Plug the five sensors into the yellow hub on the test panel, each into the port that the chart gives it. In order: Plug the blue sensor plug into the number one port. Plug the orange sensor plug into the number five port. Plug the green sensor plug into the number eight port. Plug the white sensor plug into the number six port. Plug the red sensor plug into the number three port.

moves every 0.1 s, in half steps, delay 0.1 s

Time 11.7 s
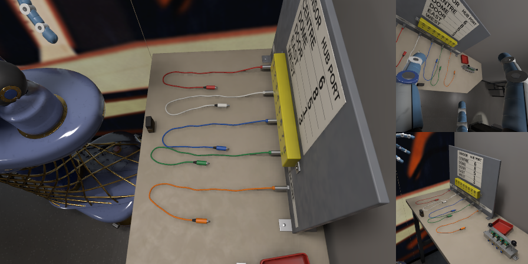C564 R445568348575549456469468411142t500418647i571541647m429541647e340551320

hold
R510504498506502498500t500506500i495497500m505497500
R524512495514506494500t500512500i490494500m510494500
R538520491522508493500i490494500m510494500
R550526489528512491500t500509499i491495499m509495499
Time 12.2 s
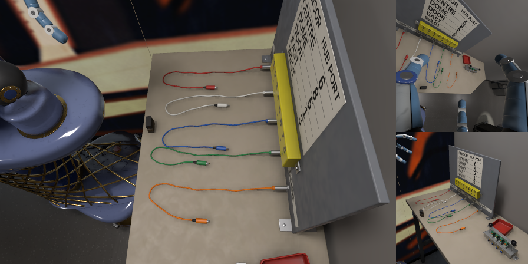C564 R450571347575551458464478409127t500428647i562536647m438536647e341550322

R556530488530514489500t500506500i491495500m509495500
R558534488532514489500t500506500i490495500m510495500
R556538484534512489500t500506500i490494500m510494500
R558542484534512489500t500507500i490494500m510494500
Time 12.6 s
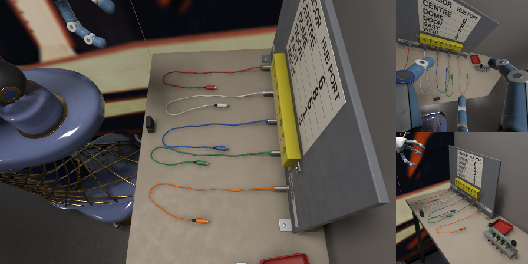C564 R463578344575555463454504411105t500436647i551530647m449530647e346547326

R559544482532514491500t500507500i490494500m510494500
R557548482532516491500t500508500i490494500m510494500
R555552479532516491500t500508500i490494500m510494500
R555554479532514491500t500509500i490494500m510494500
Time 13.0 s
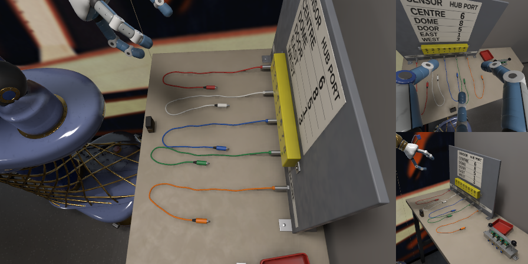C564 R476589340574559468444528422081t500445647i540523647m460523647e353544333

R553558477534516493500t500509500i489494500m511494500
R549560477534516493500t500509500i489494500m511494500
R547562479532516493500t500512500i489494500m511494500
R543566479532516493500t500512500i489494500m511494500
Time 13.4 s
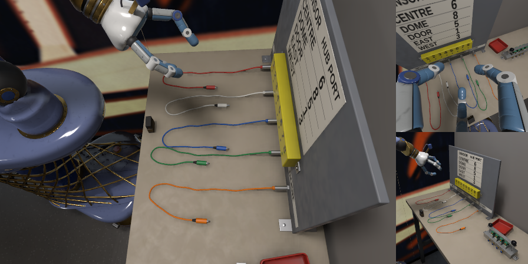C564 R487603335573563474437548439055t500457647i528516647m472516647e363542341

R539568479532518495500t500512500i489494500m511494500
R535568479532518495500t500512500i495497500m505497500
R533568479532518495500t500512500i495497500m505497500
R527564481532518495500t500512500i496498500m504498500
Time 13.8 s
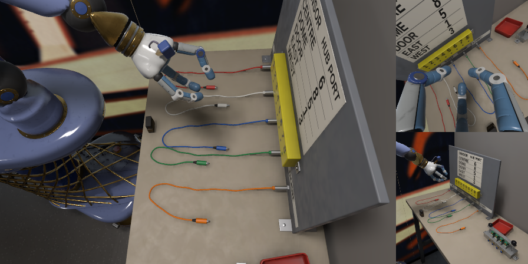C564 R495618331572566480432563462032t500472647i519511647m481511647e377542350

R522558483528516497500t500502499i495497498m505497498
R516550484522514497500t500509496i486492493m514492493
R510544488520512499500t500504500i500499500m500499500
R508544492522512499500t500507499i495497498m505497498
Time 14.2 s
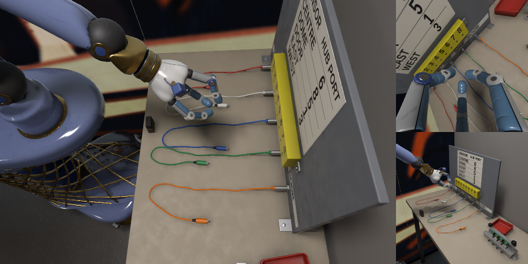C564 R499630328571568484430569482011t500481645i509506643m491506643e387544350

R510554490526516499500t500496502i506503503m494503503
R510560490528516499500t500500501
R508552492526514499500
R504536494518512500500
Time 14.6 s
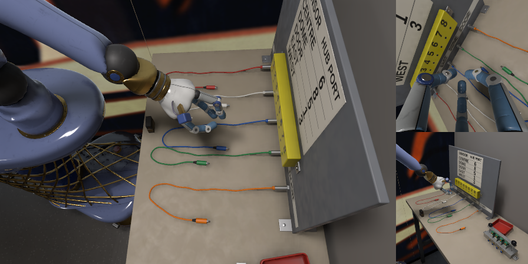C564 R501642326570570490430571505018t500481647i514508646m486508646e395547342

R500518498510506500500
hold
hold
hold
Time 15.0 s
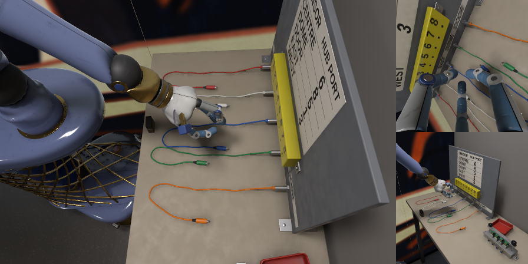C564 R501644326570571491430571510019t500482647i515508646m485509646e396547340

R488514498
R474530495e506500512
R466550495
R464566497498500500500
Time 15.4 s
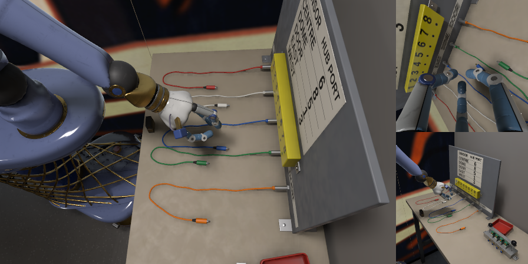C564 R497651325570571491430571510019t500482647i515508646m485509646e398548342

R472568493e543518525
R482562496e549522527
R490550498e543522523
R496534498e531516519
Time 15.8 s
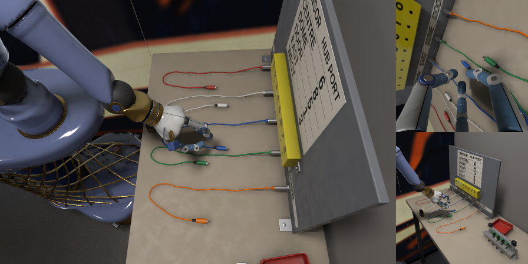C564 R492665324570571491430571509019t500482647i515508646m485509646e408552347

R498516500
hold
hold
hold
R516504498
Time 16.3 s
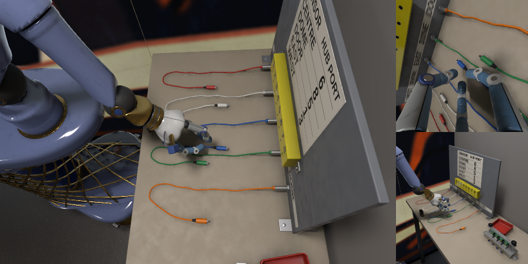C564 R492667324570571490430571509019t500482647i515508646m485509646e410553348

R532510497e530518515
R536524497e541526523
R530534499e545532521
R516536498
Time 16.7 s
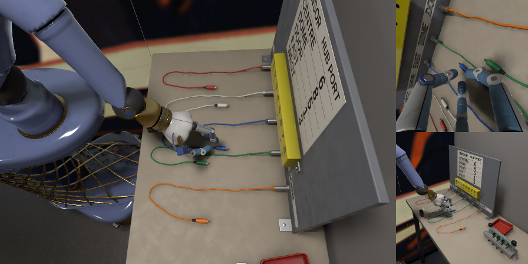C564 R498671323570571491430571509019t500482647i515508646m485509646e418559352

R506534498
R500528498
R500520500
R500512502i501503501
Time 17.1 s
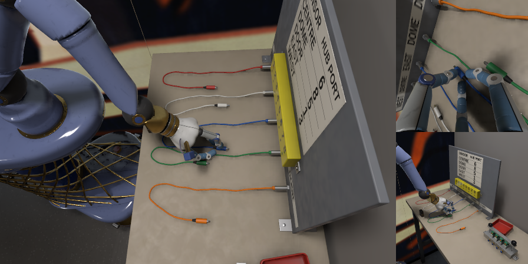C564 R500677323570571490430571509017t500482647i515505645m485506646e423563353

Ri501505502m499505502
Ri501507502
Ri502508503m499507502
Ri492500500m501503501
Ri485496492m508499500
Ri485496492m514495492
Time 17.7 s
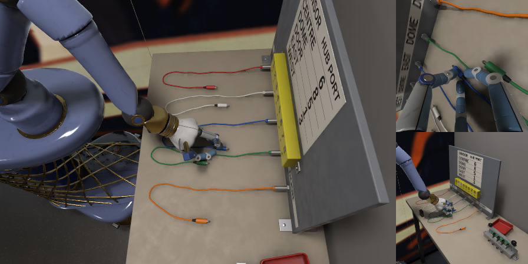C564 R499678323570570490430571509015t500482647i513504645m486504645e423563353

Ri486495492
Ri486496491
Ri485498491
Ri486499491m510500495
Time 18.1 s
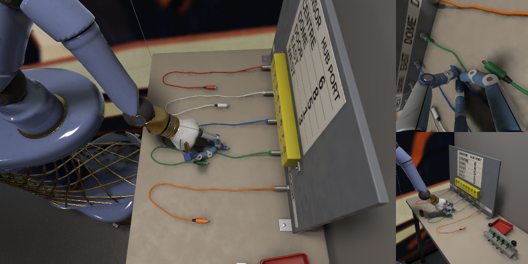C564 R500679323570571490430571509007t500482647i506500641m489501643e424563353

Rm511500495
Ri487499492
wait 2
Ri505505500m494504499
hold
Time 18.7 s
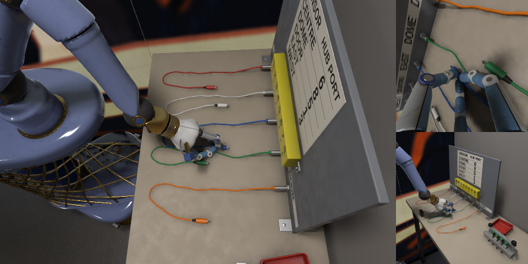C564 R500678323570571490430571509007t500482647i505501640m488501643e424563353

Ri505505500m494504499
Ri507505501m494503499
Ri510505503m494503499
Rm493504499
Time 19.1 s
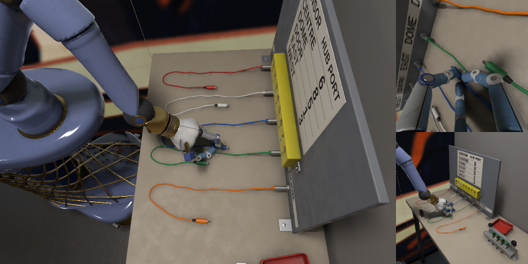C564 R500678323570571491430571509016t500482647i510504639m481505640e423563353

Ri507504504m492505501
Rm492506503
Rm495505504
Rm501503503
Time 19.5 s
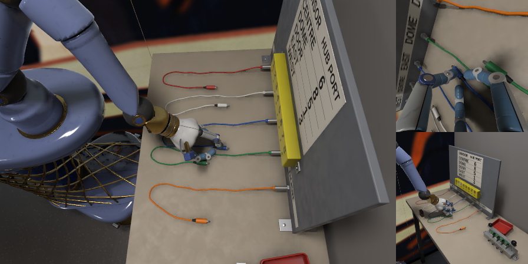C564 R500678323570571491430571509022t500482647i514505641m476507641e423563353

Rm506501502
Rm509501502
R500502498i505507505m497509505
R498488498i503506505m499507505
R492472500i502505505m500505504
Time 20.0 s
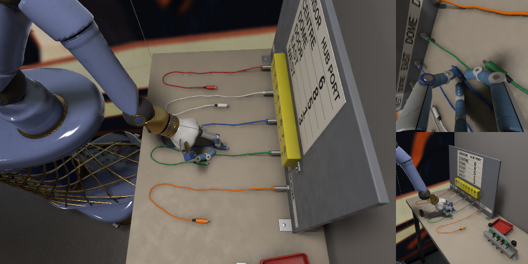C564 R500677323570571491430571509021t500482647i516506643m481507643e422562353

R480460503i499502502
R472456505m504498500
R474466503t500501500m501499500
R478480501t500505498i495497498m505497498
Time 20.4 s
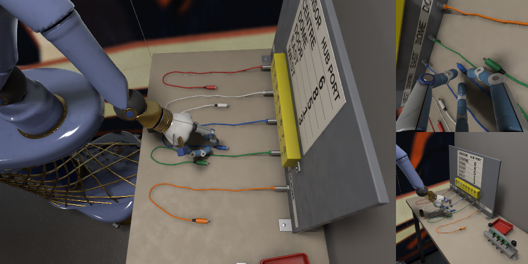C564 R495669324570570490430571509022t500482647i517510646m482510646e413555353

R488492502t500499500i499499500m502499500
Rt500499500
hold
Ri501501501
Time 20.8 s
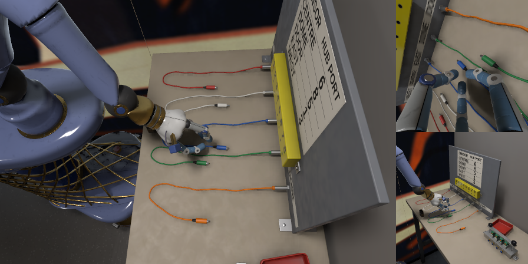C564 R493667324570571490430571509019t500482646i515508646m484509646e412554353

hold
hold
R516502498
R530508497500502500500
R534520497
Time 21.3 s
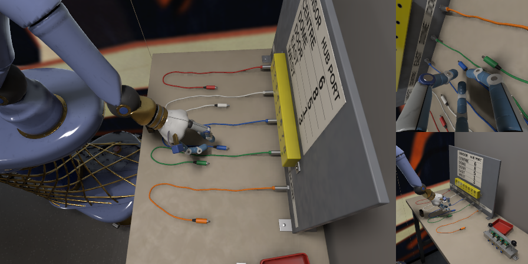C564 R496668324570571490430571510020t500482646i516509647m484509646e414556353

R526532499
R514536498
R504534498
R500526500
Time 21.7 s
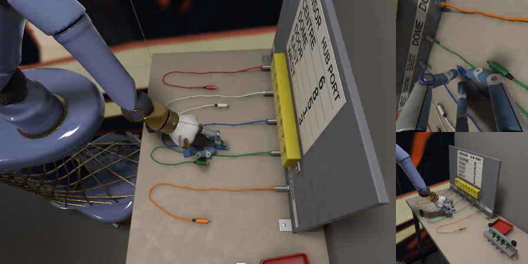C564 R500676324570571490430571510020t500482646i516509647m484509646e422562354

R500518500
hold
R502508500
Ri500505501m500505501
Ri500506501m500505502
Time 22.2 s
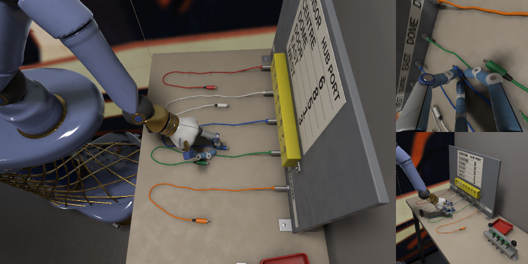C564 R500677324570571490430571510017t500482646i515505646m485505645e423563354

Ri491499499m508499500
Ri486495492m514495492
Ri486496493m513496493
R502504500502500500500m509497494
Rm508499496
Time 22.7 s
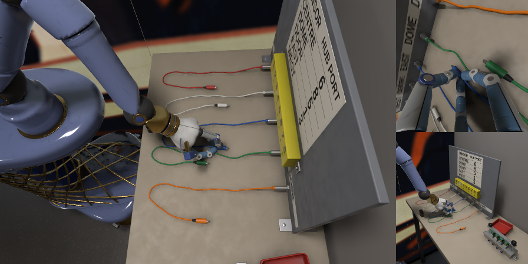C564 R500678324570571490430571510008t500482646i509501642m491502643e423563354

R500500500500500500500
hold
Ri493500497
hold
hold
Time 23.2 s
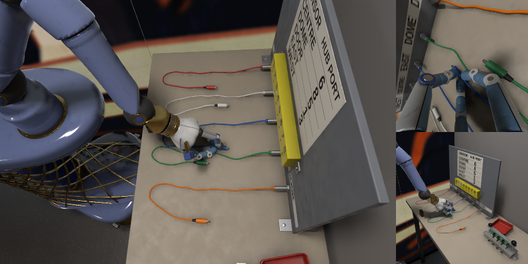C564 R500678324570571490430571510008t500482646i509501642m491502643e423563354

R502484502
R502464502
R502446506500498500500
R506432510
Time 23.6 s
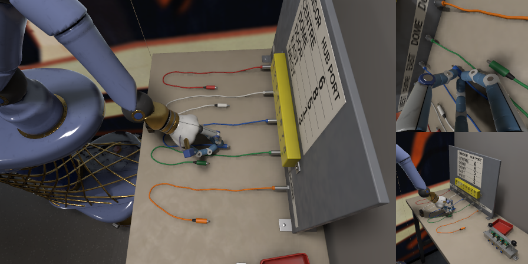C564 R500671324570571490430571510007t500482646i508502642m492502642e418559353

R509420520500496500500
R513416532500494500500
R519426549502494500500
R522442567
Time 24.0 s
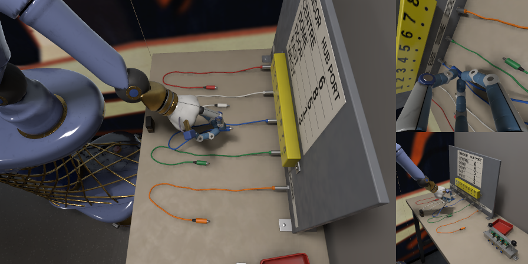C564 R503654332570571493430571507007t500482646i508502642m492502642e405551351

R526458577500496502500
R528470585500494500500
R532480587500494500500
R536486587500494500500
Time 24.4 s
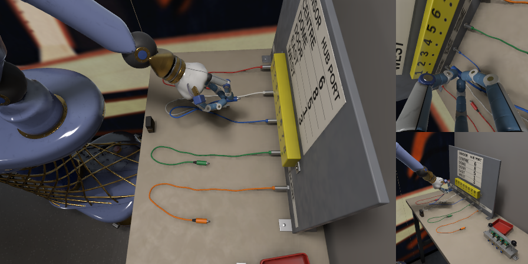C564 R509647350570571495429570505007t500482646i508502642m492502642e403550357

R546492579
R556498570500496500500
R557504550500494500500e544524499
R551508525e542524489
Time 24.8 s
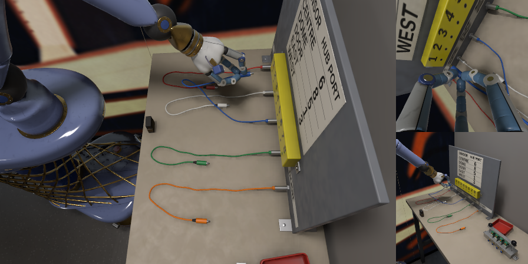C564 R520646365570572497428570502007t500482646i508502642m492502642e410554362

R540508509
R526506503
R514502498
R504500498
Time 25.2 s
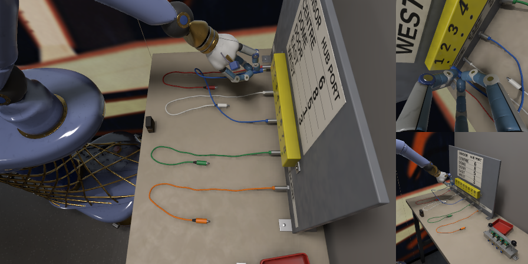C564 R527648367570571498429570502007t500482646i508502642m492502642e416558360

hold
hold
hold
R512500502500502510500
R522500505501504520500
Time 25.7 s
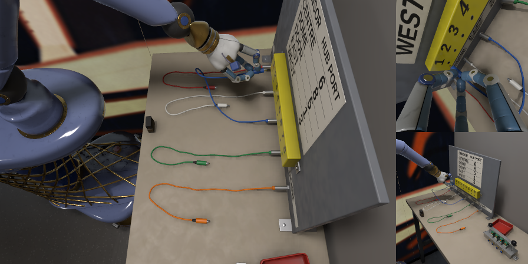C564 R528647367568573497427568502007t500482646i508502642m492502642e417558358

R520502503502502516500
R510504504
R506504506e510508490
R508502504e510508488
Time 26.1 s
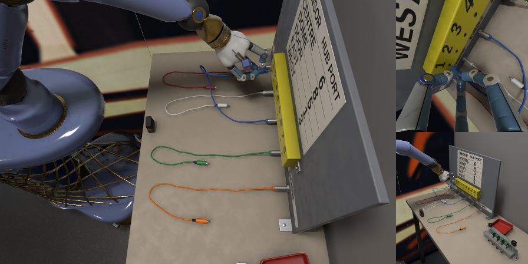C564 R531648368563578497422563503007t500482646i508502642m492502642e422562353

R508502500
R506500500
hold
R504500498
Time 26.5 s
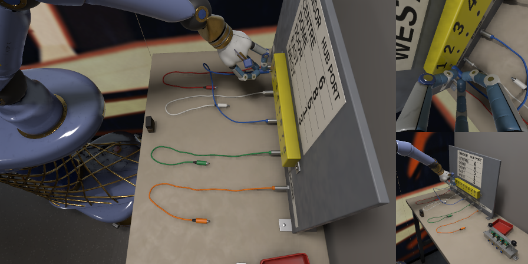C564 R532649368562578497422563504007t500482646i508503643m492503642e422562352

R504500500500500500500
hold
hold
hold
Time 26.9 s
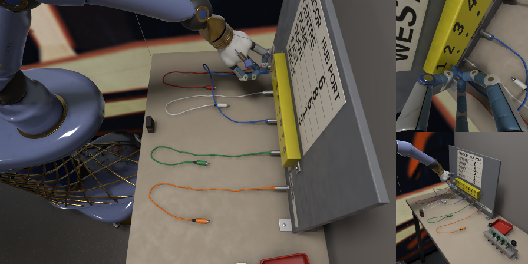C564 R532649368562578497422562504007t500482646i508504643m492503642e423563352

R508496500
R516492500
R520492501
R520494499i494493496
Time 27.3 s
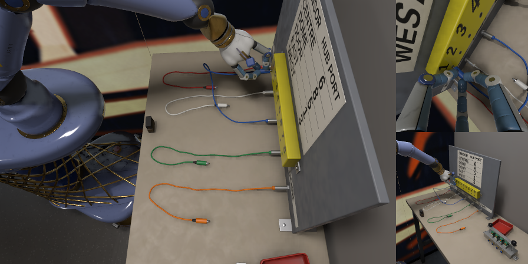C564 R533648368562579497422562504011t500482646i509508644m491507644e424564351

R520496499m508493495
R520496497i493489494m508491494
hold
Ri490496495m509495495
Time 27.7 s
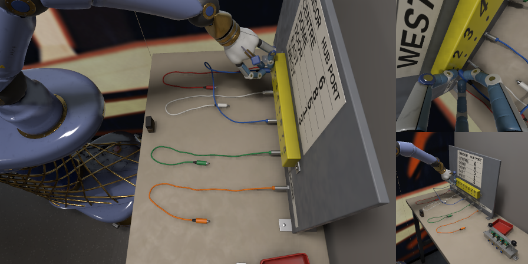C564 R536647368562579497422562504010t500484646i511503644m490503643e425565350

R504498500
hold
hold
hold
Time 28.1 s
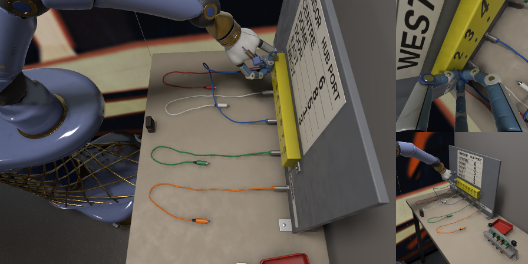C564 R536647368562578497422562504009t500484646i511503644m490503643e425565351

R502502500
R500504500
R500504500
hold
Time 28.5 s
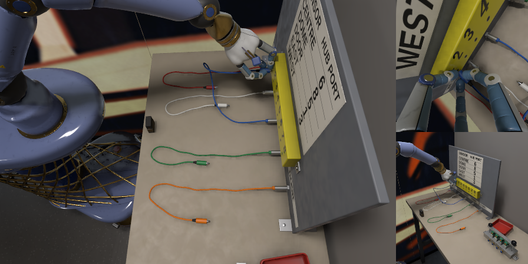C564 R536647368563578497422563504009t500483646i511503644m490502643e425565351

hold
R494502500
R486500500
R472498499
R460496497
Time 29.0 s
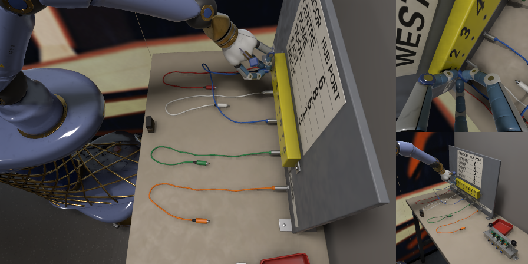C564 R533648368563578497422563504010t500482646i511502644m490501643e423563351

R448496491
R438496484m509500496
R435498470
R433502456
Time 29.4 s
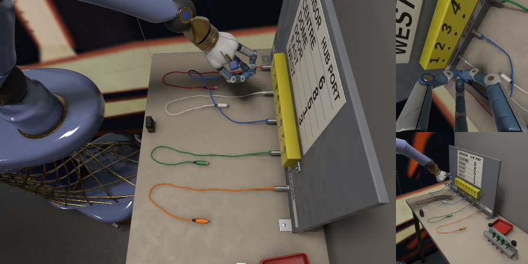C564 R520647364563578497422563504010t500482646i511502644m490501643e413555351

R442510444
R452514435
R462518429
R466522427
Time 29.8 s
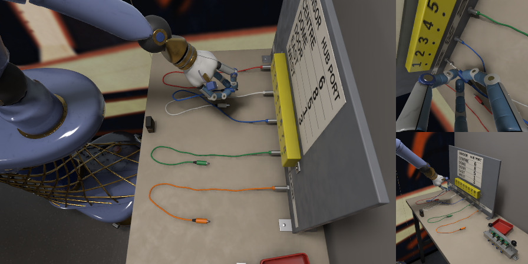C564 R509650350563578497422563503010t500482646i511502644m490501643e405551346

R468530427
R472536429
R482548441
R489560452
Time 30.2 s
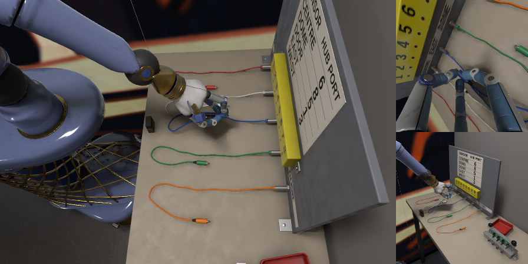C564 R503658335563578497422563503010t500482646i511502644m490501643e406552340

R495566466
R499564478e548528517
R498554490e542526517
R500542496500502500500
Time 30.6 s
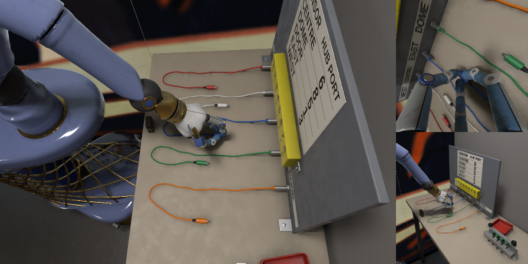C564 R502672329562578497422562503010t500482646i511503644m490501643e416558343

R500528498
R500518498
hold
R500502500
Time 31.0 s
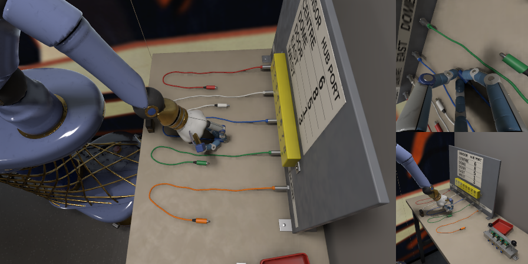C564 R502677329562578497422562504010t500482646i511503644m490501643e420560345

hold
hold
Ri506504499m494504499
hold
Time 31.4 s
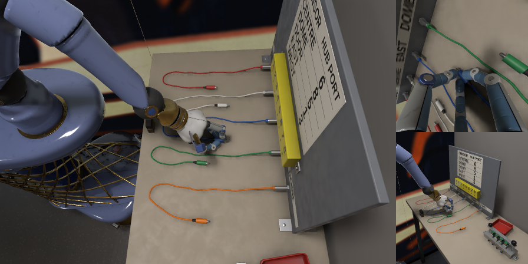C564 R502677329562578497422562504010t500482646i511503643m489501643e420560345

hold
Ri508505501m492505501
Ri503503503m496504503
Ri500503503m499504503
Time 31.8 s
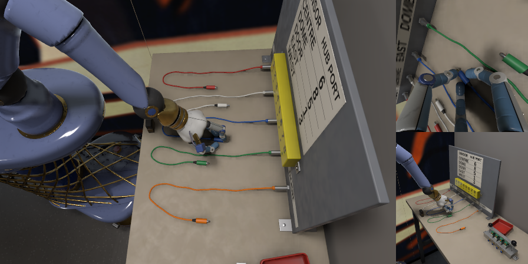C564 R502677329562578497422562504022t500482646i519508644m481507643e420560345

Ri498501502m503502502
Ri497501502m502501502
Ri496502502
Ri495502502
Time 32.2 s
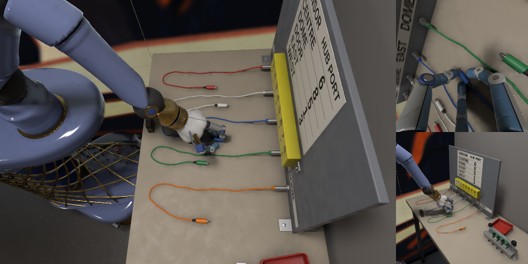C564 R502677329562578497422562504020t500482646i516508646m483509646e420560345

Ri496504502m500501502
Ri499505501
R498502502500500498500i502507501
R492500502498506488500i505507499m499502501
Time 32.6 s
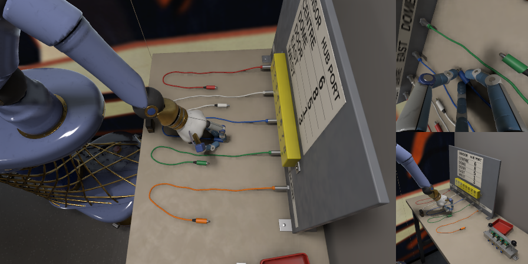C564 R502676329563578497422563504018t500482646i513509647m484509647e420560345

R484496504497512480500i505505499m499503500
R478496505497514474500i506503499m498503499e512514582
R478498503497514472500i506500500m500500499e519528599
R488504502497510480500i501497501e522538591
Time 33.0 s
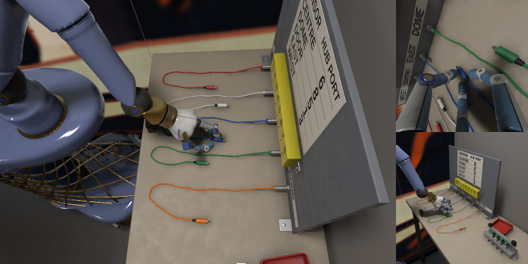C564 R498676330575565490435576510024t500482646i519513646m483511646e422563362

R498512500496506490500i498497501e520538567
R500514498e517530542
R500514500498500498500i495499501m500500501e513522522
Ri495503502m501503502e510514510
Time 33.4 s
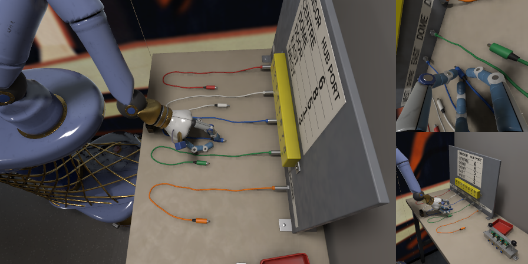C564 R498677330578561487439579510019t500482646i517506646m484506645e425569372

Ri495507502m500507503
R500508500i497512502m499512503
Ri501514502m497515503
Ri490504499m511505500
Ri484497492m516498493
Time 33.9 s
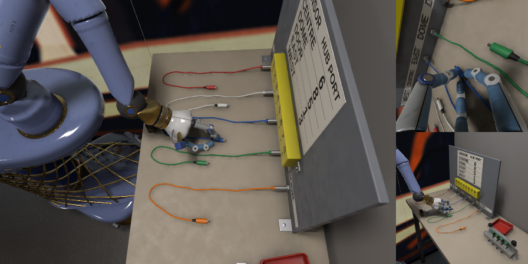C564 R498677330578561487440579510016t500482646i513506647m485506646e425569372

R500510500
Ri492500496m507501496
Ri494503498m506504498
Rm506505499
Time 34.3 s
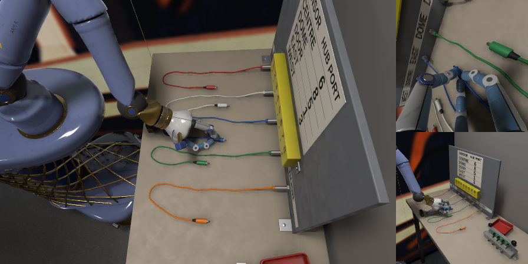C564 R498678330578561487439579510008t500482646i508503644m490503644e426570372

Rm505505499
hold
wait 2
R500484500
R502464502e472474503
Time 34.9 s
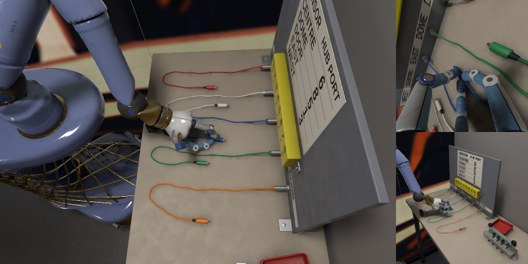C564 R498677330578561487439579510010t500482646i508506645m489506645e424568372

R504440506500498500500i493499497m507500497e456462505
R506424514500496500500i491498495m510498496e440446490
R511414524500494500500i489498494m511497495e429440480
R519410539500492500500i488498493m512497494e425446480
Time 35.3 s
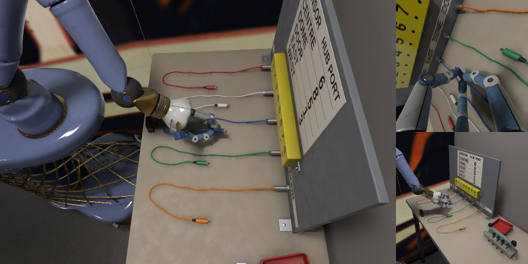C564 R500661334578561489439579508010t500482646i507506644m489507645e412557370

R526424559500494500500i487498493m513497494e438466504
R534444577500494500500e461488535
R540462589500494500500e479504551
R542476591500494500500e493514554
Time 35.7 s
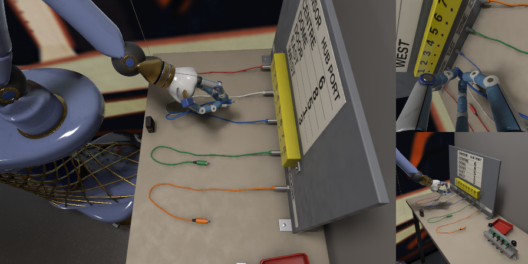C564 R507647350579562493439579505010t500482646i507506644m490507645e402553376

R554488586500492500500e511522538
R568494574500492498500e529524519
R569502548500494498500e540524501
R561508526502496500500e544522491
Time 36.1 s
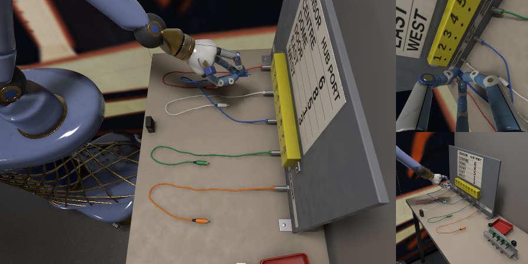C564 R520646366579561497439579502010t500482646i507506644m490507645e407558380

R546510509e536518489
R530508503e524512493
R512504498500498498500e512508496
R504500498e502502498
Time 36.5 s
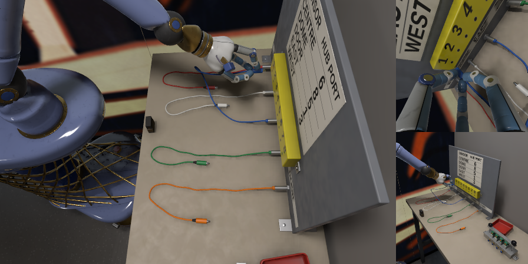C564 R527647368579561498439579501010t500482646i507506644m490507645e413561379

hold
hold
hold
R508498498500506500500
R518496496500510500500
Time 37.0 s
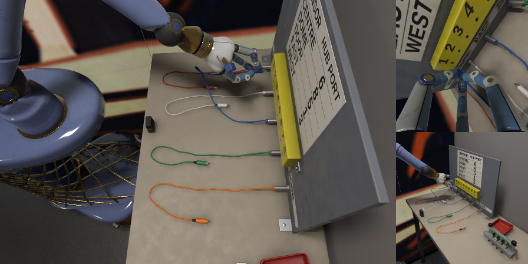C564 R528647367579561498439579502010t500482646i507506644m490507645e413561379

R518498500
R512502502
R508504504
R508504502
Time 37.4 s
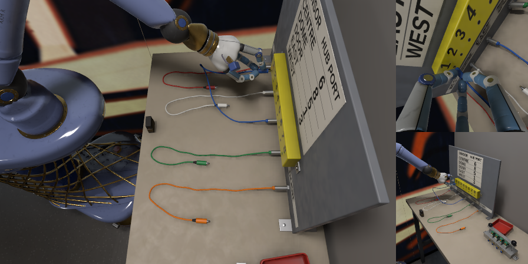C564 R531647367579561495439579504010t500482646i507506644m490507645e415563379

R508502500
hold
R506500500
hold
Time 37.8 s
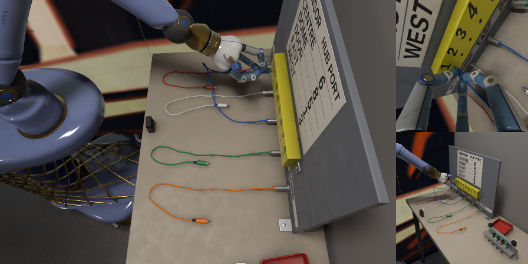C564 R532648368579561495439579504010t500482646i507506644m490507645e416563379

hold
hold
Ri489490491m512491492
hold
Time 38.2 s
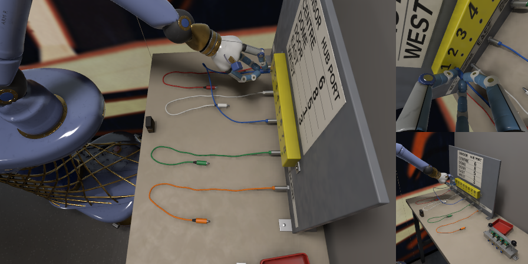C564 R532648367579561495439579504010t500482646i507506644m490507645e416563379

Ri489491492
Ri488496493m511497494
Ri488497494
hold
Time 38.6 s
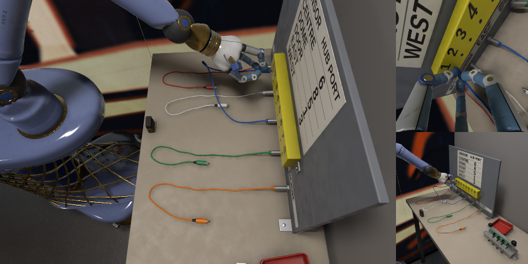C564 R532648367579561495439579504008t500482646i508502643m490503644e416563379

hold
hold
hold
R508500500
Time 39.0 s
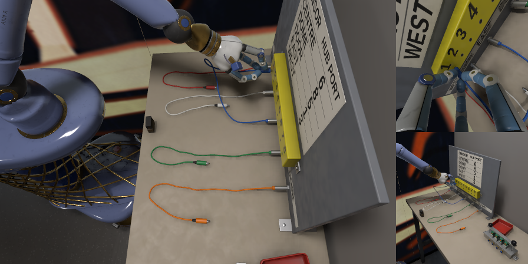C564 R532648367579561495439579504008t500482646i508503643m490503644e416563379

R512500500
R514500500
R516500500
R514500498
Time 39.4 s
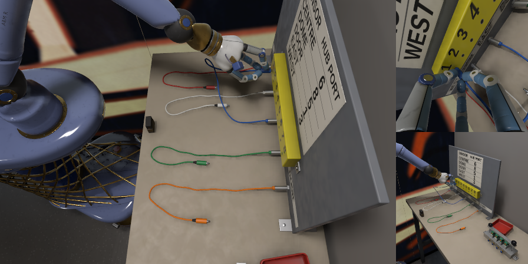C564 R533648367579562495439579504009t500482646i508505644m490505644e417564378

hold
hold
hold
R512500498
R514498498
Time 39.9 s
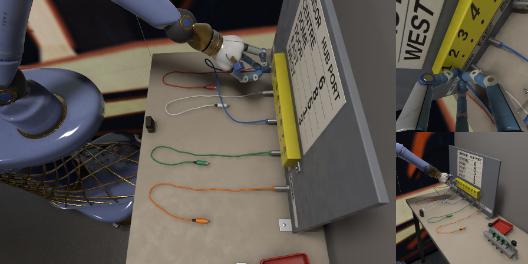C564 R533648367579562495439579504009t500482646i508505644m490506644e417564377

R514498498
R512498498
hold
hold
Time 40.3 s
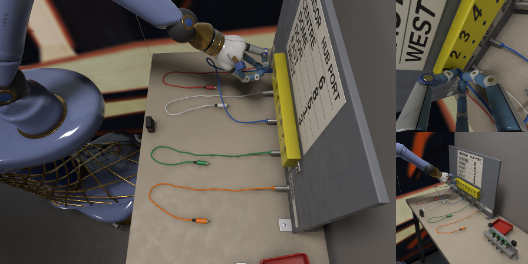C564 R534647367579562495439579504010t500482646i508506644m490507644e417564376

hold
R512500498
hold
R506502500
R500502500
R494504500
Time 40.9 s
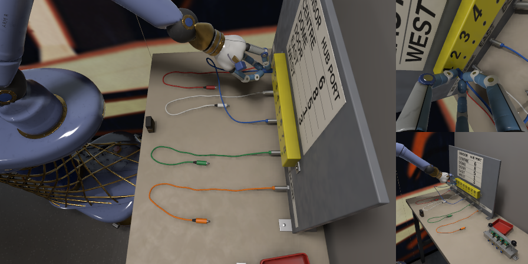C564 R534647367579561495439579504010t500482646i508505644m490506644e417564377

R492504500
R494500500
Ri489496493m511497494
R496498500i489496493m511496494
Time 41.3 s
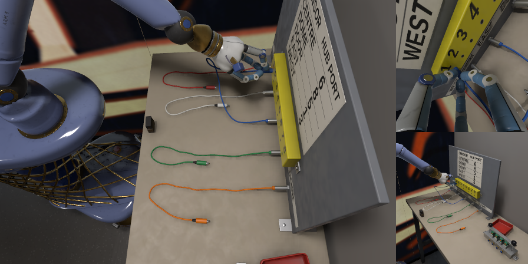C564 R533648367579561495439579504008t500482646i507501643m489503644e417564378

Ri489495493m512495493
Ri490495493
hold
Ri490496493m511496493
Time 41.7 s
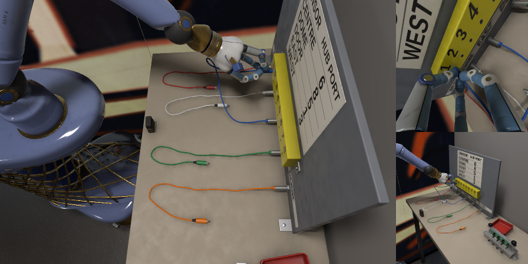C564 R533648367579561495439579504007t500482646i507499642m490501643e416564379

Ri499500500m503499497
Ri508505501m494504499
Ri506505500
Ri506505500m494505499
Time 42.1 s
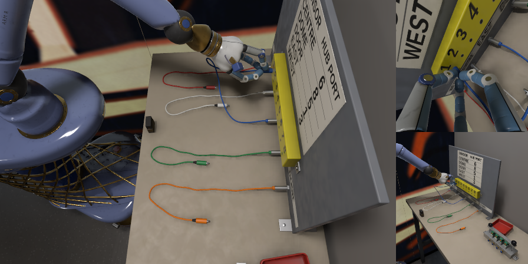C564 R532648367579561495439579504009t500482646i509500642m489501641e416564379

Ri506506503m496505503
Ri502504504m501503503
Ri500503503m504501502
Ri498502502m504500502
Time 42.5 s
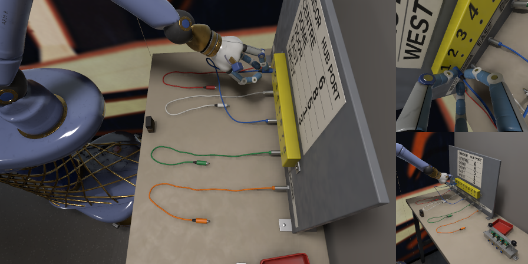C564 R532648367579561495439579504018t500482646i515506645m484507644e416564379

R500500500m502501502
hold
hold
hold
R490480500i502501500m498501500
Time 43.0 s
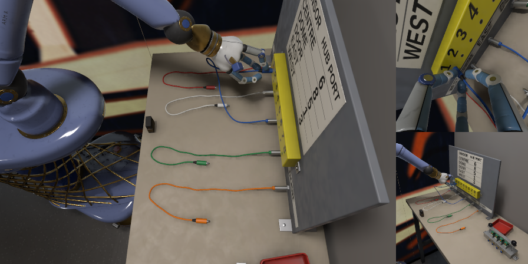C564 R532648367579561495439579504016t500482646i514508646m487508646e416564379

R478458501
R454446499
R436446490
R433464460500500502500
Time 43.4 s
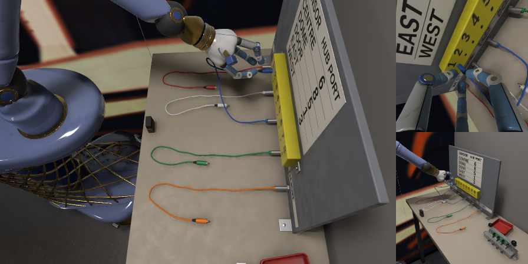C564 R525639367579561495439579504019t500482646i515509646m485508646e405555375

R436484430
R444498412500502502500
R450502409
R453502407500502502500
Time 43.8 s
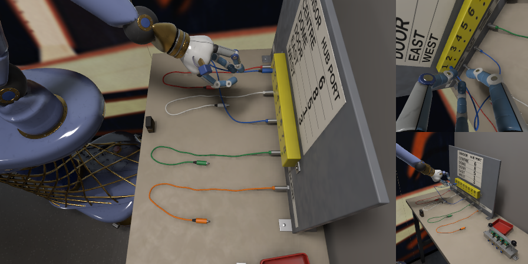C564 R512635351579561495439579504019t500482646i515509646m485509646e397549366

R455504407
R457504405
R459504407500502502500
R459506405
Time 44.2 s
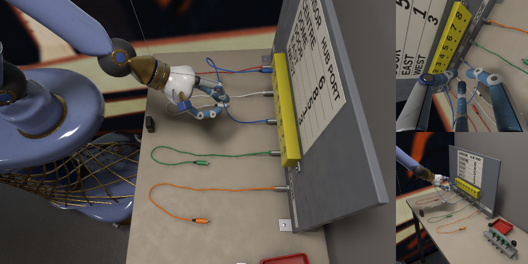C564 R502636330578562494438579504019t500482646i515509647m485509646e394546356

R461506405500500502500
R459510405
R461512407500502502500
R461516407
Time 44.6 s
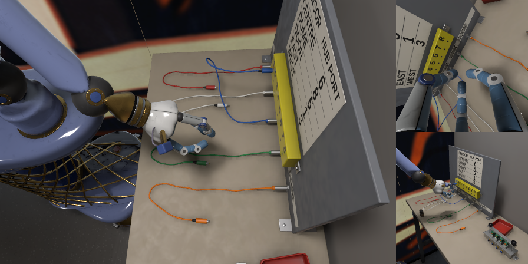C564 R493638308578563494438578505019t500482646i515509647m485509646e395546350

R461524407
R462534409500502502500
R464542413
R468554423
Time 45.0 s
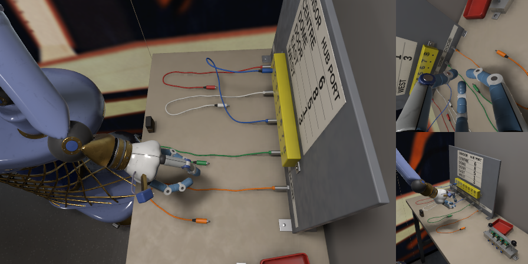C564 R484645288577564493437577505019t500482646i515509647m485509646e406551343

R472568433
R479574451
R487572470500502502500
R492556486
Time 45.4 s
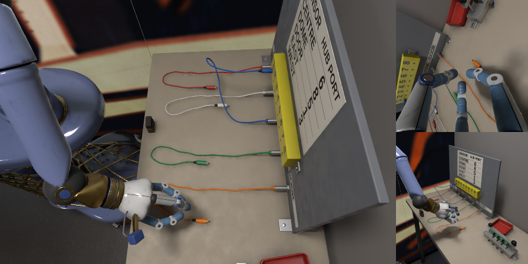C564 R479660275576564493436577506019t500482646i515509647m485509646e419562333

R496540494e530528491
R498520498
hold
hold
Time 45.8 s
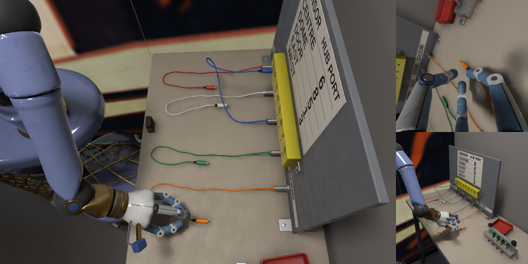C564 R478667273576565493436576506019t500482646i515509647m485509646e423566332

hold
hold
R516504498
R530512495500498500500
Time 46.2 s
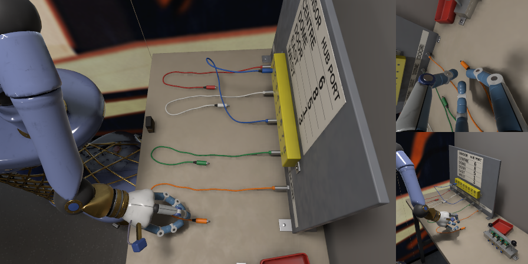C564 R480667273576565493436576506019t500482646i515509647m485509646e424566332

R530524495500496500500
R524534497
R512536498500498498500
R502534498
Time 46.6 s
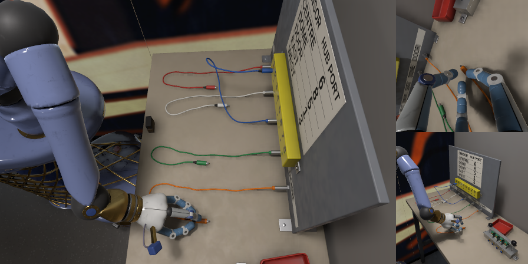C564 R485674273576564495436577505019t500482646i515509647m485509646e429573329

R500526500
R500516500
R500512500m499502501
Ri501504501
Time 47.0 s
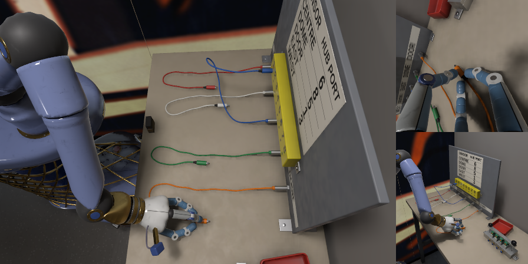C564 R485678273577564495436577504016t500482646i515504645m485505645e431575328

Ri501506502m499506502
Ri502507502
Ri492500500m508499500
Ri485496492m515496492
Rm514496492
Ri493500495m507500495
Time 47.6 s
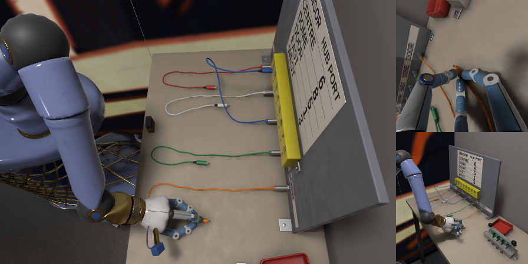C564 R485679273577564495436577505008t500482646i509501643m491501643e431576328

Ri493502497m507502497
Ri494502498m507502498
hold
hold
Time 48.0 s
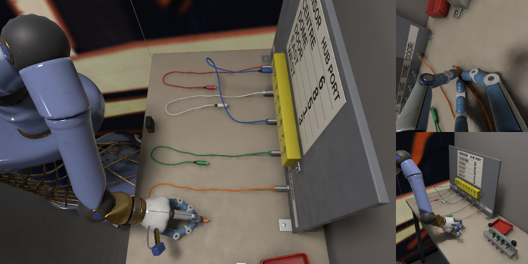C564 R485678273577564495436577504008t500482646i509502642m491502643e431576328

hold
hold
R500482502
R502460504
R504438510
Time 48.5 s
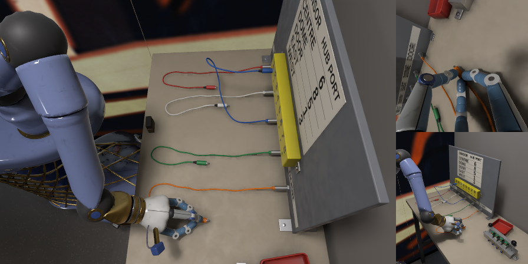C564 R485674273577564495436577505009t500482646i510503643m491504643e429573329

R510426518e465450535
R517418534500498500500e457446547
R523418551e449444549
R530430569500498500500
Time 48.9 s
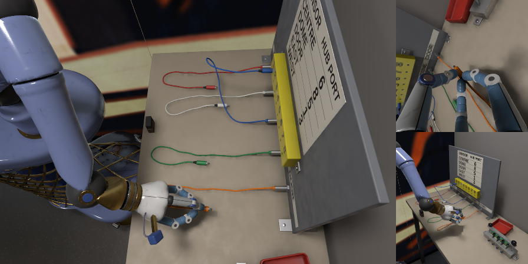C564 R488657280577564495436577504009t500482646i510503643m491504643e419560338

R536450583
R540466591500498500500
R539474595
R541482595500498502500
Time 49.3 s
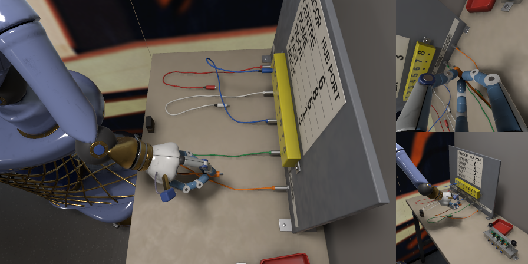C564 R497648300577564496436577503009t500482646i510503643m491504643e409553348

R543488597502496502500
R547490593
R556492590
R568496580500498498500
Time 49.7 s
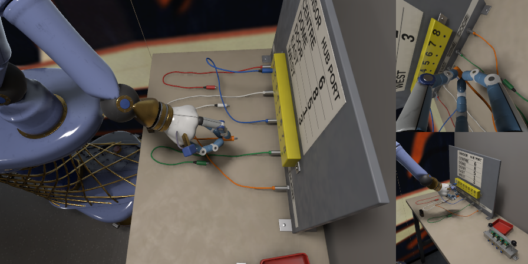C564 R507646321576564497436576503009t500482646i509503643m491504643e407552356

R576502564
R573506544e541530523
R563508526
R546506509
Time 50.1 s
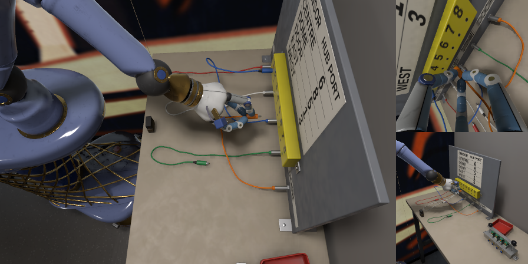C564 R523647332577564498436577502009t500482646i509503643m491504643e416558360

R530504499
R514502498
hold
hold
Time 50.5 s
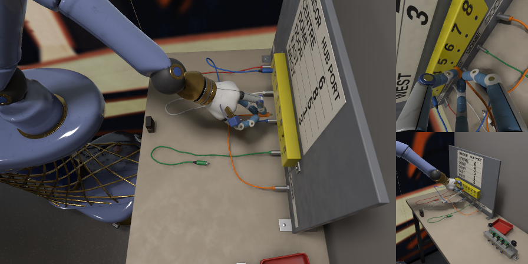C564 R527647333577564498436577502009t500482646i510503643m491504643e418560360

hold
hold
Ri487495491m513494491
hold
Ri487495492
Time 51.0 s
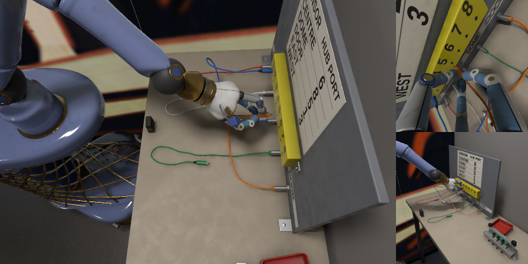C564 R527647332577564498436577502008t500482646i509502642m491503643e418560360

Ri487498493m512497493
Ri487499494m512498494
hold
hold
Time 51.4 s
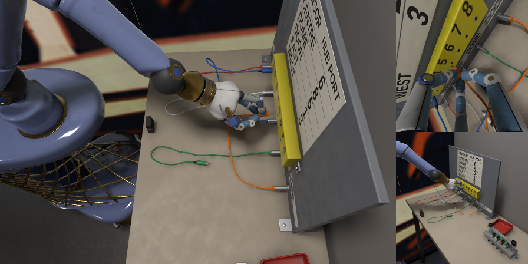C564 R527647332577564498436577502008t500482646i509501642m491501642e418560360

hold
hold
R506504500500500508500
R514504498500502512500
R514504496
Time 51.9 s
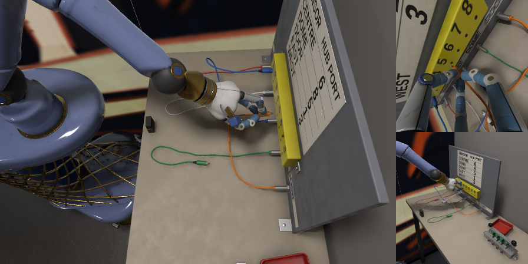C564 R528648332575566498434575502008t500482646i509501642m491502642e419560358

R510504502
R508504504
R508504502
R508502500
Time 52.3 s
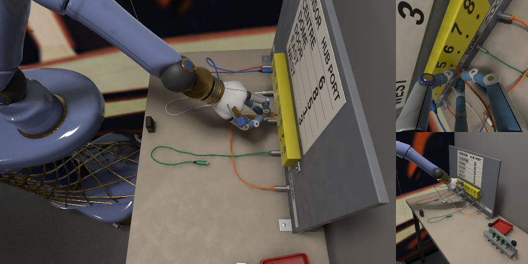C564 R530649333574568497432574503008t500482646i509501642m491502642e421562358

R506500500
R506500500
hold
hold
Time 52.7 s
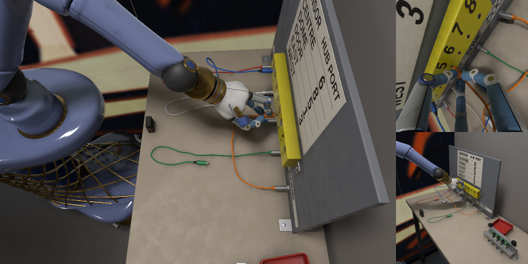C564 R531649333574568497432574503008t500482646i509502642m491502643e421562358

R508496500
R512492500
R516492498
R520494499
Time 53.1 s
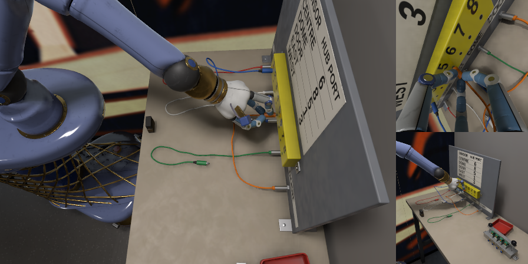C564 R532648333573568497432574503009t500482646i509504643m491504643e422563359

R520496501m512494493
R520498501i487494492
R514498500
Ri487493492m512492493
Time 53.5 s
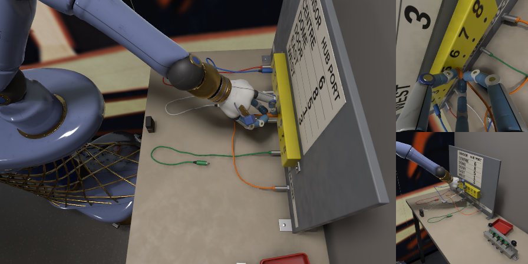C564 R534647332573568497432573503010t500482646i509506643m491506643e423563359

Ri487493493m512493493
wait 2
R514500500
hold
R508502500
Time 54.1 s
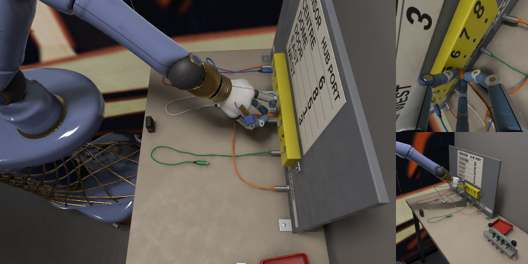C564 R534647332573568497432573503011t500482646i509507643m491507643e423563359

R500506502
R496506502
R492504502
hold
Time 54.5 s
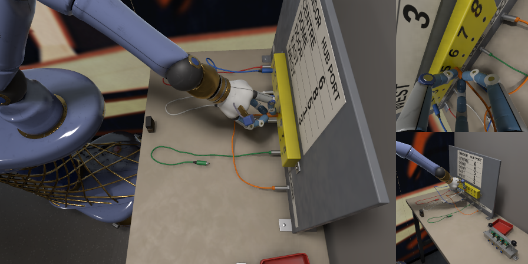C564 R533648332574568497432574503008t500482646i509502643m491503642e422562358

Ri487499494m512498494
Rm512499494
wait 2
Ri506504499m494504499
hold
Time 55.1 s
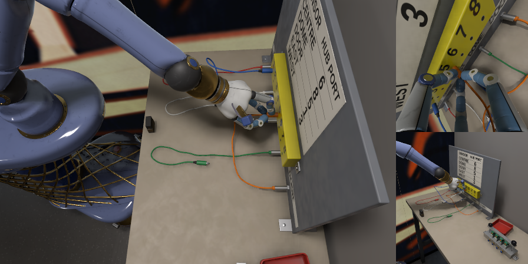C564 R532648333574568497433574503008t500482646i509501643m491502642e422562358

R498500500
Ri508505501m491505502
Ri503503503m497503503
Ri498501502m502501502
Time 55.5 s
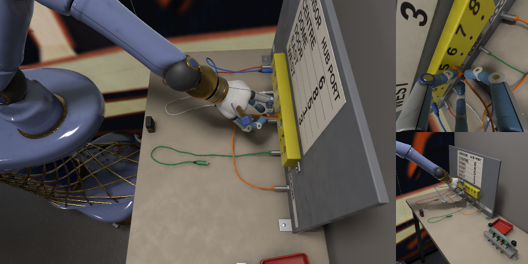C564 R532649333574568497433574503020t500482646i517507643m483507643e422562358

Rm504499502
Ri496500502m503499502
Rm501500502
hold
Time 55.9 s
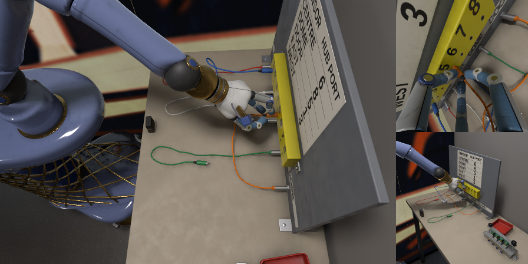C564 R532648333574568497433574503016t500482646i514507646m486507646e422562358

Ri500500501
hold
R498496500i502502500m498502500
R490480500i502502500
R480460501
R458448501500502500500
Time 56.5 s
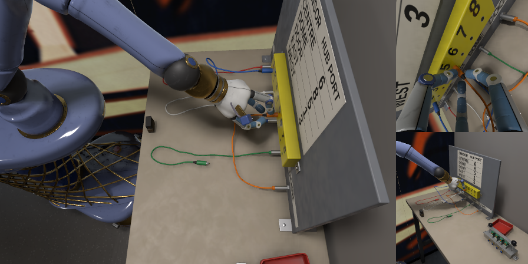C564 R531645332574567497433574503019t500482646i515509646m485509646e418559358

R436448500
R418462488
R411486476500502502500
R409500465
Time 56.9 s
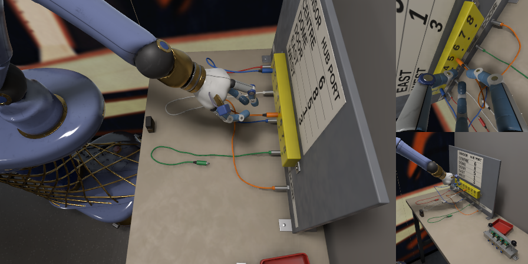C564 R516636331574567496433574503020t500482646i516509646m484509646e402549355

R407508463500502500500
R411514458500504500500
R413522458
R419538460500502502500
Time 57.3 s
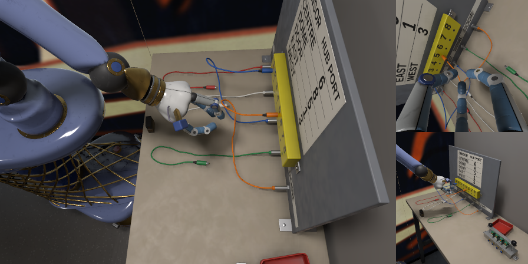C564 R496637322574567494434575505020t500482646i516509646m484509646e389545350

R427554464
R443574470500502502500
R457584479500504500500
R474582485
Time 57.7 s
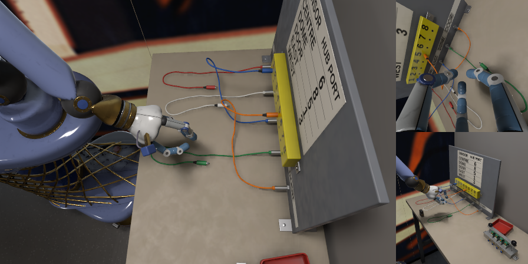C564 R481651315574567494433574506020t500482646i516509646m484509646e396547350

R486572490498502500500e584536518
R492556496
R496538500500502500500
R498518500
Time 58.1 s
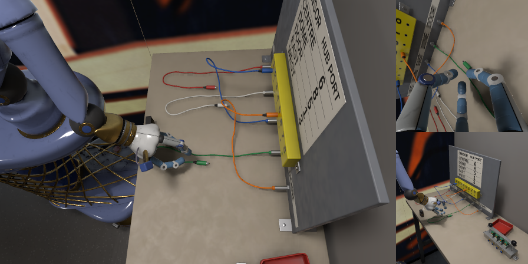C564 R479665313574567492433574507020t500482646i516509646m484509646e411554352

hold
R500500500
hold
hold
R516502498
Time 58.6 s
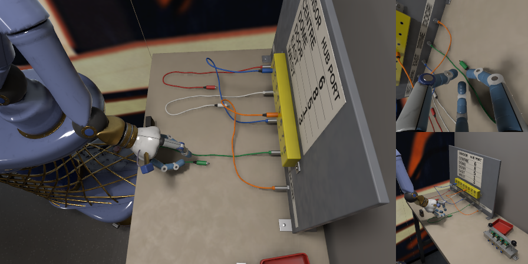C564 R478667313574567492434574507020t500482646i516509646m484509646e411554353

R530510497500502500500
R530524497
R524534497
R514534498
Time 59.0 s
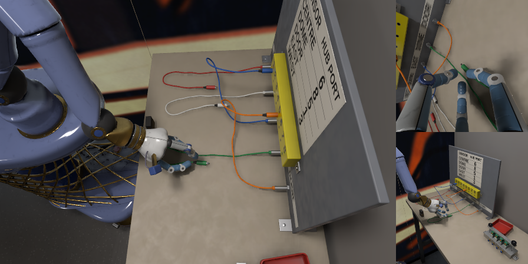C564 R484671313574567491433574508020t500482646i516509646m484509646e419559353

R504532498
R500526500
R500518500
R498510500m500500501
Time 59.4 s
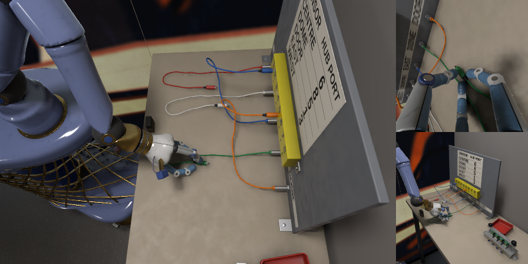C564 R485677312574567491434574508019t500482646i515507646m484507646e424564354

Ri500503501m500503501
Ri500504502m500504502
Ri500505502m500505502
Ri492499500m508499500
Ri485496492m515496492
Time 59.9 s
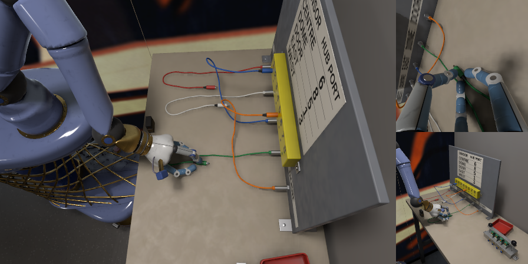C564 R485677312574567492434574508017t500482646i515505646m485505646e424564354

Ri486496492m514496492
Ri490497493m510498493
Ri491499496m508500496
Rm508501497
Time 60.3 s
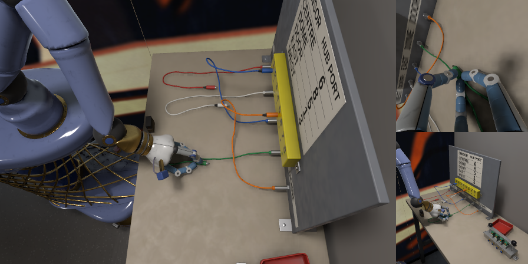C564 R485678312574567492434574508008t500482646i509502643m491502642e425565354

hold
Ri492499496
hold
hold
R502484500
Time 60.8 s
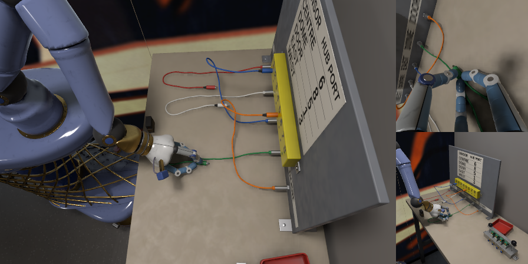C564 R485678312574567491434574508008t500482646i508503643m491502643e425565354

R502464500
R502444500
R508432498500498502500
R516420496500496502500
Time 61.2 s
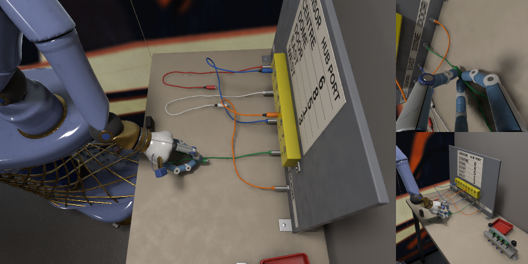C564 R486669312574567492433574508008t500482646i508503643m491502643e414556353

R524414495500494500500
R542420489
R562434484500496500500
R579454480500496500500
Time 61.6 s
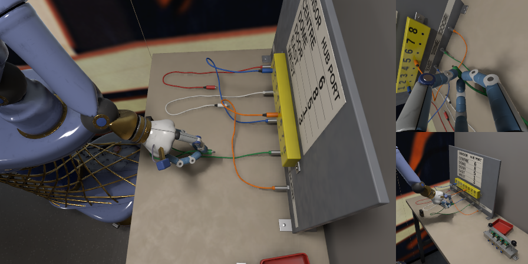C564 R493651310574567494433574505008t500482646i508503643m491503643e403550348

R589472478500496500500
R590490484500494500500
R590502490e566542500
R578506494502496498500
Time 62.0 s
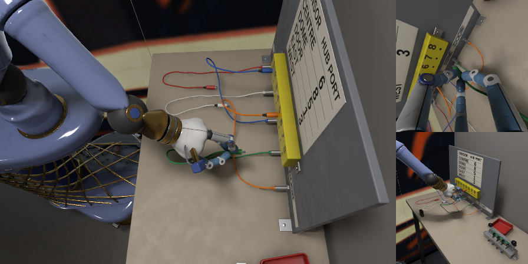C564 R513646306573568496432574503008t500482646i508503643m491503643e415556347

R562508498
R542508497
R528508501
R514504500
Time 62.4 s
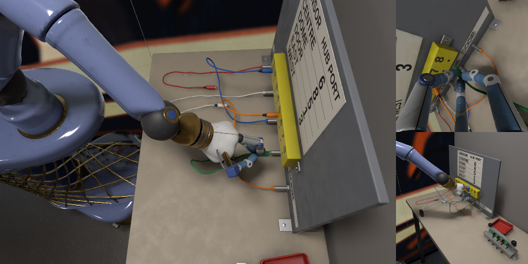C564 R525647306574567498433574502008t500482646i508503643m491503643e422562346

R504500500
hold
hold
hold
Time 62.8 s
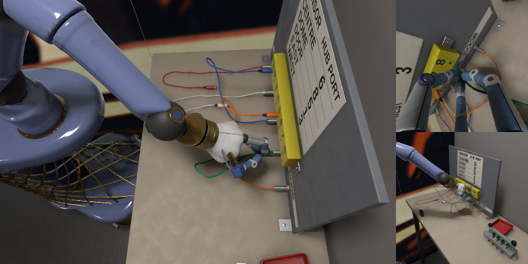C564 R526648306574567498433574502008t500482646i508503643m491503643e423563346

Ri487495491m514495491
R500500500m514496491
hold
Ri487498493m513499493
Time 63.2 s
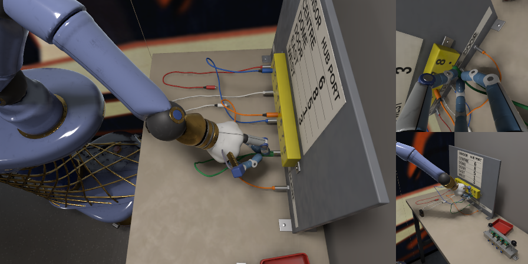C564 R526648306574567498433574502007t500482646i508501642m491501642e423563346

hold
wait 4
R506500500500498500500
R512500498500498502500
R514504500
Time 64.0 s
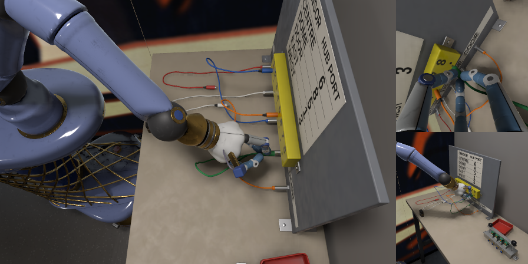C564 R527648306574568498432574502007t500482646i508501642m491501642e424564346

R512506504
R508504504
R508502502
R508502500
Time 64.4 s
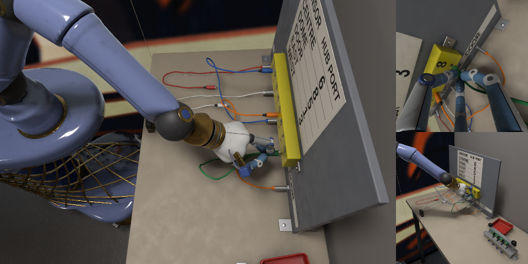C564 R530649306574568498432574502007t500482646i508501642m491501642e425565346

R506500500
hold
hold
hold
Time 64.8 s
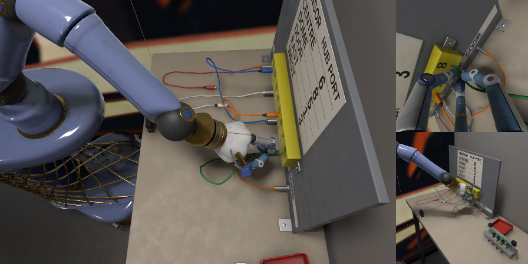C564 R530649306574568498432574502007t500482646i508502642m491501642e426565346

R510496500
R514494500
R518494502
R520494503
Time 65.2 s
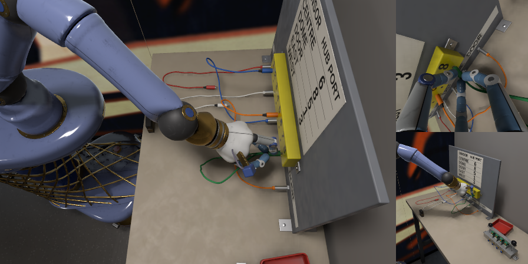C564 R531648306573568498432573502009t500482646i508505643m491505643e426566346

R520496503i487494492
R520498503i487492492m513493492
hold
R514500502i487493492m513493492
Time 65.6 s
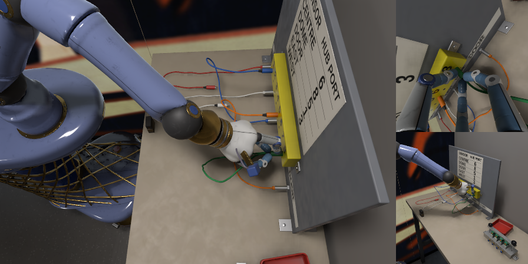C564 R533647306573568498432573502010t500482646i508507643m491506643e427567347

hold
Rm513493492
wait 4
R508504502
R502506504
R496506504
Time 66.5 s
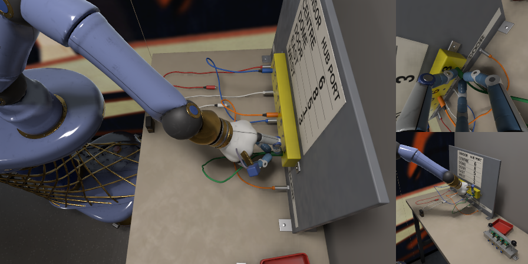C564 R532648306573568498432573502009t500482646i509505643m491505642e427566347

R492504504500498498500
R494502502i487497493m512497494
Rm511499494
Ri487499493m510501495
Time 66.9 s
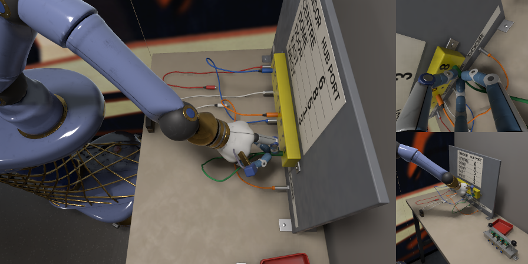C564 R532648306574567499433574501007t500482646i509501642m493501641e426566346

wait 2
Ri506504499m492504501
Rm493504500
hold
Ri509505502m491505502
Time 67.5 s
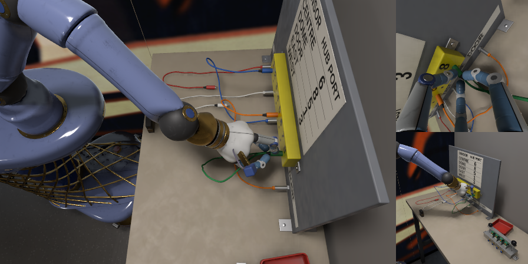C564 R531648306574567499433574501014t500482646i514505641m487504641e426566346

Ri503503504m497503504
Ri497501502m502501502
Rm505500502
Ri496500502m503500502
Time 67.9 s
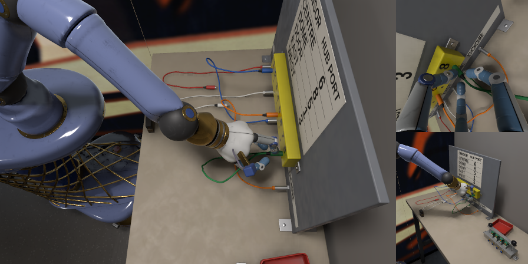C564 R531648306574567499433574501017t500482646i514507644m486507644e426566346

Rm501501502
hold
Ri500500501
hold
R498496500i502501500m498501500
R490480500
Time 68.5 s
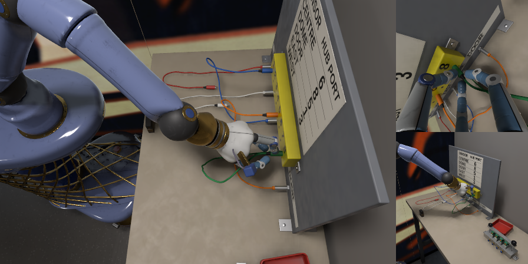C564 R531648306574567499433574501017t500482646i513508646m486508646e426565346

R478462501i502501500
R458448503
R440446510
R433462534500502500500
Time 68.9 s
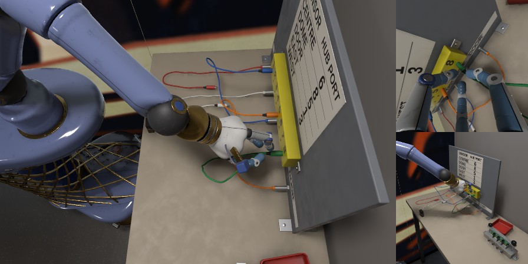C564 R524639307574567499433574501019t500482646i515509646m485509646e416557348

R436486562500502498500
R444500580500502498500
R450504587500502498500
R456508589500502500500
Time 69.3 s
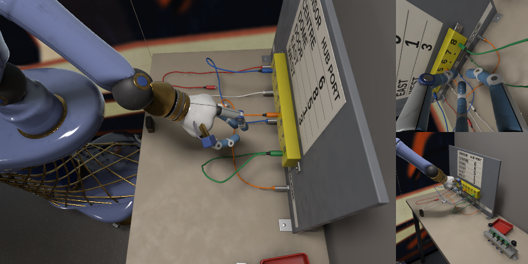C564 R511636321576565497435576502019t500482646i515509646m485509646e401548351

R459512591500502500500
R461518591500502498500
R459526591e476498565
R464538583500502500500e490510588
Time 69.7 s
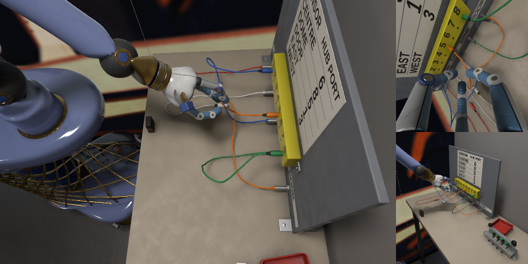C564 R501639341577564496436577503019t500482646i515509646m485509646e393546361

R468550577500502498500e501524608
R474564565498502498500e514546628
R479574551498504496500e524568639
R487578536e531582627
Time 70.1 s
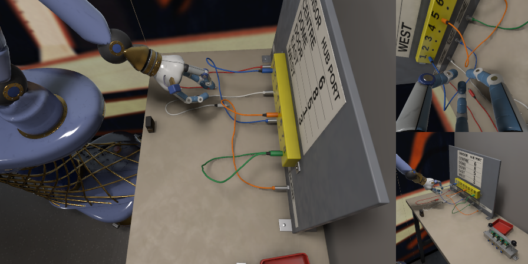C564 R495651356577563494437577504019t500482646i515509646m485509646e395556388

R491574520500502498500e533590607
R496556508500500498500e526576579
R498536502500500498500e517558552
R498518500
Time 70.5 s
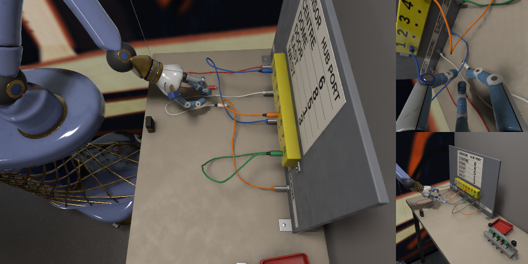C564 R493666360578562493438579505019t500482646i515509646m485509646e401573406

R500506500
hold
hold
hold
R502516500e507528520
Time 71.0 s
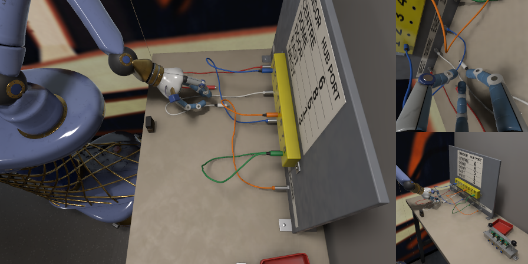C564 R493667360578562493438579505019t500482646i515509646m485509646e401574407

R506530500500498500500e517552532
R520534501500496500500
R532530497500496500500
R500500502500500500500
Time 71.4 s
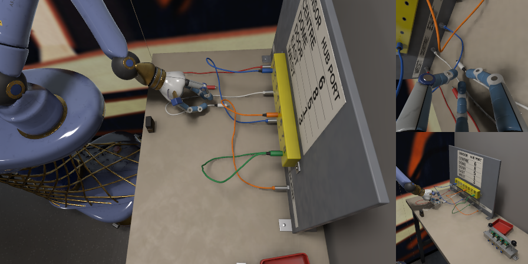C564 R494671360578562494438579505019t500482646i515509646m485509646e403580410

hold
hold
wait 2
R504506502500496500500
R506512502500494500500
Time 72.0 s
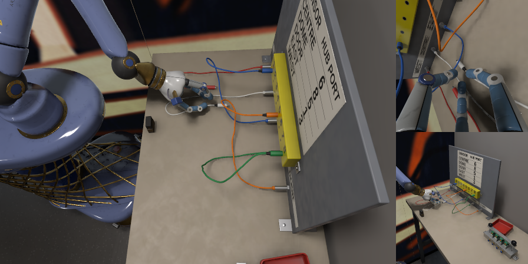C564 R494671361578562495438579504019t500482646i515509646m485509646e404580411

R504508500
R500502500
hold
hold
R504506502
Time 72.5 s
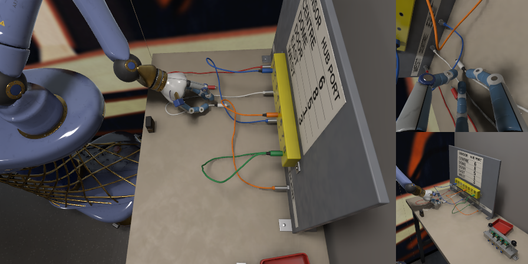C564 R495673361579562496438579503019t500482646i515509646m485509646e405581411

R506512504
hold
hold
hold
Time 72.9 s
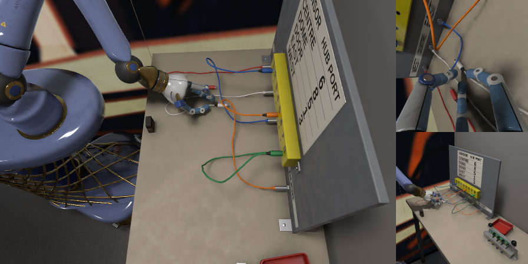C564 R495674361579562496438579503019t500482646i515509646m485509646e406583411

R504506504
R506512506
hold
hold
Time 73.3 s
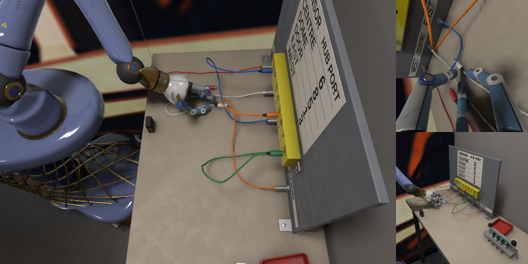C564 R496675361579562496438579503019t500482646i515509646m485509646e407584412

hold
R504508506
R506512508
hold
hold
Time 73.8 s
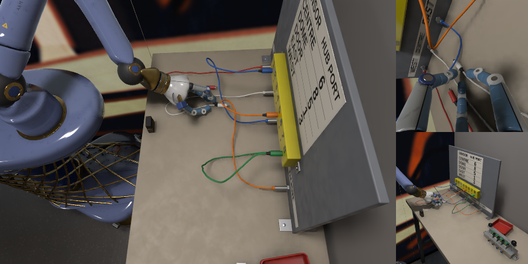C564 R496676361579562496439579504019t500482646i515509646m485509646e407585412

hold
Ri489494495m512494495
R502504506i487493493m513493493
Ri487493492m513493492
R502504508498500500500i488493491m512493491
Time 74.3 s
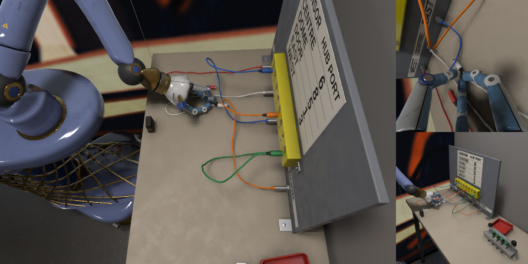C564 R496676361579561496439579504005t500482646i506503641m494503642e407585412

Ri488494491m512494491
R502506508m512495492
hold
Ri488497493m512497493
hold
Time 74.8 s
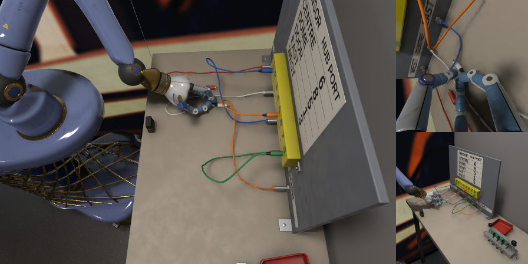C564 R497676361579561496439579504003t500482646i506498639m495498639e407586412

hold
Ri487498493m512498493e502494494
Re509476478
R502502506
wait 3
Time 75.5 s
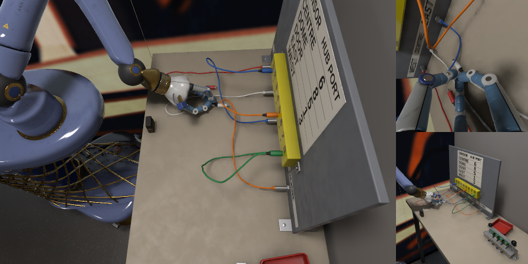C564 R496677361579561496439579503003t500482646i505497639m494498639e407585412

hold
R502502506
Re502492494
Re504488488
hold
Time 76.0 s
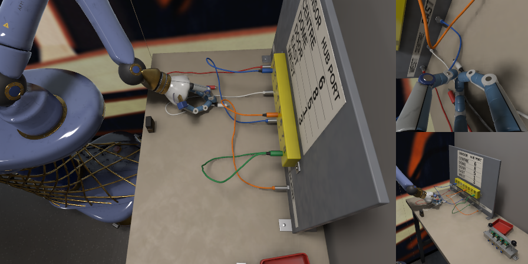C564 R497676361579561496439579503003t500482646i505497639m494498639e408585411

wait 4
R494480502500500504500i496502499m505502499
R486458502500500508500i512510507m488510507
R482456496500500508500i512510507
R488466494500500506500i510509505m490509505
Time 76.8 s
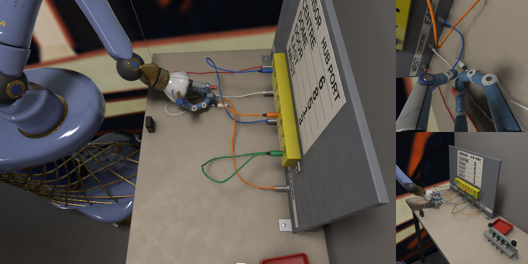C564 R494671361577564496436577503008t500482646i509502643m491502643e404575406

R496482498
R498492500m499502501
hold
R500500500i499501500m501500500
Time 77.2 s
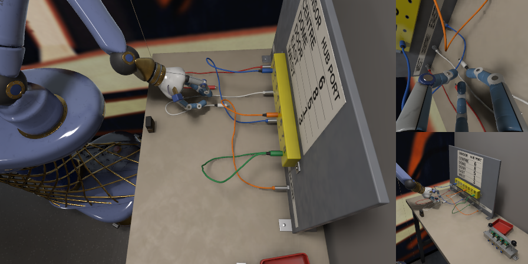C564 R493667361576565496435576503021t500482646i517509646m483509646e402571404

Rm501500500
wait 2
R500500502
R502500506 B499498500
R502500510 B499495500
R502498510 B499494500
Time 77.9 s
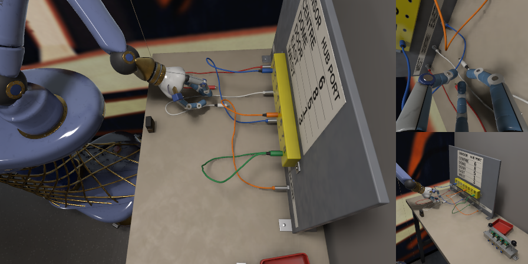C564 R493668361575565496435576503020t500482646i516509646m484509646e401571403

R504500514 B498493500
R504500518 B497491500
R503498520 B497489500
R505498522 B497488500
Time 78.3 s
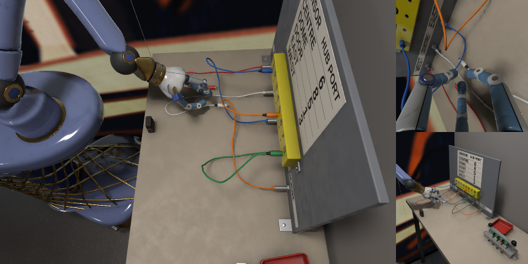C564 R493667361575565496435576503020t500482646i516509646m484509646e399571400

R505500524 B497488501
R505500526 B496487501
R507500530 B496485500
R505500528 B496485500
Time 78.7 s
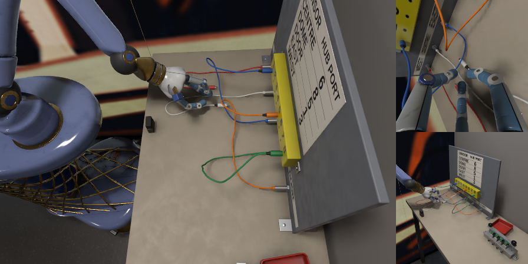C564 R493667361575565496435576503020t500482646i516509646m484509646e395572396

R505500528 B496485500
R505498532 B495485500
R505500528 B496485500
R507500530 B496485500
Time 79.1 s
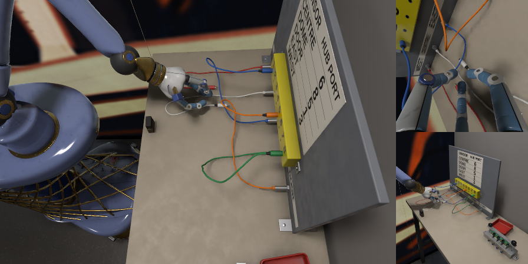C564 R493667361576565496435576503020t500482646i516509646m484509646e392572391

R507500526 B496486500
R503500526 B496486500
R505500524 B496487501
R505500520 B497489500
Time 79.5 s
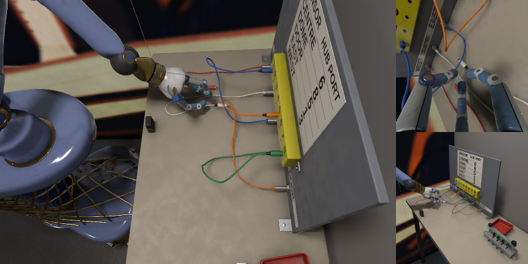C564 R493667360576565496435576503020t500482646i516509646m484509646e389573386

R503500520 B498490500
R504500518 B498491500
R502500514 B498492500
R502498512 B498494500
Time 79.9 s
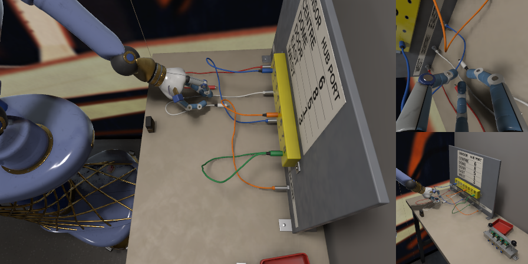C564 R493667360576565496435576503020t500482646i516509646m484509646e387574383

R502498508 B499496500
hold
hold
R500500500
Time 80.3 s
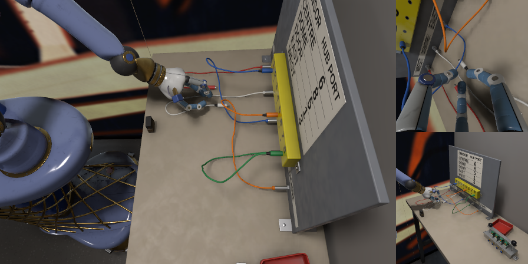C564 R493667360576565496435576503020t500482646i516509646m484509646e387573382

hold
hold
R502516498500498500500
R506530498500496500500e511538524
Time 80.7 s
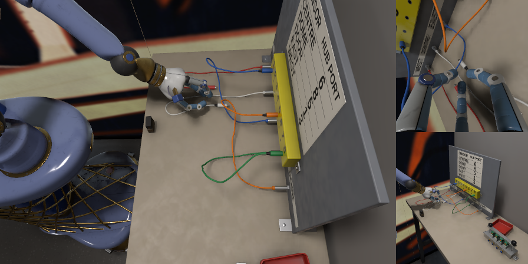C564 R493669360576565496435576503020t500482646i516509646m484509646e388575382

R520532499500496500500e521546527
R530528499502496500500e530542517
R532524497502496500500e532534507
R528520499500496500500e528524501
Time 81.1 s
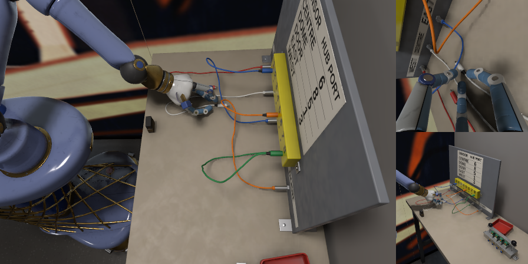C564 R499675360575566499434575501020t500482646i516509646m484509646e393584386

R518516498e520518503
R506514498e508516506
R502510500i501501501e504512504
R502508500i501503502m500504501e502508502
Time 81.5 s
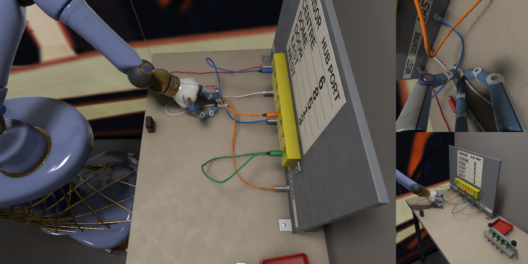C564 R501678360576565500435576500017t500482646i515505645m485505645e396586387

Ri501505502e502506502
Ri502506503m499506502
Ri492499500m508499500
Ri486495492m514495492
Rm514496492
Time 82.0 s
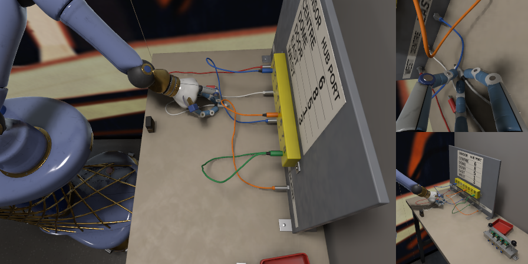C564 R502678360576566500435576500010t500482646i510503644m490503645e396587387

Ri492499495m508499495
Ri493501497m507502497
Rm506502498
Ri493501498
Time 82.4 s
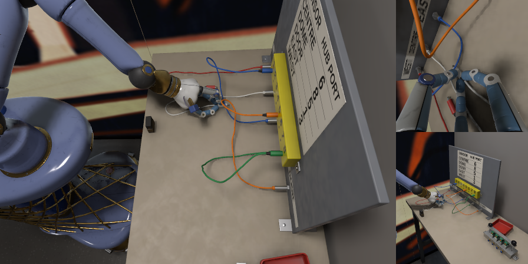C564 R502678360576565500435576500008t500482646i509502643m491503643e396587387

hold
hold
hold
R482496500
R464492501
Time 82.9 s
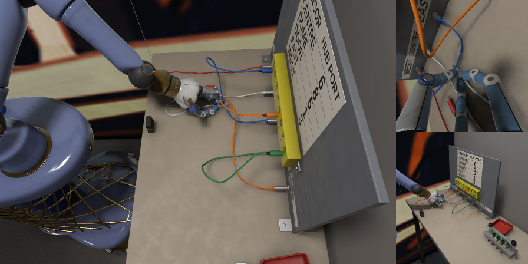C564 R501678360576566500434576500009t500482646i509503643m491503643e395587387

R446488501e449498523
R434480496e437494522
R444456482e446462497
R461432469e461430467
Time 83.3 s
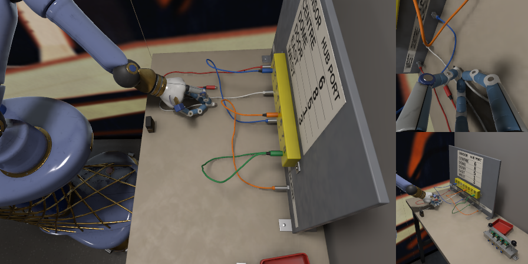C564 R489674359576565500435576500009t500482646i509503643m490504643e383583390

R479418461e472412443
R495412458e480408425
R507412456500502500500e486410412
R513414452e491414400
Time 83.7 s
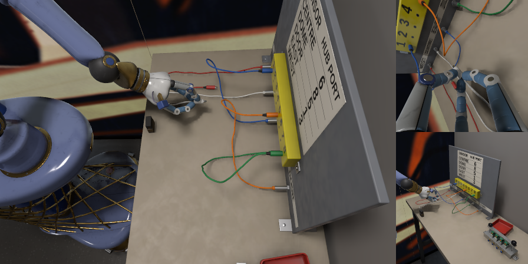C564 R485656350576565500435576500009t500482646i509504643m490504643e378563374

R525422449500502502500e501426394
R538434445e515442390
R556452442e537464405
R570470440e554488433
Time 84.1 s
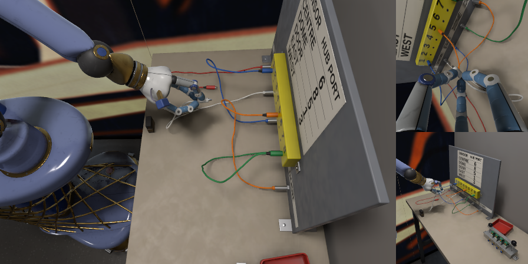C564 R492640339575566499434575501009t500482646i509504643m490504643e382550351

R580490446e569512472
R583508454e580532502
R585524464e586544510
R583532472500502498500e584550510
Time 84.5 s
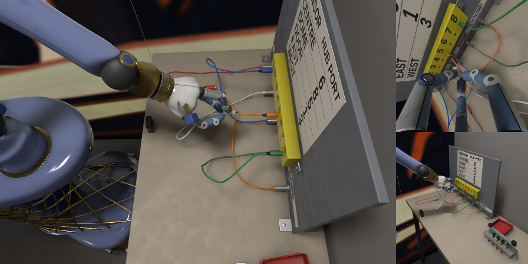C564 R510639327575566499434575501009t500482646i509504643m490504643e399556348

R571534482e572550510
R554532491e556544510
R538526495e540534507
R524518499e526524507
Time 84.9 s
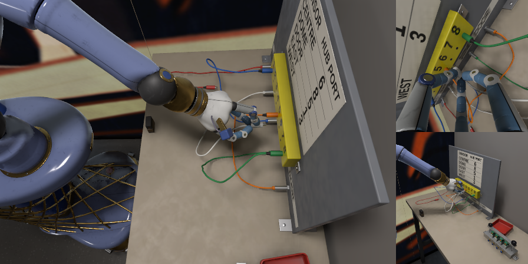C564 R524646323575566498434575502009t500482646i509504643m490504643e412565350

R512510502
hold
hold
hold
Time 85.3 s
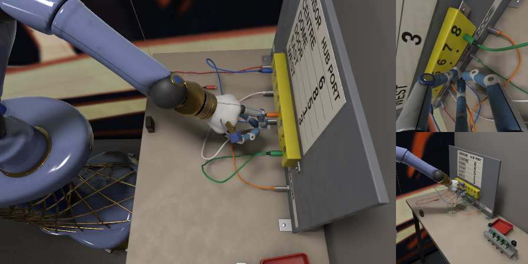C564 R527647323576565498435576502009t500482646i509504643m490504643e413566350

Ri487494491m513494492
hold
Ri487495492m513495492
Ri488498493m512498493
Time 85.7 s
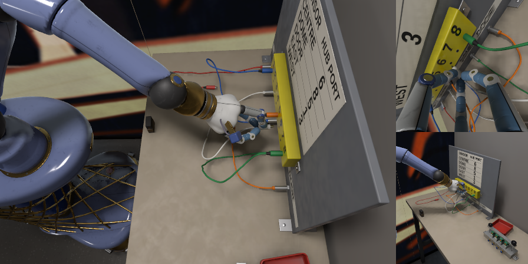C564 R527648323576565498435576502008t500482646i509501642m491501642e413566350

Ri488499494
hold
Ri488500494m512499494
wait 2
R508502502502500508500
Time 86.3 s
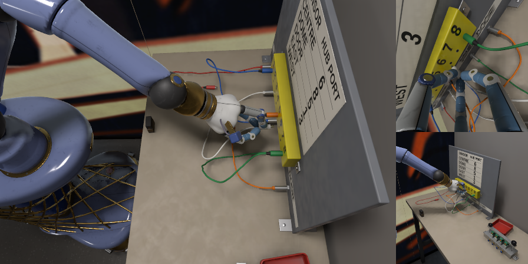C564 R527648323576565498435576502008t500482646i509501642m491501642e413566350

R516502502502502514500e514508490
R516504500e514512498
R510504502500502502500e510510502
R508504502e506506502
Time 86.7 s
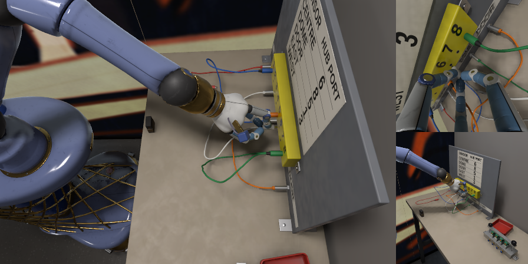C564 R529649324571570497430571503008t500482646i509501642m491502642e416568350

R508504502e506506500
R508502502
R506500500
hold
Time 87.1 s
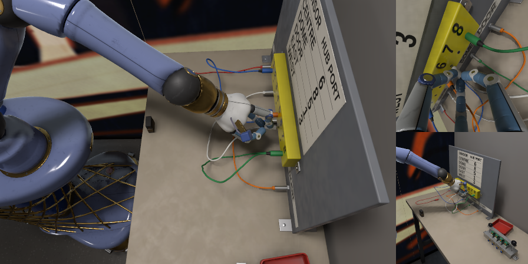C564 R531649324571570497430571503008t500482646i509502642m491502643e417569350

hold
hold
R508494500
R512490500
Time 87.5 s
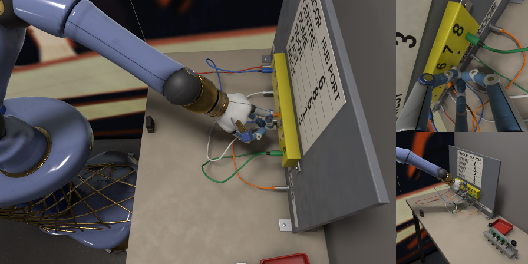C564 R531649324571570497430571503008t500482646i509503643m491503643e417570350

R514490500
R516494498i488496493m512495493
R518496498
R518498498
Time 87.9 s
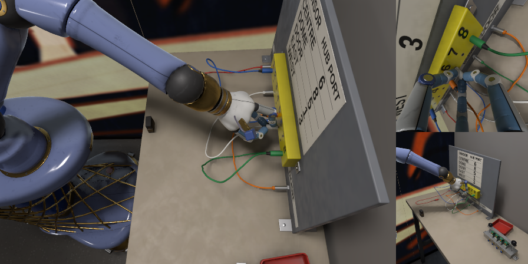C564 R533647324571570497430571503010t500482646i509506643m491506643e418571350

R516500500
hold
hold
R512498500
hold
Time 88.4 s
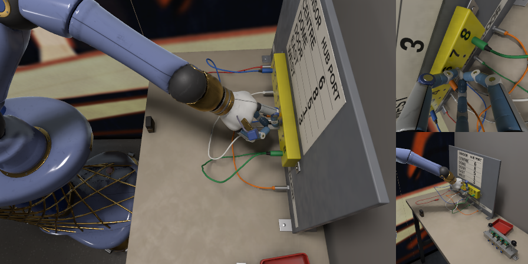C564 R533647324571570497430571503010t500482646i509506643m491506643e419572351

R506502500
R500504500
R494504500
R492502500
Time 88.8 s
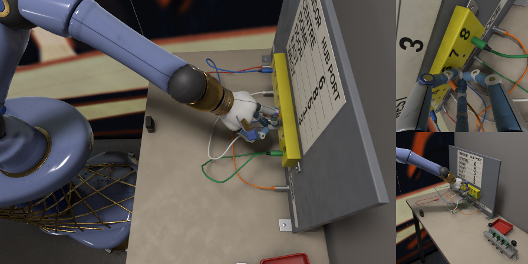C564 R533648324571570497430571503009t500482646i509504643m491504643e418570350

R494500500
hold
hold
Ri506504500m494504500
Ri506504499m494504499
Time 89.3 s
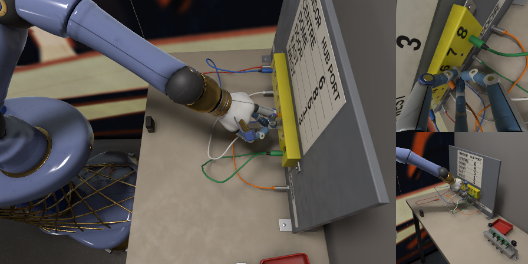C564 R532648324572570497430572503008t500482646i509501642m491501642e418570350

hold
Ri508505502m492505502
Ri502503504m497503504
Ri498501502m501502503
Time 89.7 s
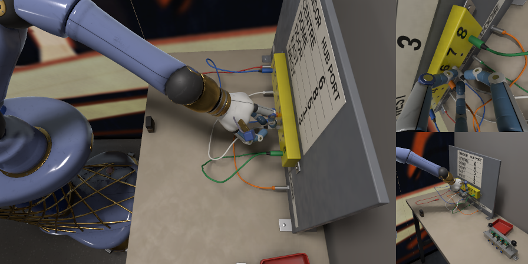C564 R532648324572570497430572503018t500482646i516506642m485505642e417570350

Ri495500502m503501502
Ri497500502m502501502
Rm500502502
hold
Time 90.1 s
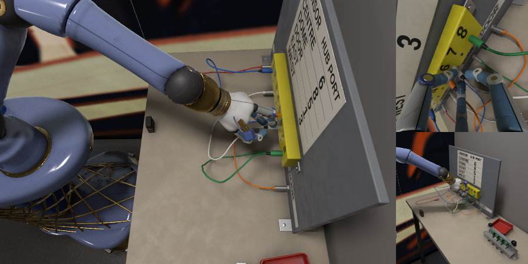C564 R532648324572570497430572503016t500482646i513507646m487506645e417570350

hold
Rm500501501
Ri502501500m497502501
R492484500
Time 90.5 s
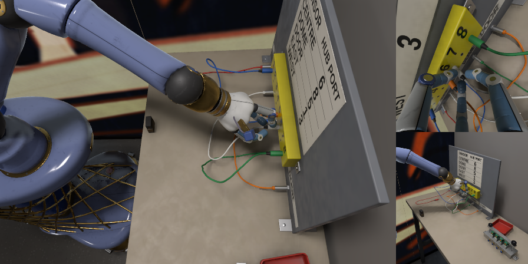C564 R532648324572570497430572503016t500482646i513508646m487507646e417570350

R482462502m497503501
R460446503i501501500
R436444506m500501500
R425458530
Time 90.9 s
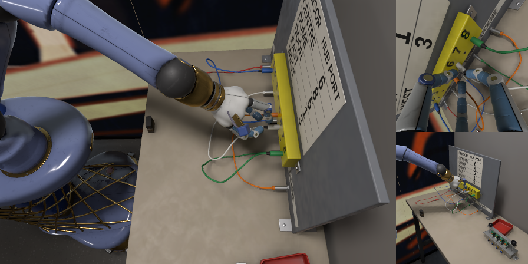C564 R525639324572570497431572503020t500482646i515509646m484510647e407561350

R426482558498502500500m500499500
R434498574
R436504582
R442506584500502500500
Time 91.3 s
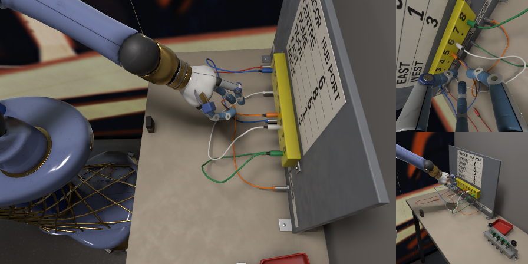C564 R509635338572569497431572503020t500482646i515509646m484509647e391555355

R446508589
R446514591
R446520589500502500500
R448532585500502498500
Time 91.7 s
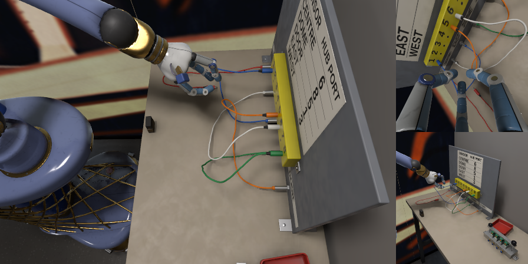C564 R497638357573569496431573504020t500482646i515509646m484509647e378558369

R452544581e450544569
R460562567e466546561
R468576555498502500500e495528532
R479584533
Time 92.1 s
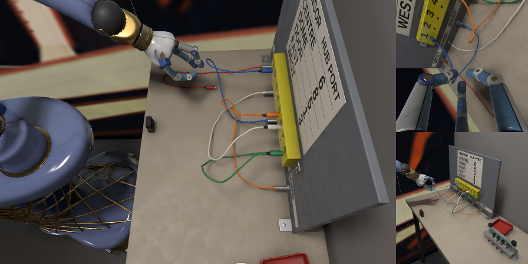C564 R487650374573568495432573504020t500482646i515509646m484509647e371566380

R485582520e576470446
R492562512500500498500e574474446
R496538506e549492469
R498520504502498500500e526496485
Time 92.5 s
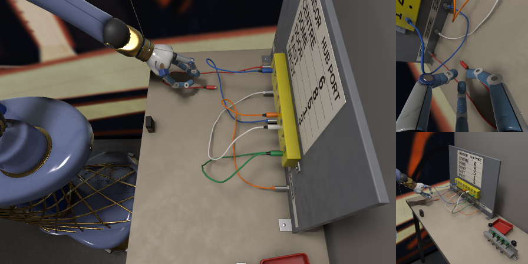C564 R484665378574567494434575505020t500482646i515509646m484509647e384563372

R500506500e510496492
Re502498496
hold
hold
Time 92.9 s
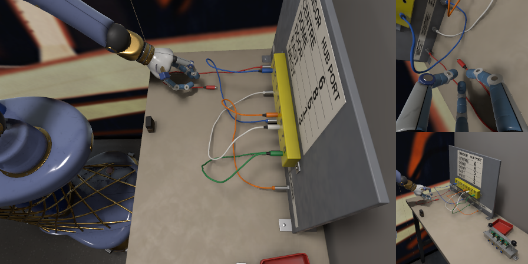C564 R484667378574567495433574505020t500482646i515509646m484509647e386563371

hold
hold
R502516498e522502493
R508532498500498500500e542508487
R524534497e552514485
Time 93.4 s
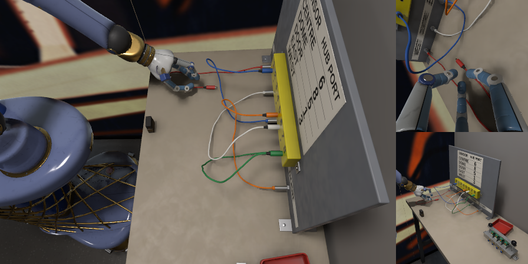C564 R485671378574567495433574504020t500482646i515509646m484509647e390564370

R536528497500498500500e554516485
R538522497500496502500e548516483
R530518499e540512483
R518516498e532510485
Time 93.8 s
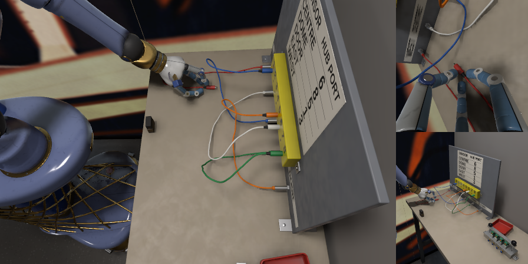C564 R492676378574567496433574503020t500482646i515509646m484509647e401567367

R508514500e522508489
R502512500
Ri501504502m499505501
Ri501506502
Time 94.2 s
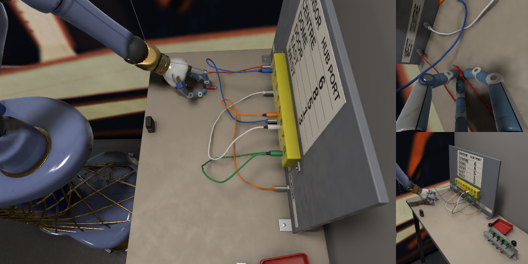C564 R493677377574567497433574503016t500482646i514505645m485504645e403568366

R502506500500500500500i502507503m498507502
Ri502508503m498508502
Ri491498499m508499500
Ri485496492m514495492
Ri486496492
Ri492500495m508500495
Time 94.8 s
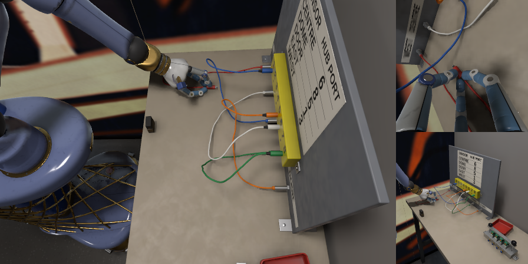C564 R494678377574567496433574503008t500482646i508502643m490502643e404568366

Ri493502497m507502497
Rm507502498
Ri494501498
hold
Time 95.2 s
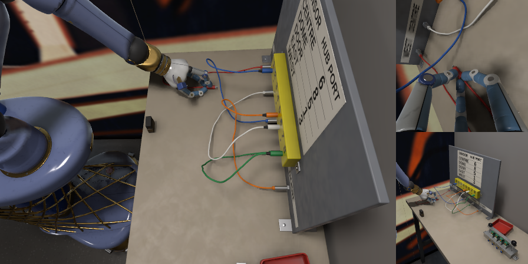C564 R494678377574567496433574503008t500482646i508503643m490502643e404568366

hold
hold
R486490500e494486488
R470476499e485472476
R458456493
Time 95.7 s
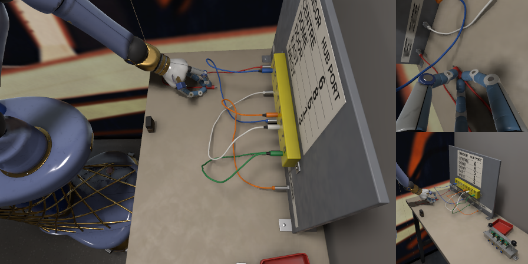C564 R491676378574567497433574503009t500482646i509503643m490504643e402565363

R454440489
R461424479
R471412469
R485406462500498500500
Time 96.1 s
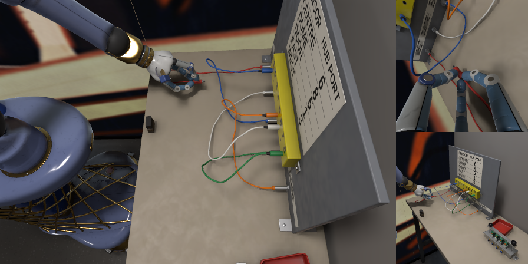C564 R482662374574567497433574503009t500482646i509503643m490504643e389553353

R501406456
R523414451
R543426447
R565452448
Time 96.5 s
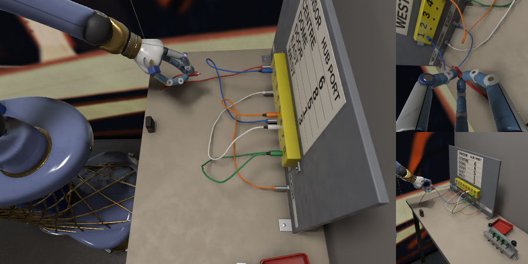C564 R484642364574567497433574503009t500482646i509503643m490504643e382546340

R585476450
R595498459
R597510465500498500500
R597522471
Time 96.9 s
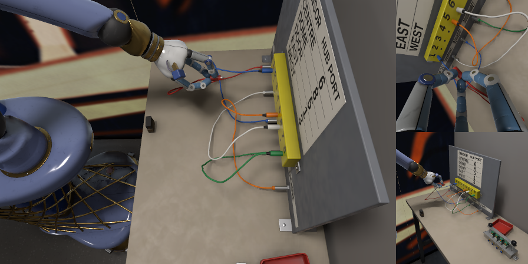C564 R503638354574568497432574502009t500482646i509503643m490504643e394551339

R595530477
R580530488
R562528494
R542522495
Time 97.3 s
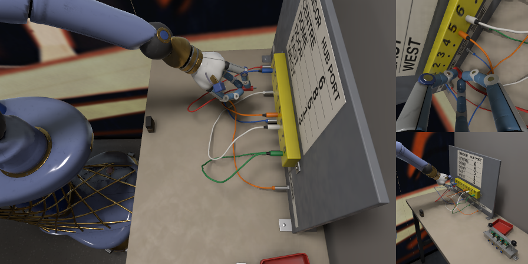C564 R522645350573568497432573502009t500482646i509503643m490504643e410559337

R528514499
R514506500
hold
R500500500
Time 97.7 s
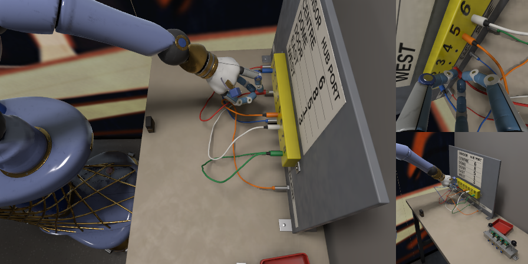C564 R527647349574568498432574502009t500482646i509503643m490504643e413562337

R500500500500500498500
hold
hold
Ri491496497m508497498
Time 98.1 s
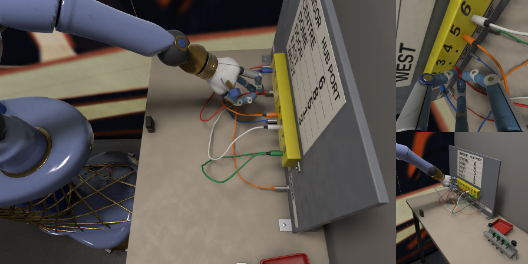C564 R527647349574567498433574502009t500482646i509503643m490504643e413562338

Ri487495491m513494491
hold
Ri488497492m513496491
Ri488500494m513498493
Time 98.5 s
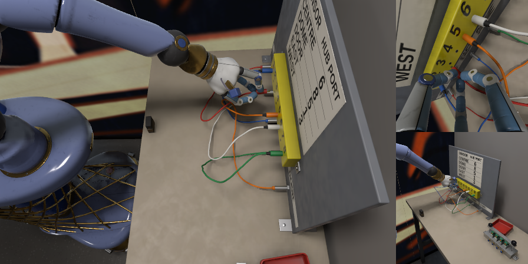C564 R527647349574567498433574502008t500482646i508500642m491501642e413562338

hold
Rm512499493
hold
hold
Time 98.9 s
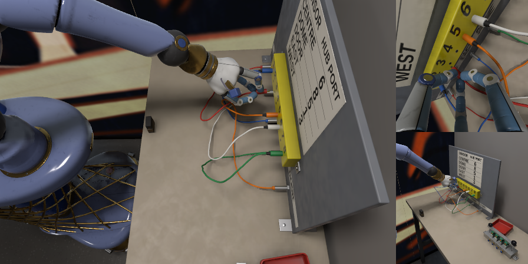C564 R527647349574567498433574502008t500482646i508501642m491502643e413562338

R510502502500504504500
R516502504500508508500
R514504502500506506500
R510506502
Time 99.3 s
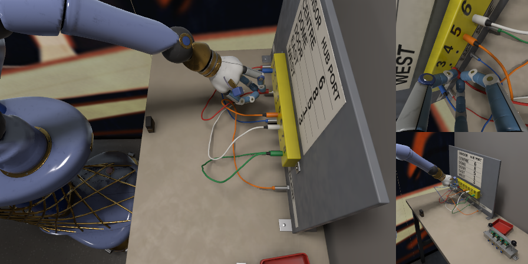C564 R529648350572570495430572504008t500482646i508501642m490502642e417564335

R508506502
R508504502
R508500502
R508500500
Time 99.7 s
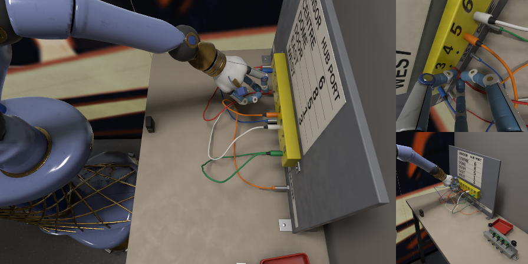C564 R531649350571570495430572505008t500482646i508502642m490502642e418565335

hold
hold
hold
R506496500
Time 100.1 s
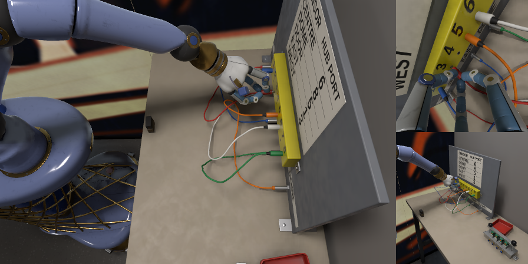C564 R532649350571570495430572505008t500482646i508503642m490503643e418566335

R512492498
R516492498
R518494498
R518496498i488494493m512494492
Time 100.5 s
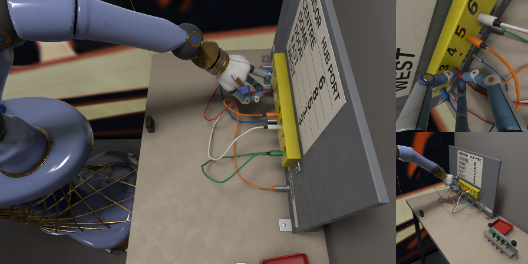C564 R533648350571570495430571505010t500482646i508506643m490506643e420566334

R518498498
R516500498i488492492m512492492
Rm512493493
hold
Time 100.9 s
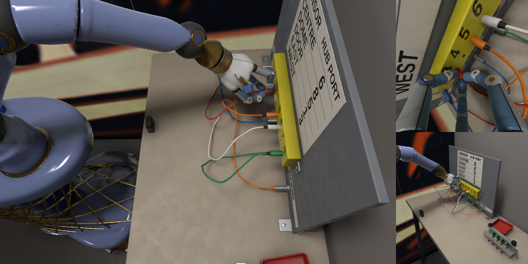C564 R534647350571570495430571504010t500482646i509506643m491506642e420567333

hold
R512500498
hold
R508502500
R500504500
R494504500
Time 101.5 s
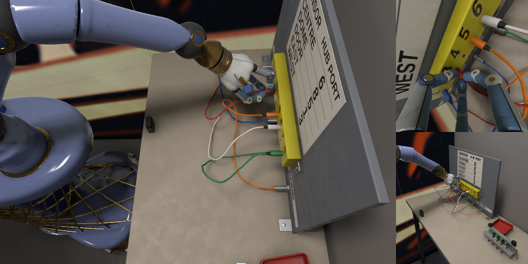C564 R534648350571570495430571505009t500482646i509504643m491505642e420566333

R490504500
hold
R496500500
Ri488499494
Rm512499494
hold
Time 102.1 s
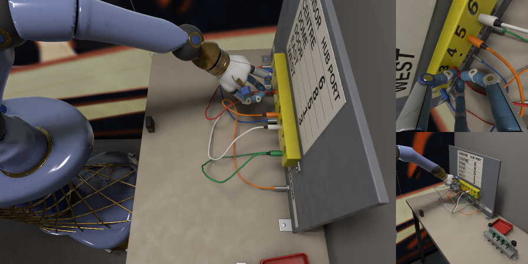C564 R533648350571570495430572505008t500482647i508501642m491501642e419566334

hold
Ri506504499m494504499
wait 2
Ri508505502m492505502
Ri503503504m498503504
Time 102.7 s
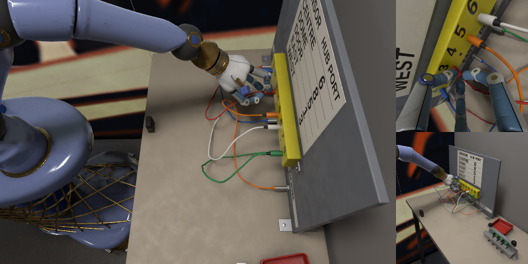C564 R532648350571570495430572504015t500482646i513504641m486505641e419566334

Ri498502502m503501502
Ri495500502m506499502
Ri497500502m504500502
Ri499501502
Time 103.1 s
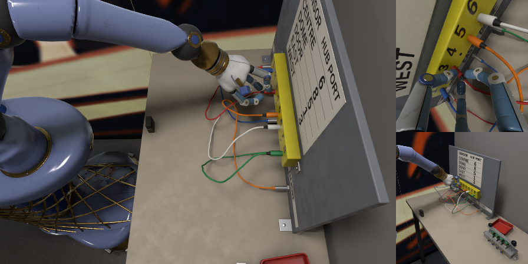C564 R532648350571570495430572505015t500482646i513507644m487506644e419566334

Ri500501502m499501502
Ri500501501
hold
R498496500t500498500i504502500m496503500
R492482500t500495500i507504500m494504500
R482466500
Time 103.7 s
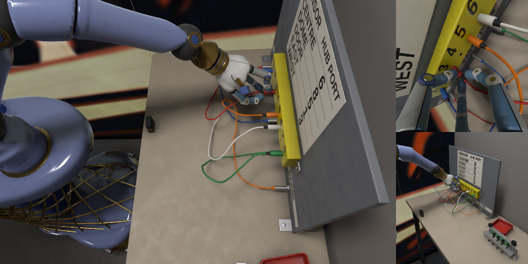C564 R532648350571570495430572504019t500481646i515508646m485508646e418565334

R464452501
R450444503
R438442502
R434448502
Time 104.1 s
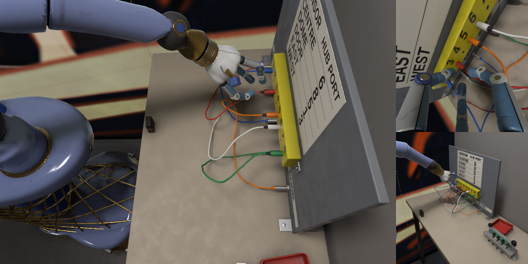C564 R523637350572569495431572505029t500477646i520512646m481511646e407556331

R438454502
R446464501
R458474501
R472482501
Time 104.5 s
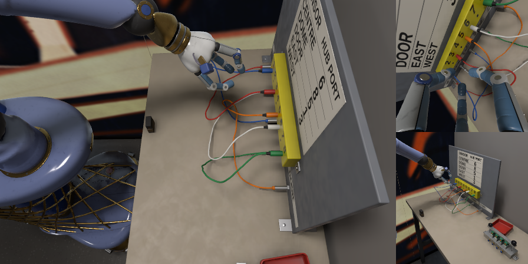C564 R510627350572569495431572504030t500477646i520512646m480511646e395549329

R486492502
hold
hold
hold
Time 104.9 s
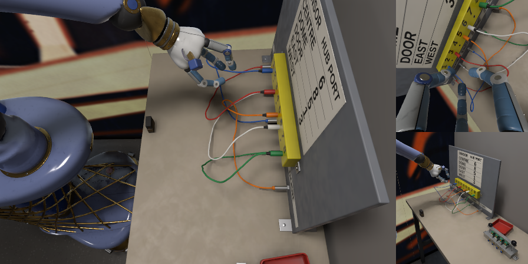C564 R507626351572570495430572505030t500477646i520512646m480511646e393548329

hold
hold
hold
hold
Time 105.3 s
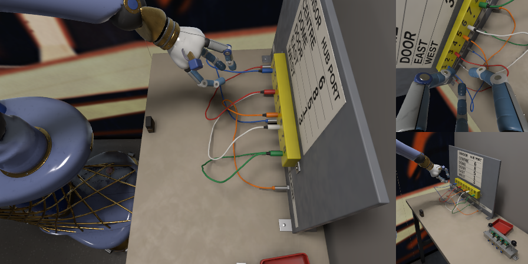C564 R508626351571570495430572505030t500477646i520512646m480511646e393548329

hold
hold
hold
hold
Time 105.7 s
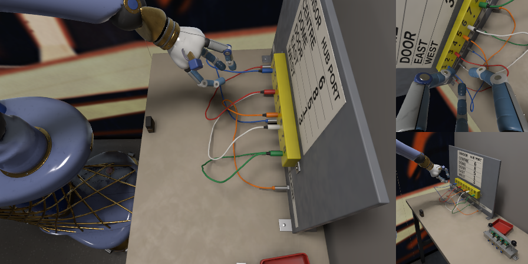C564 R508626351571570495430572505030t500477646i520512646m480511646e393548329

done
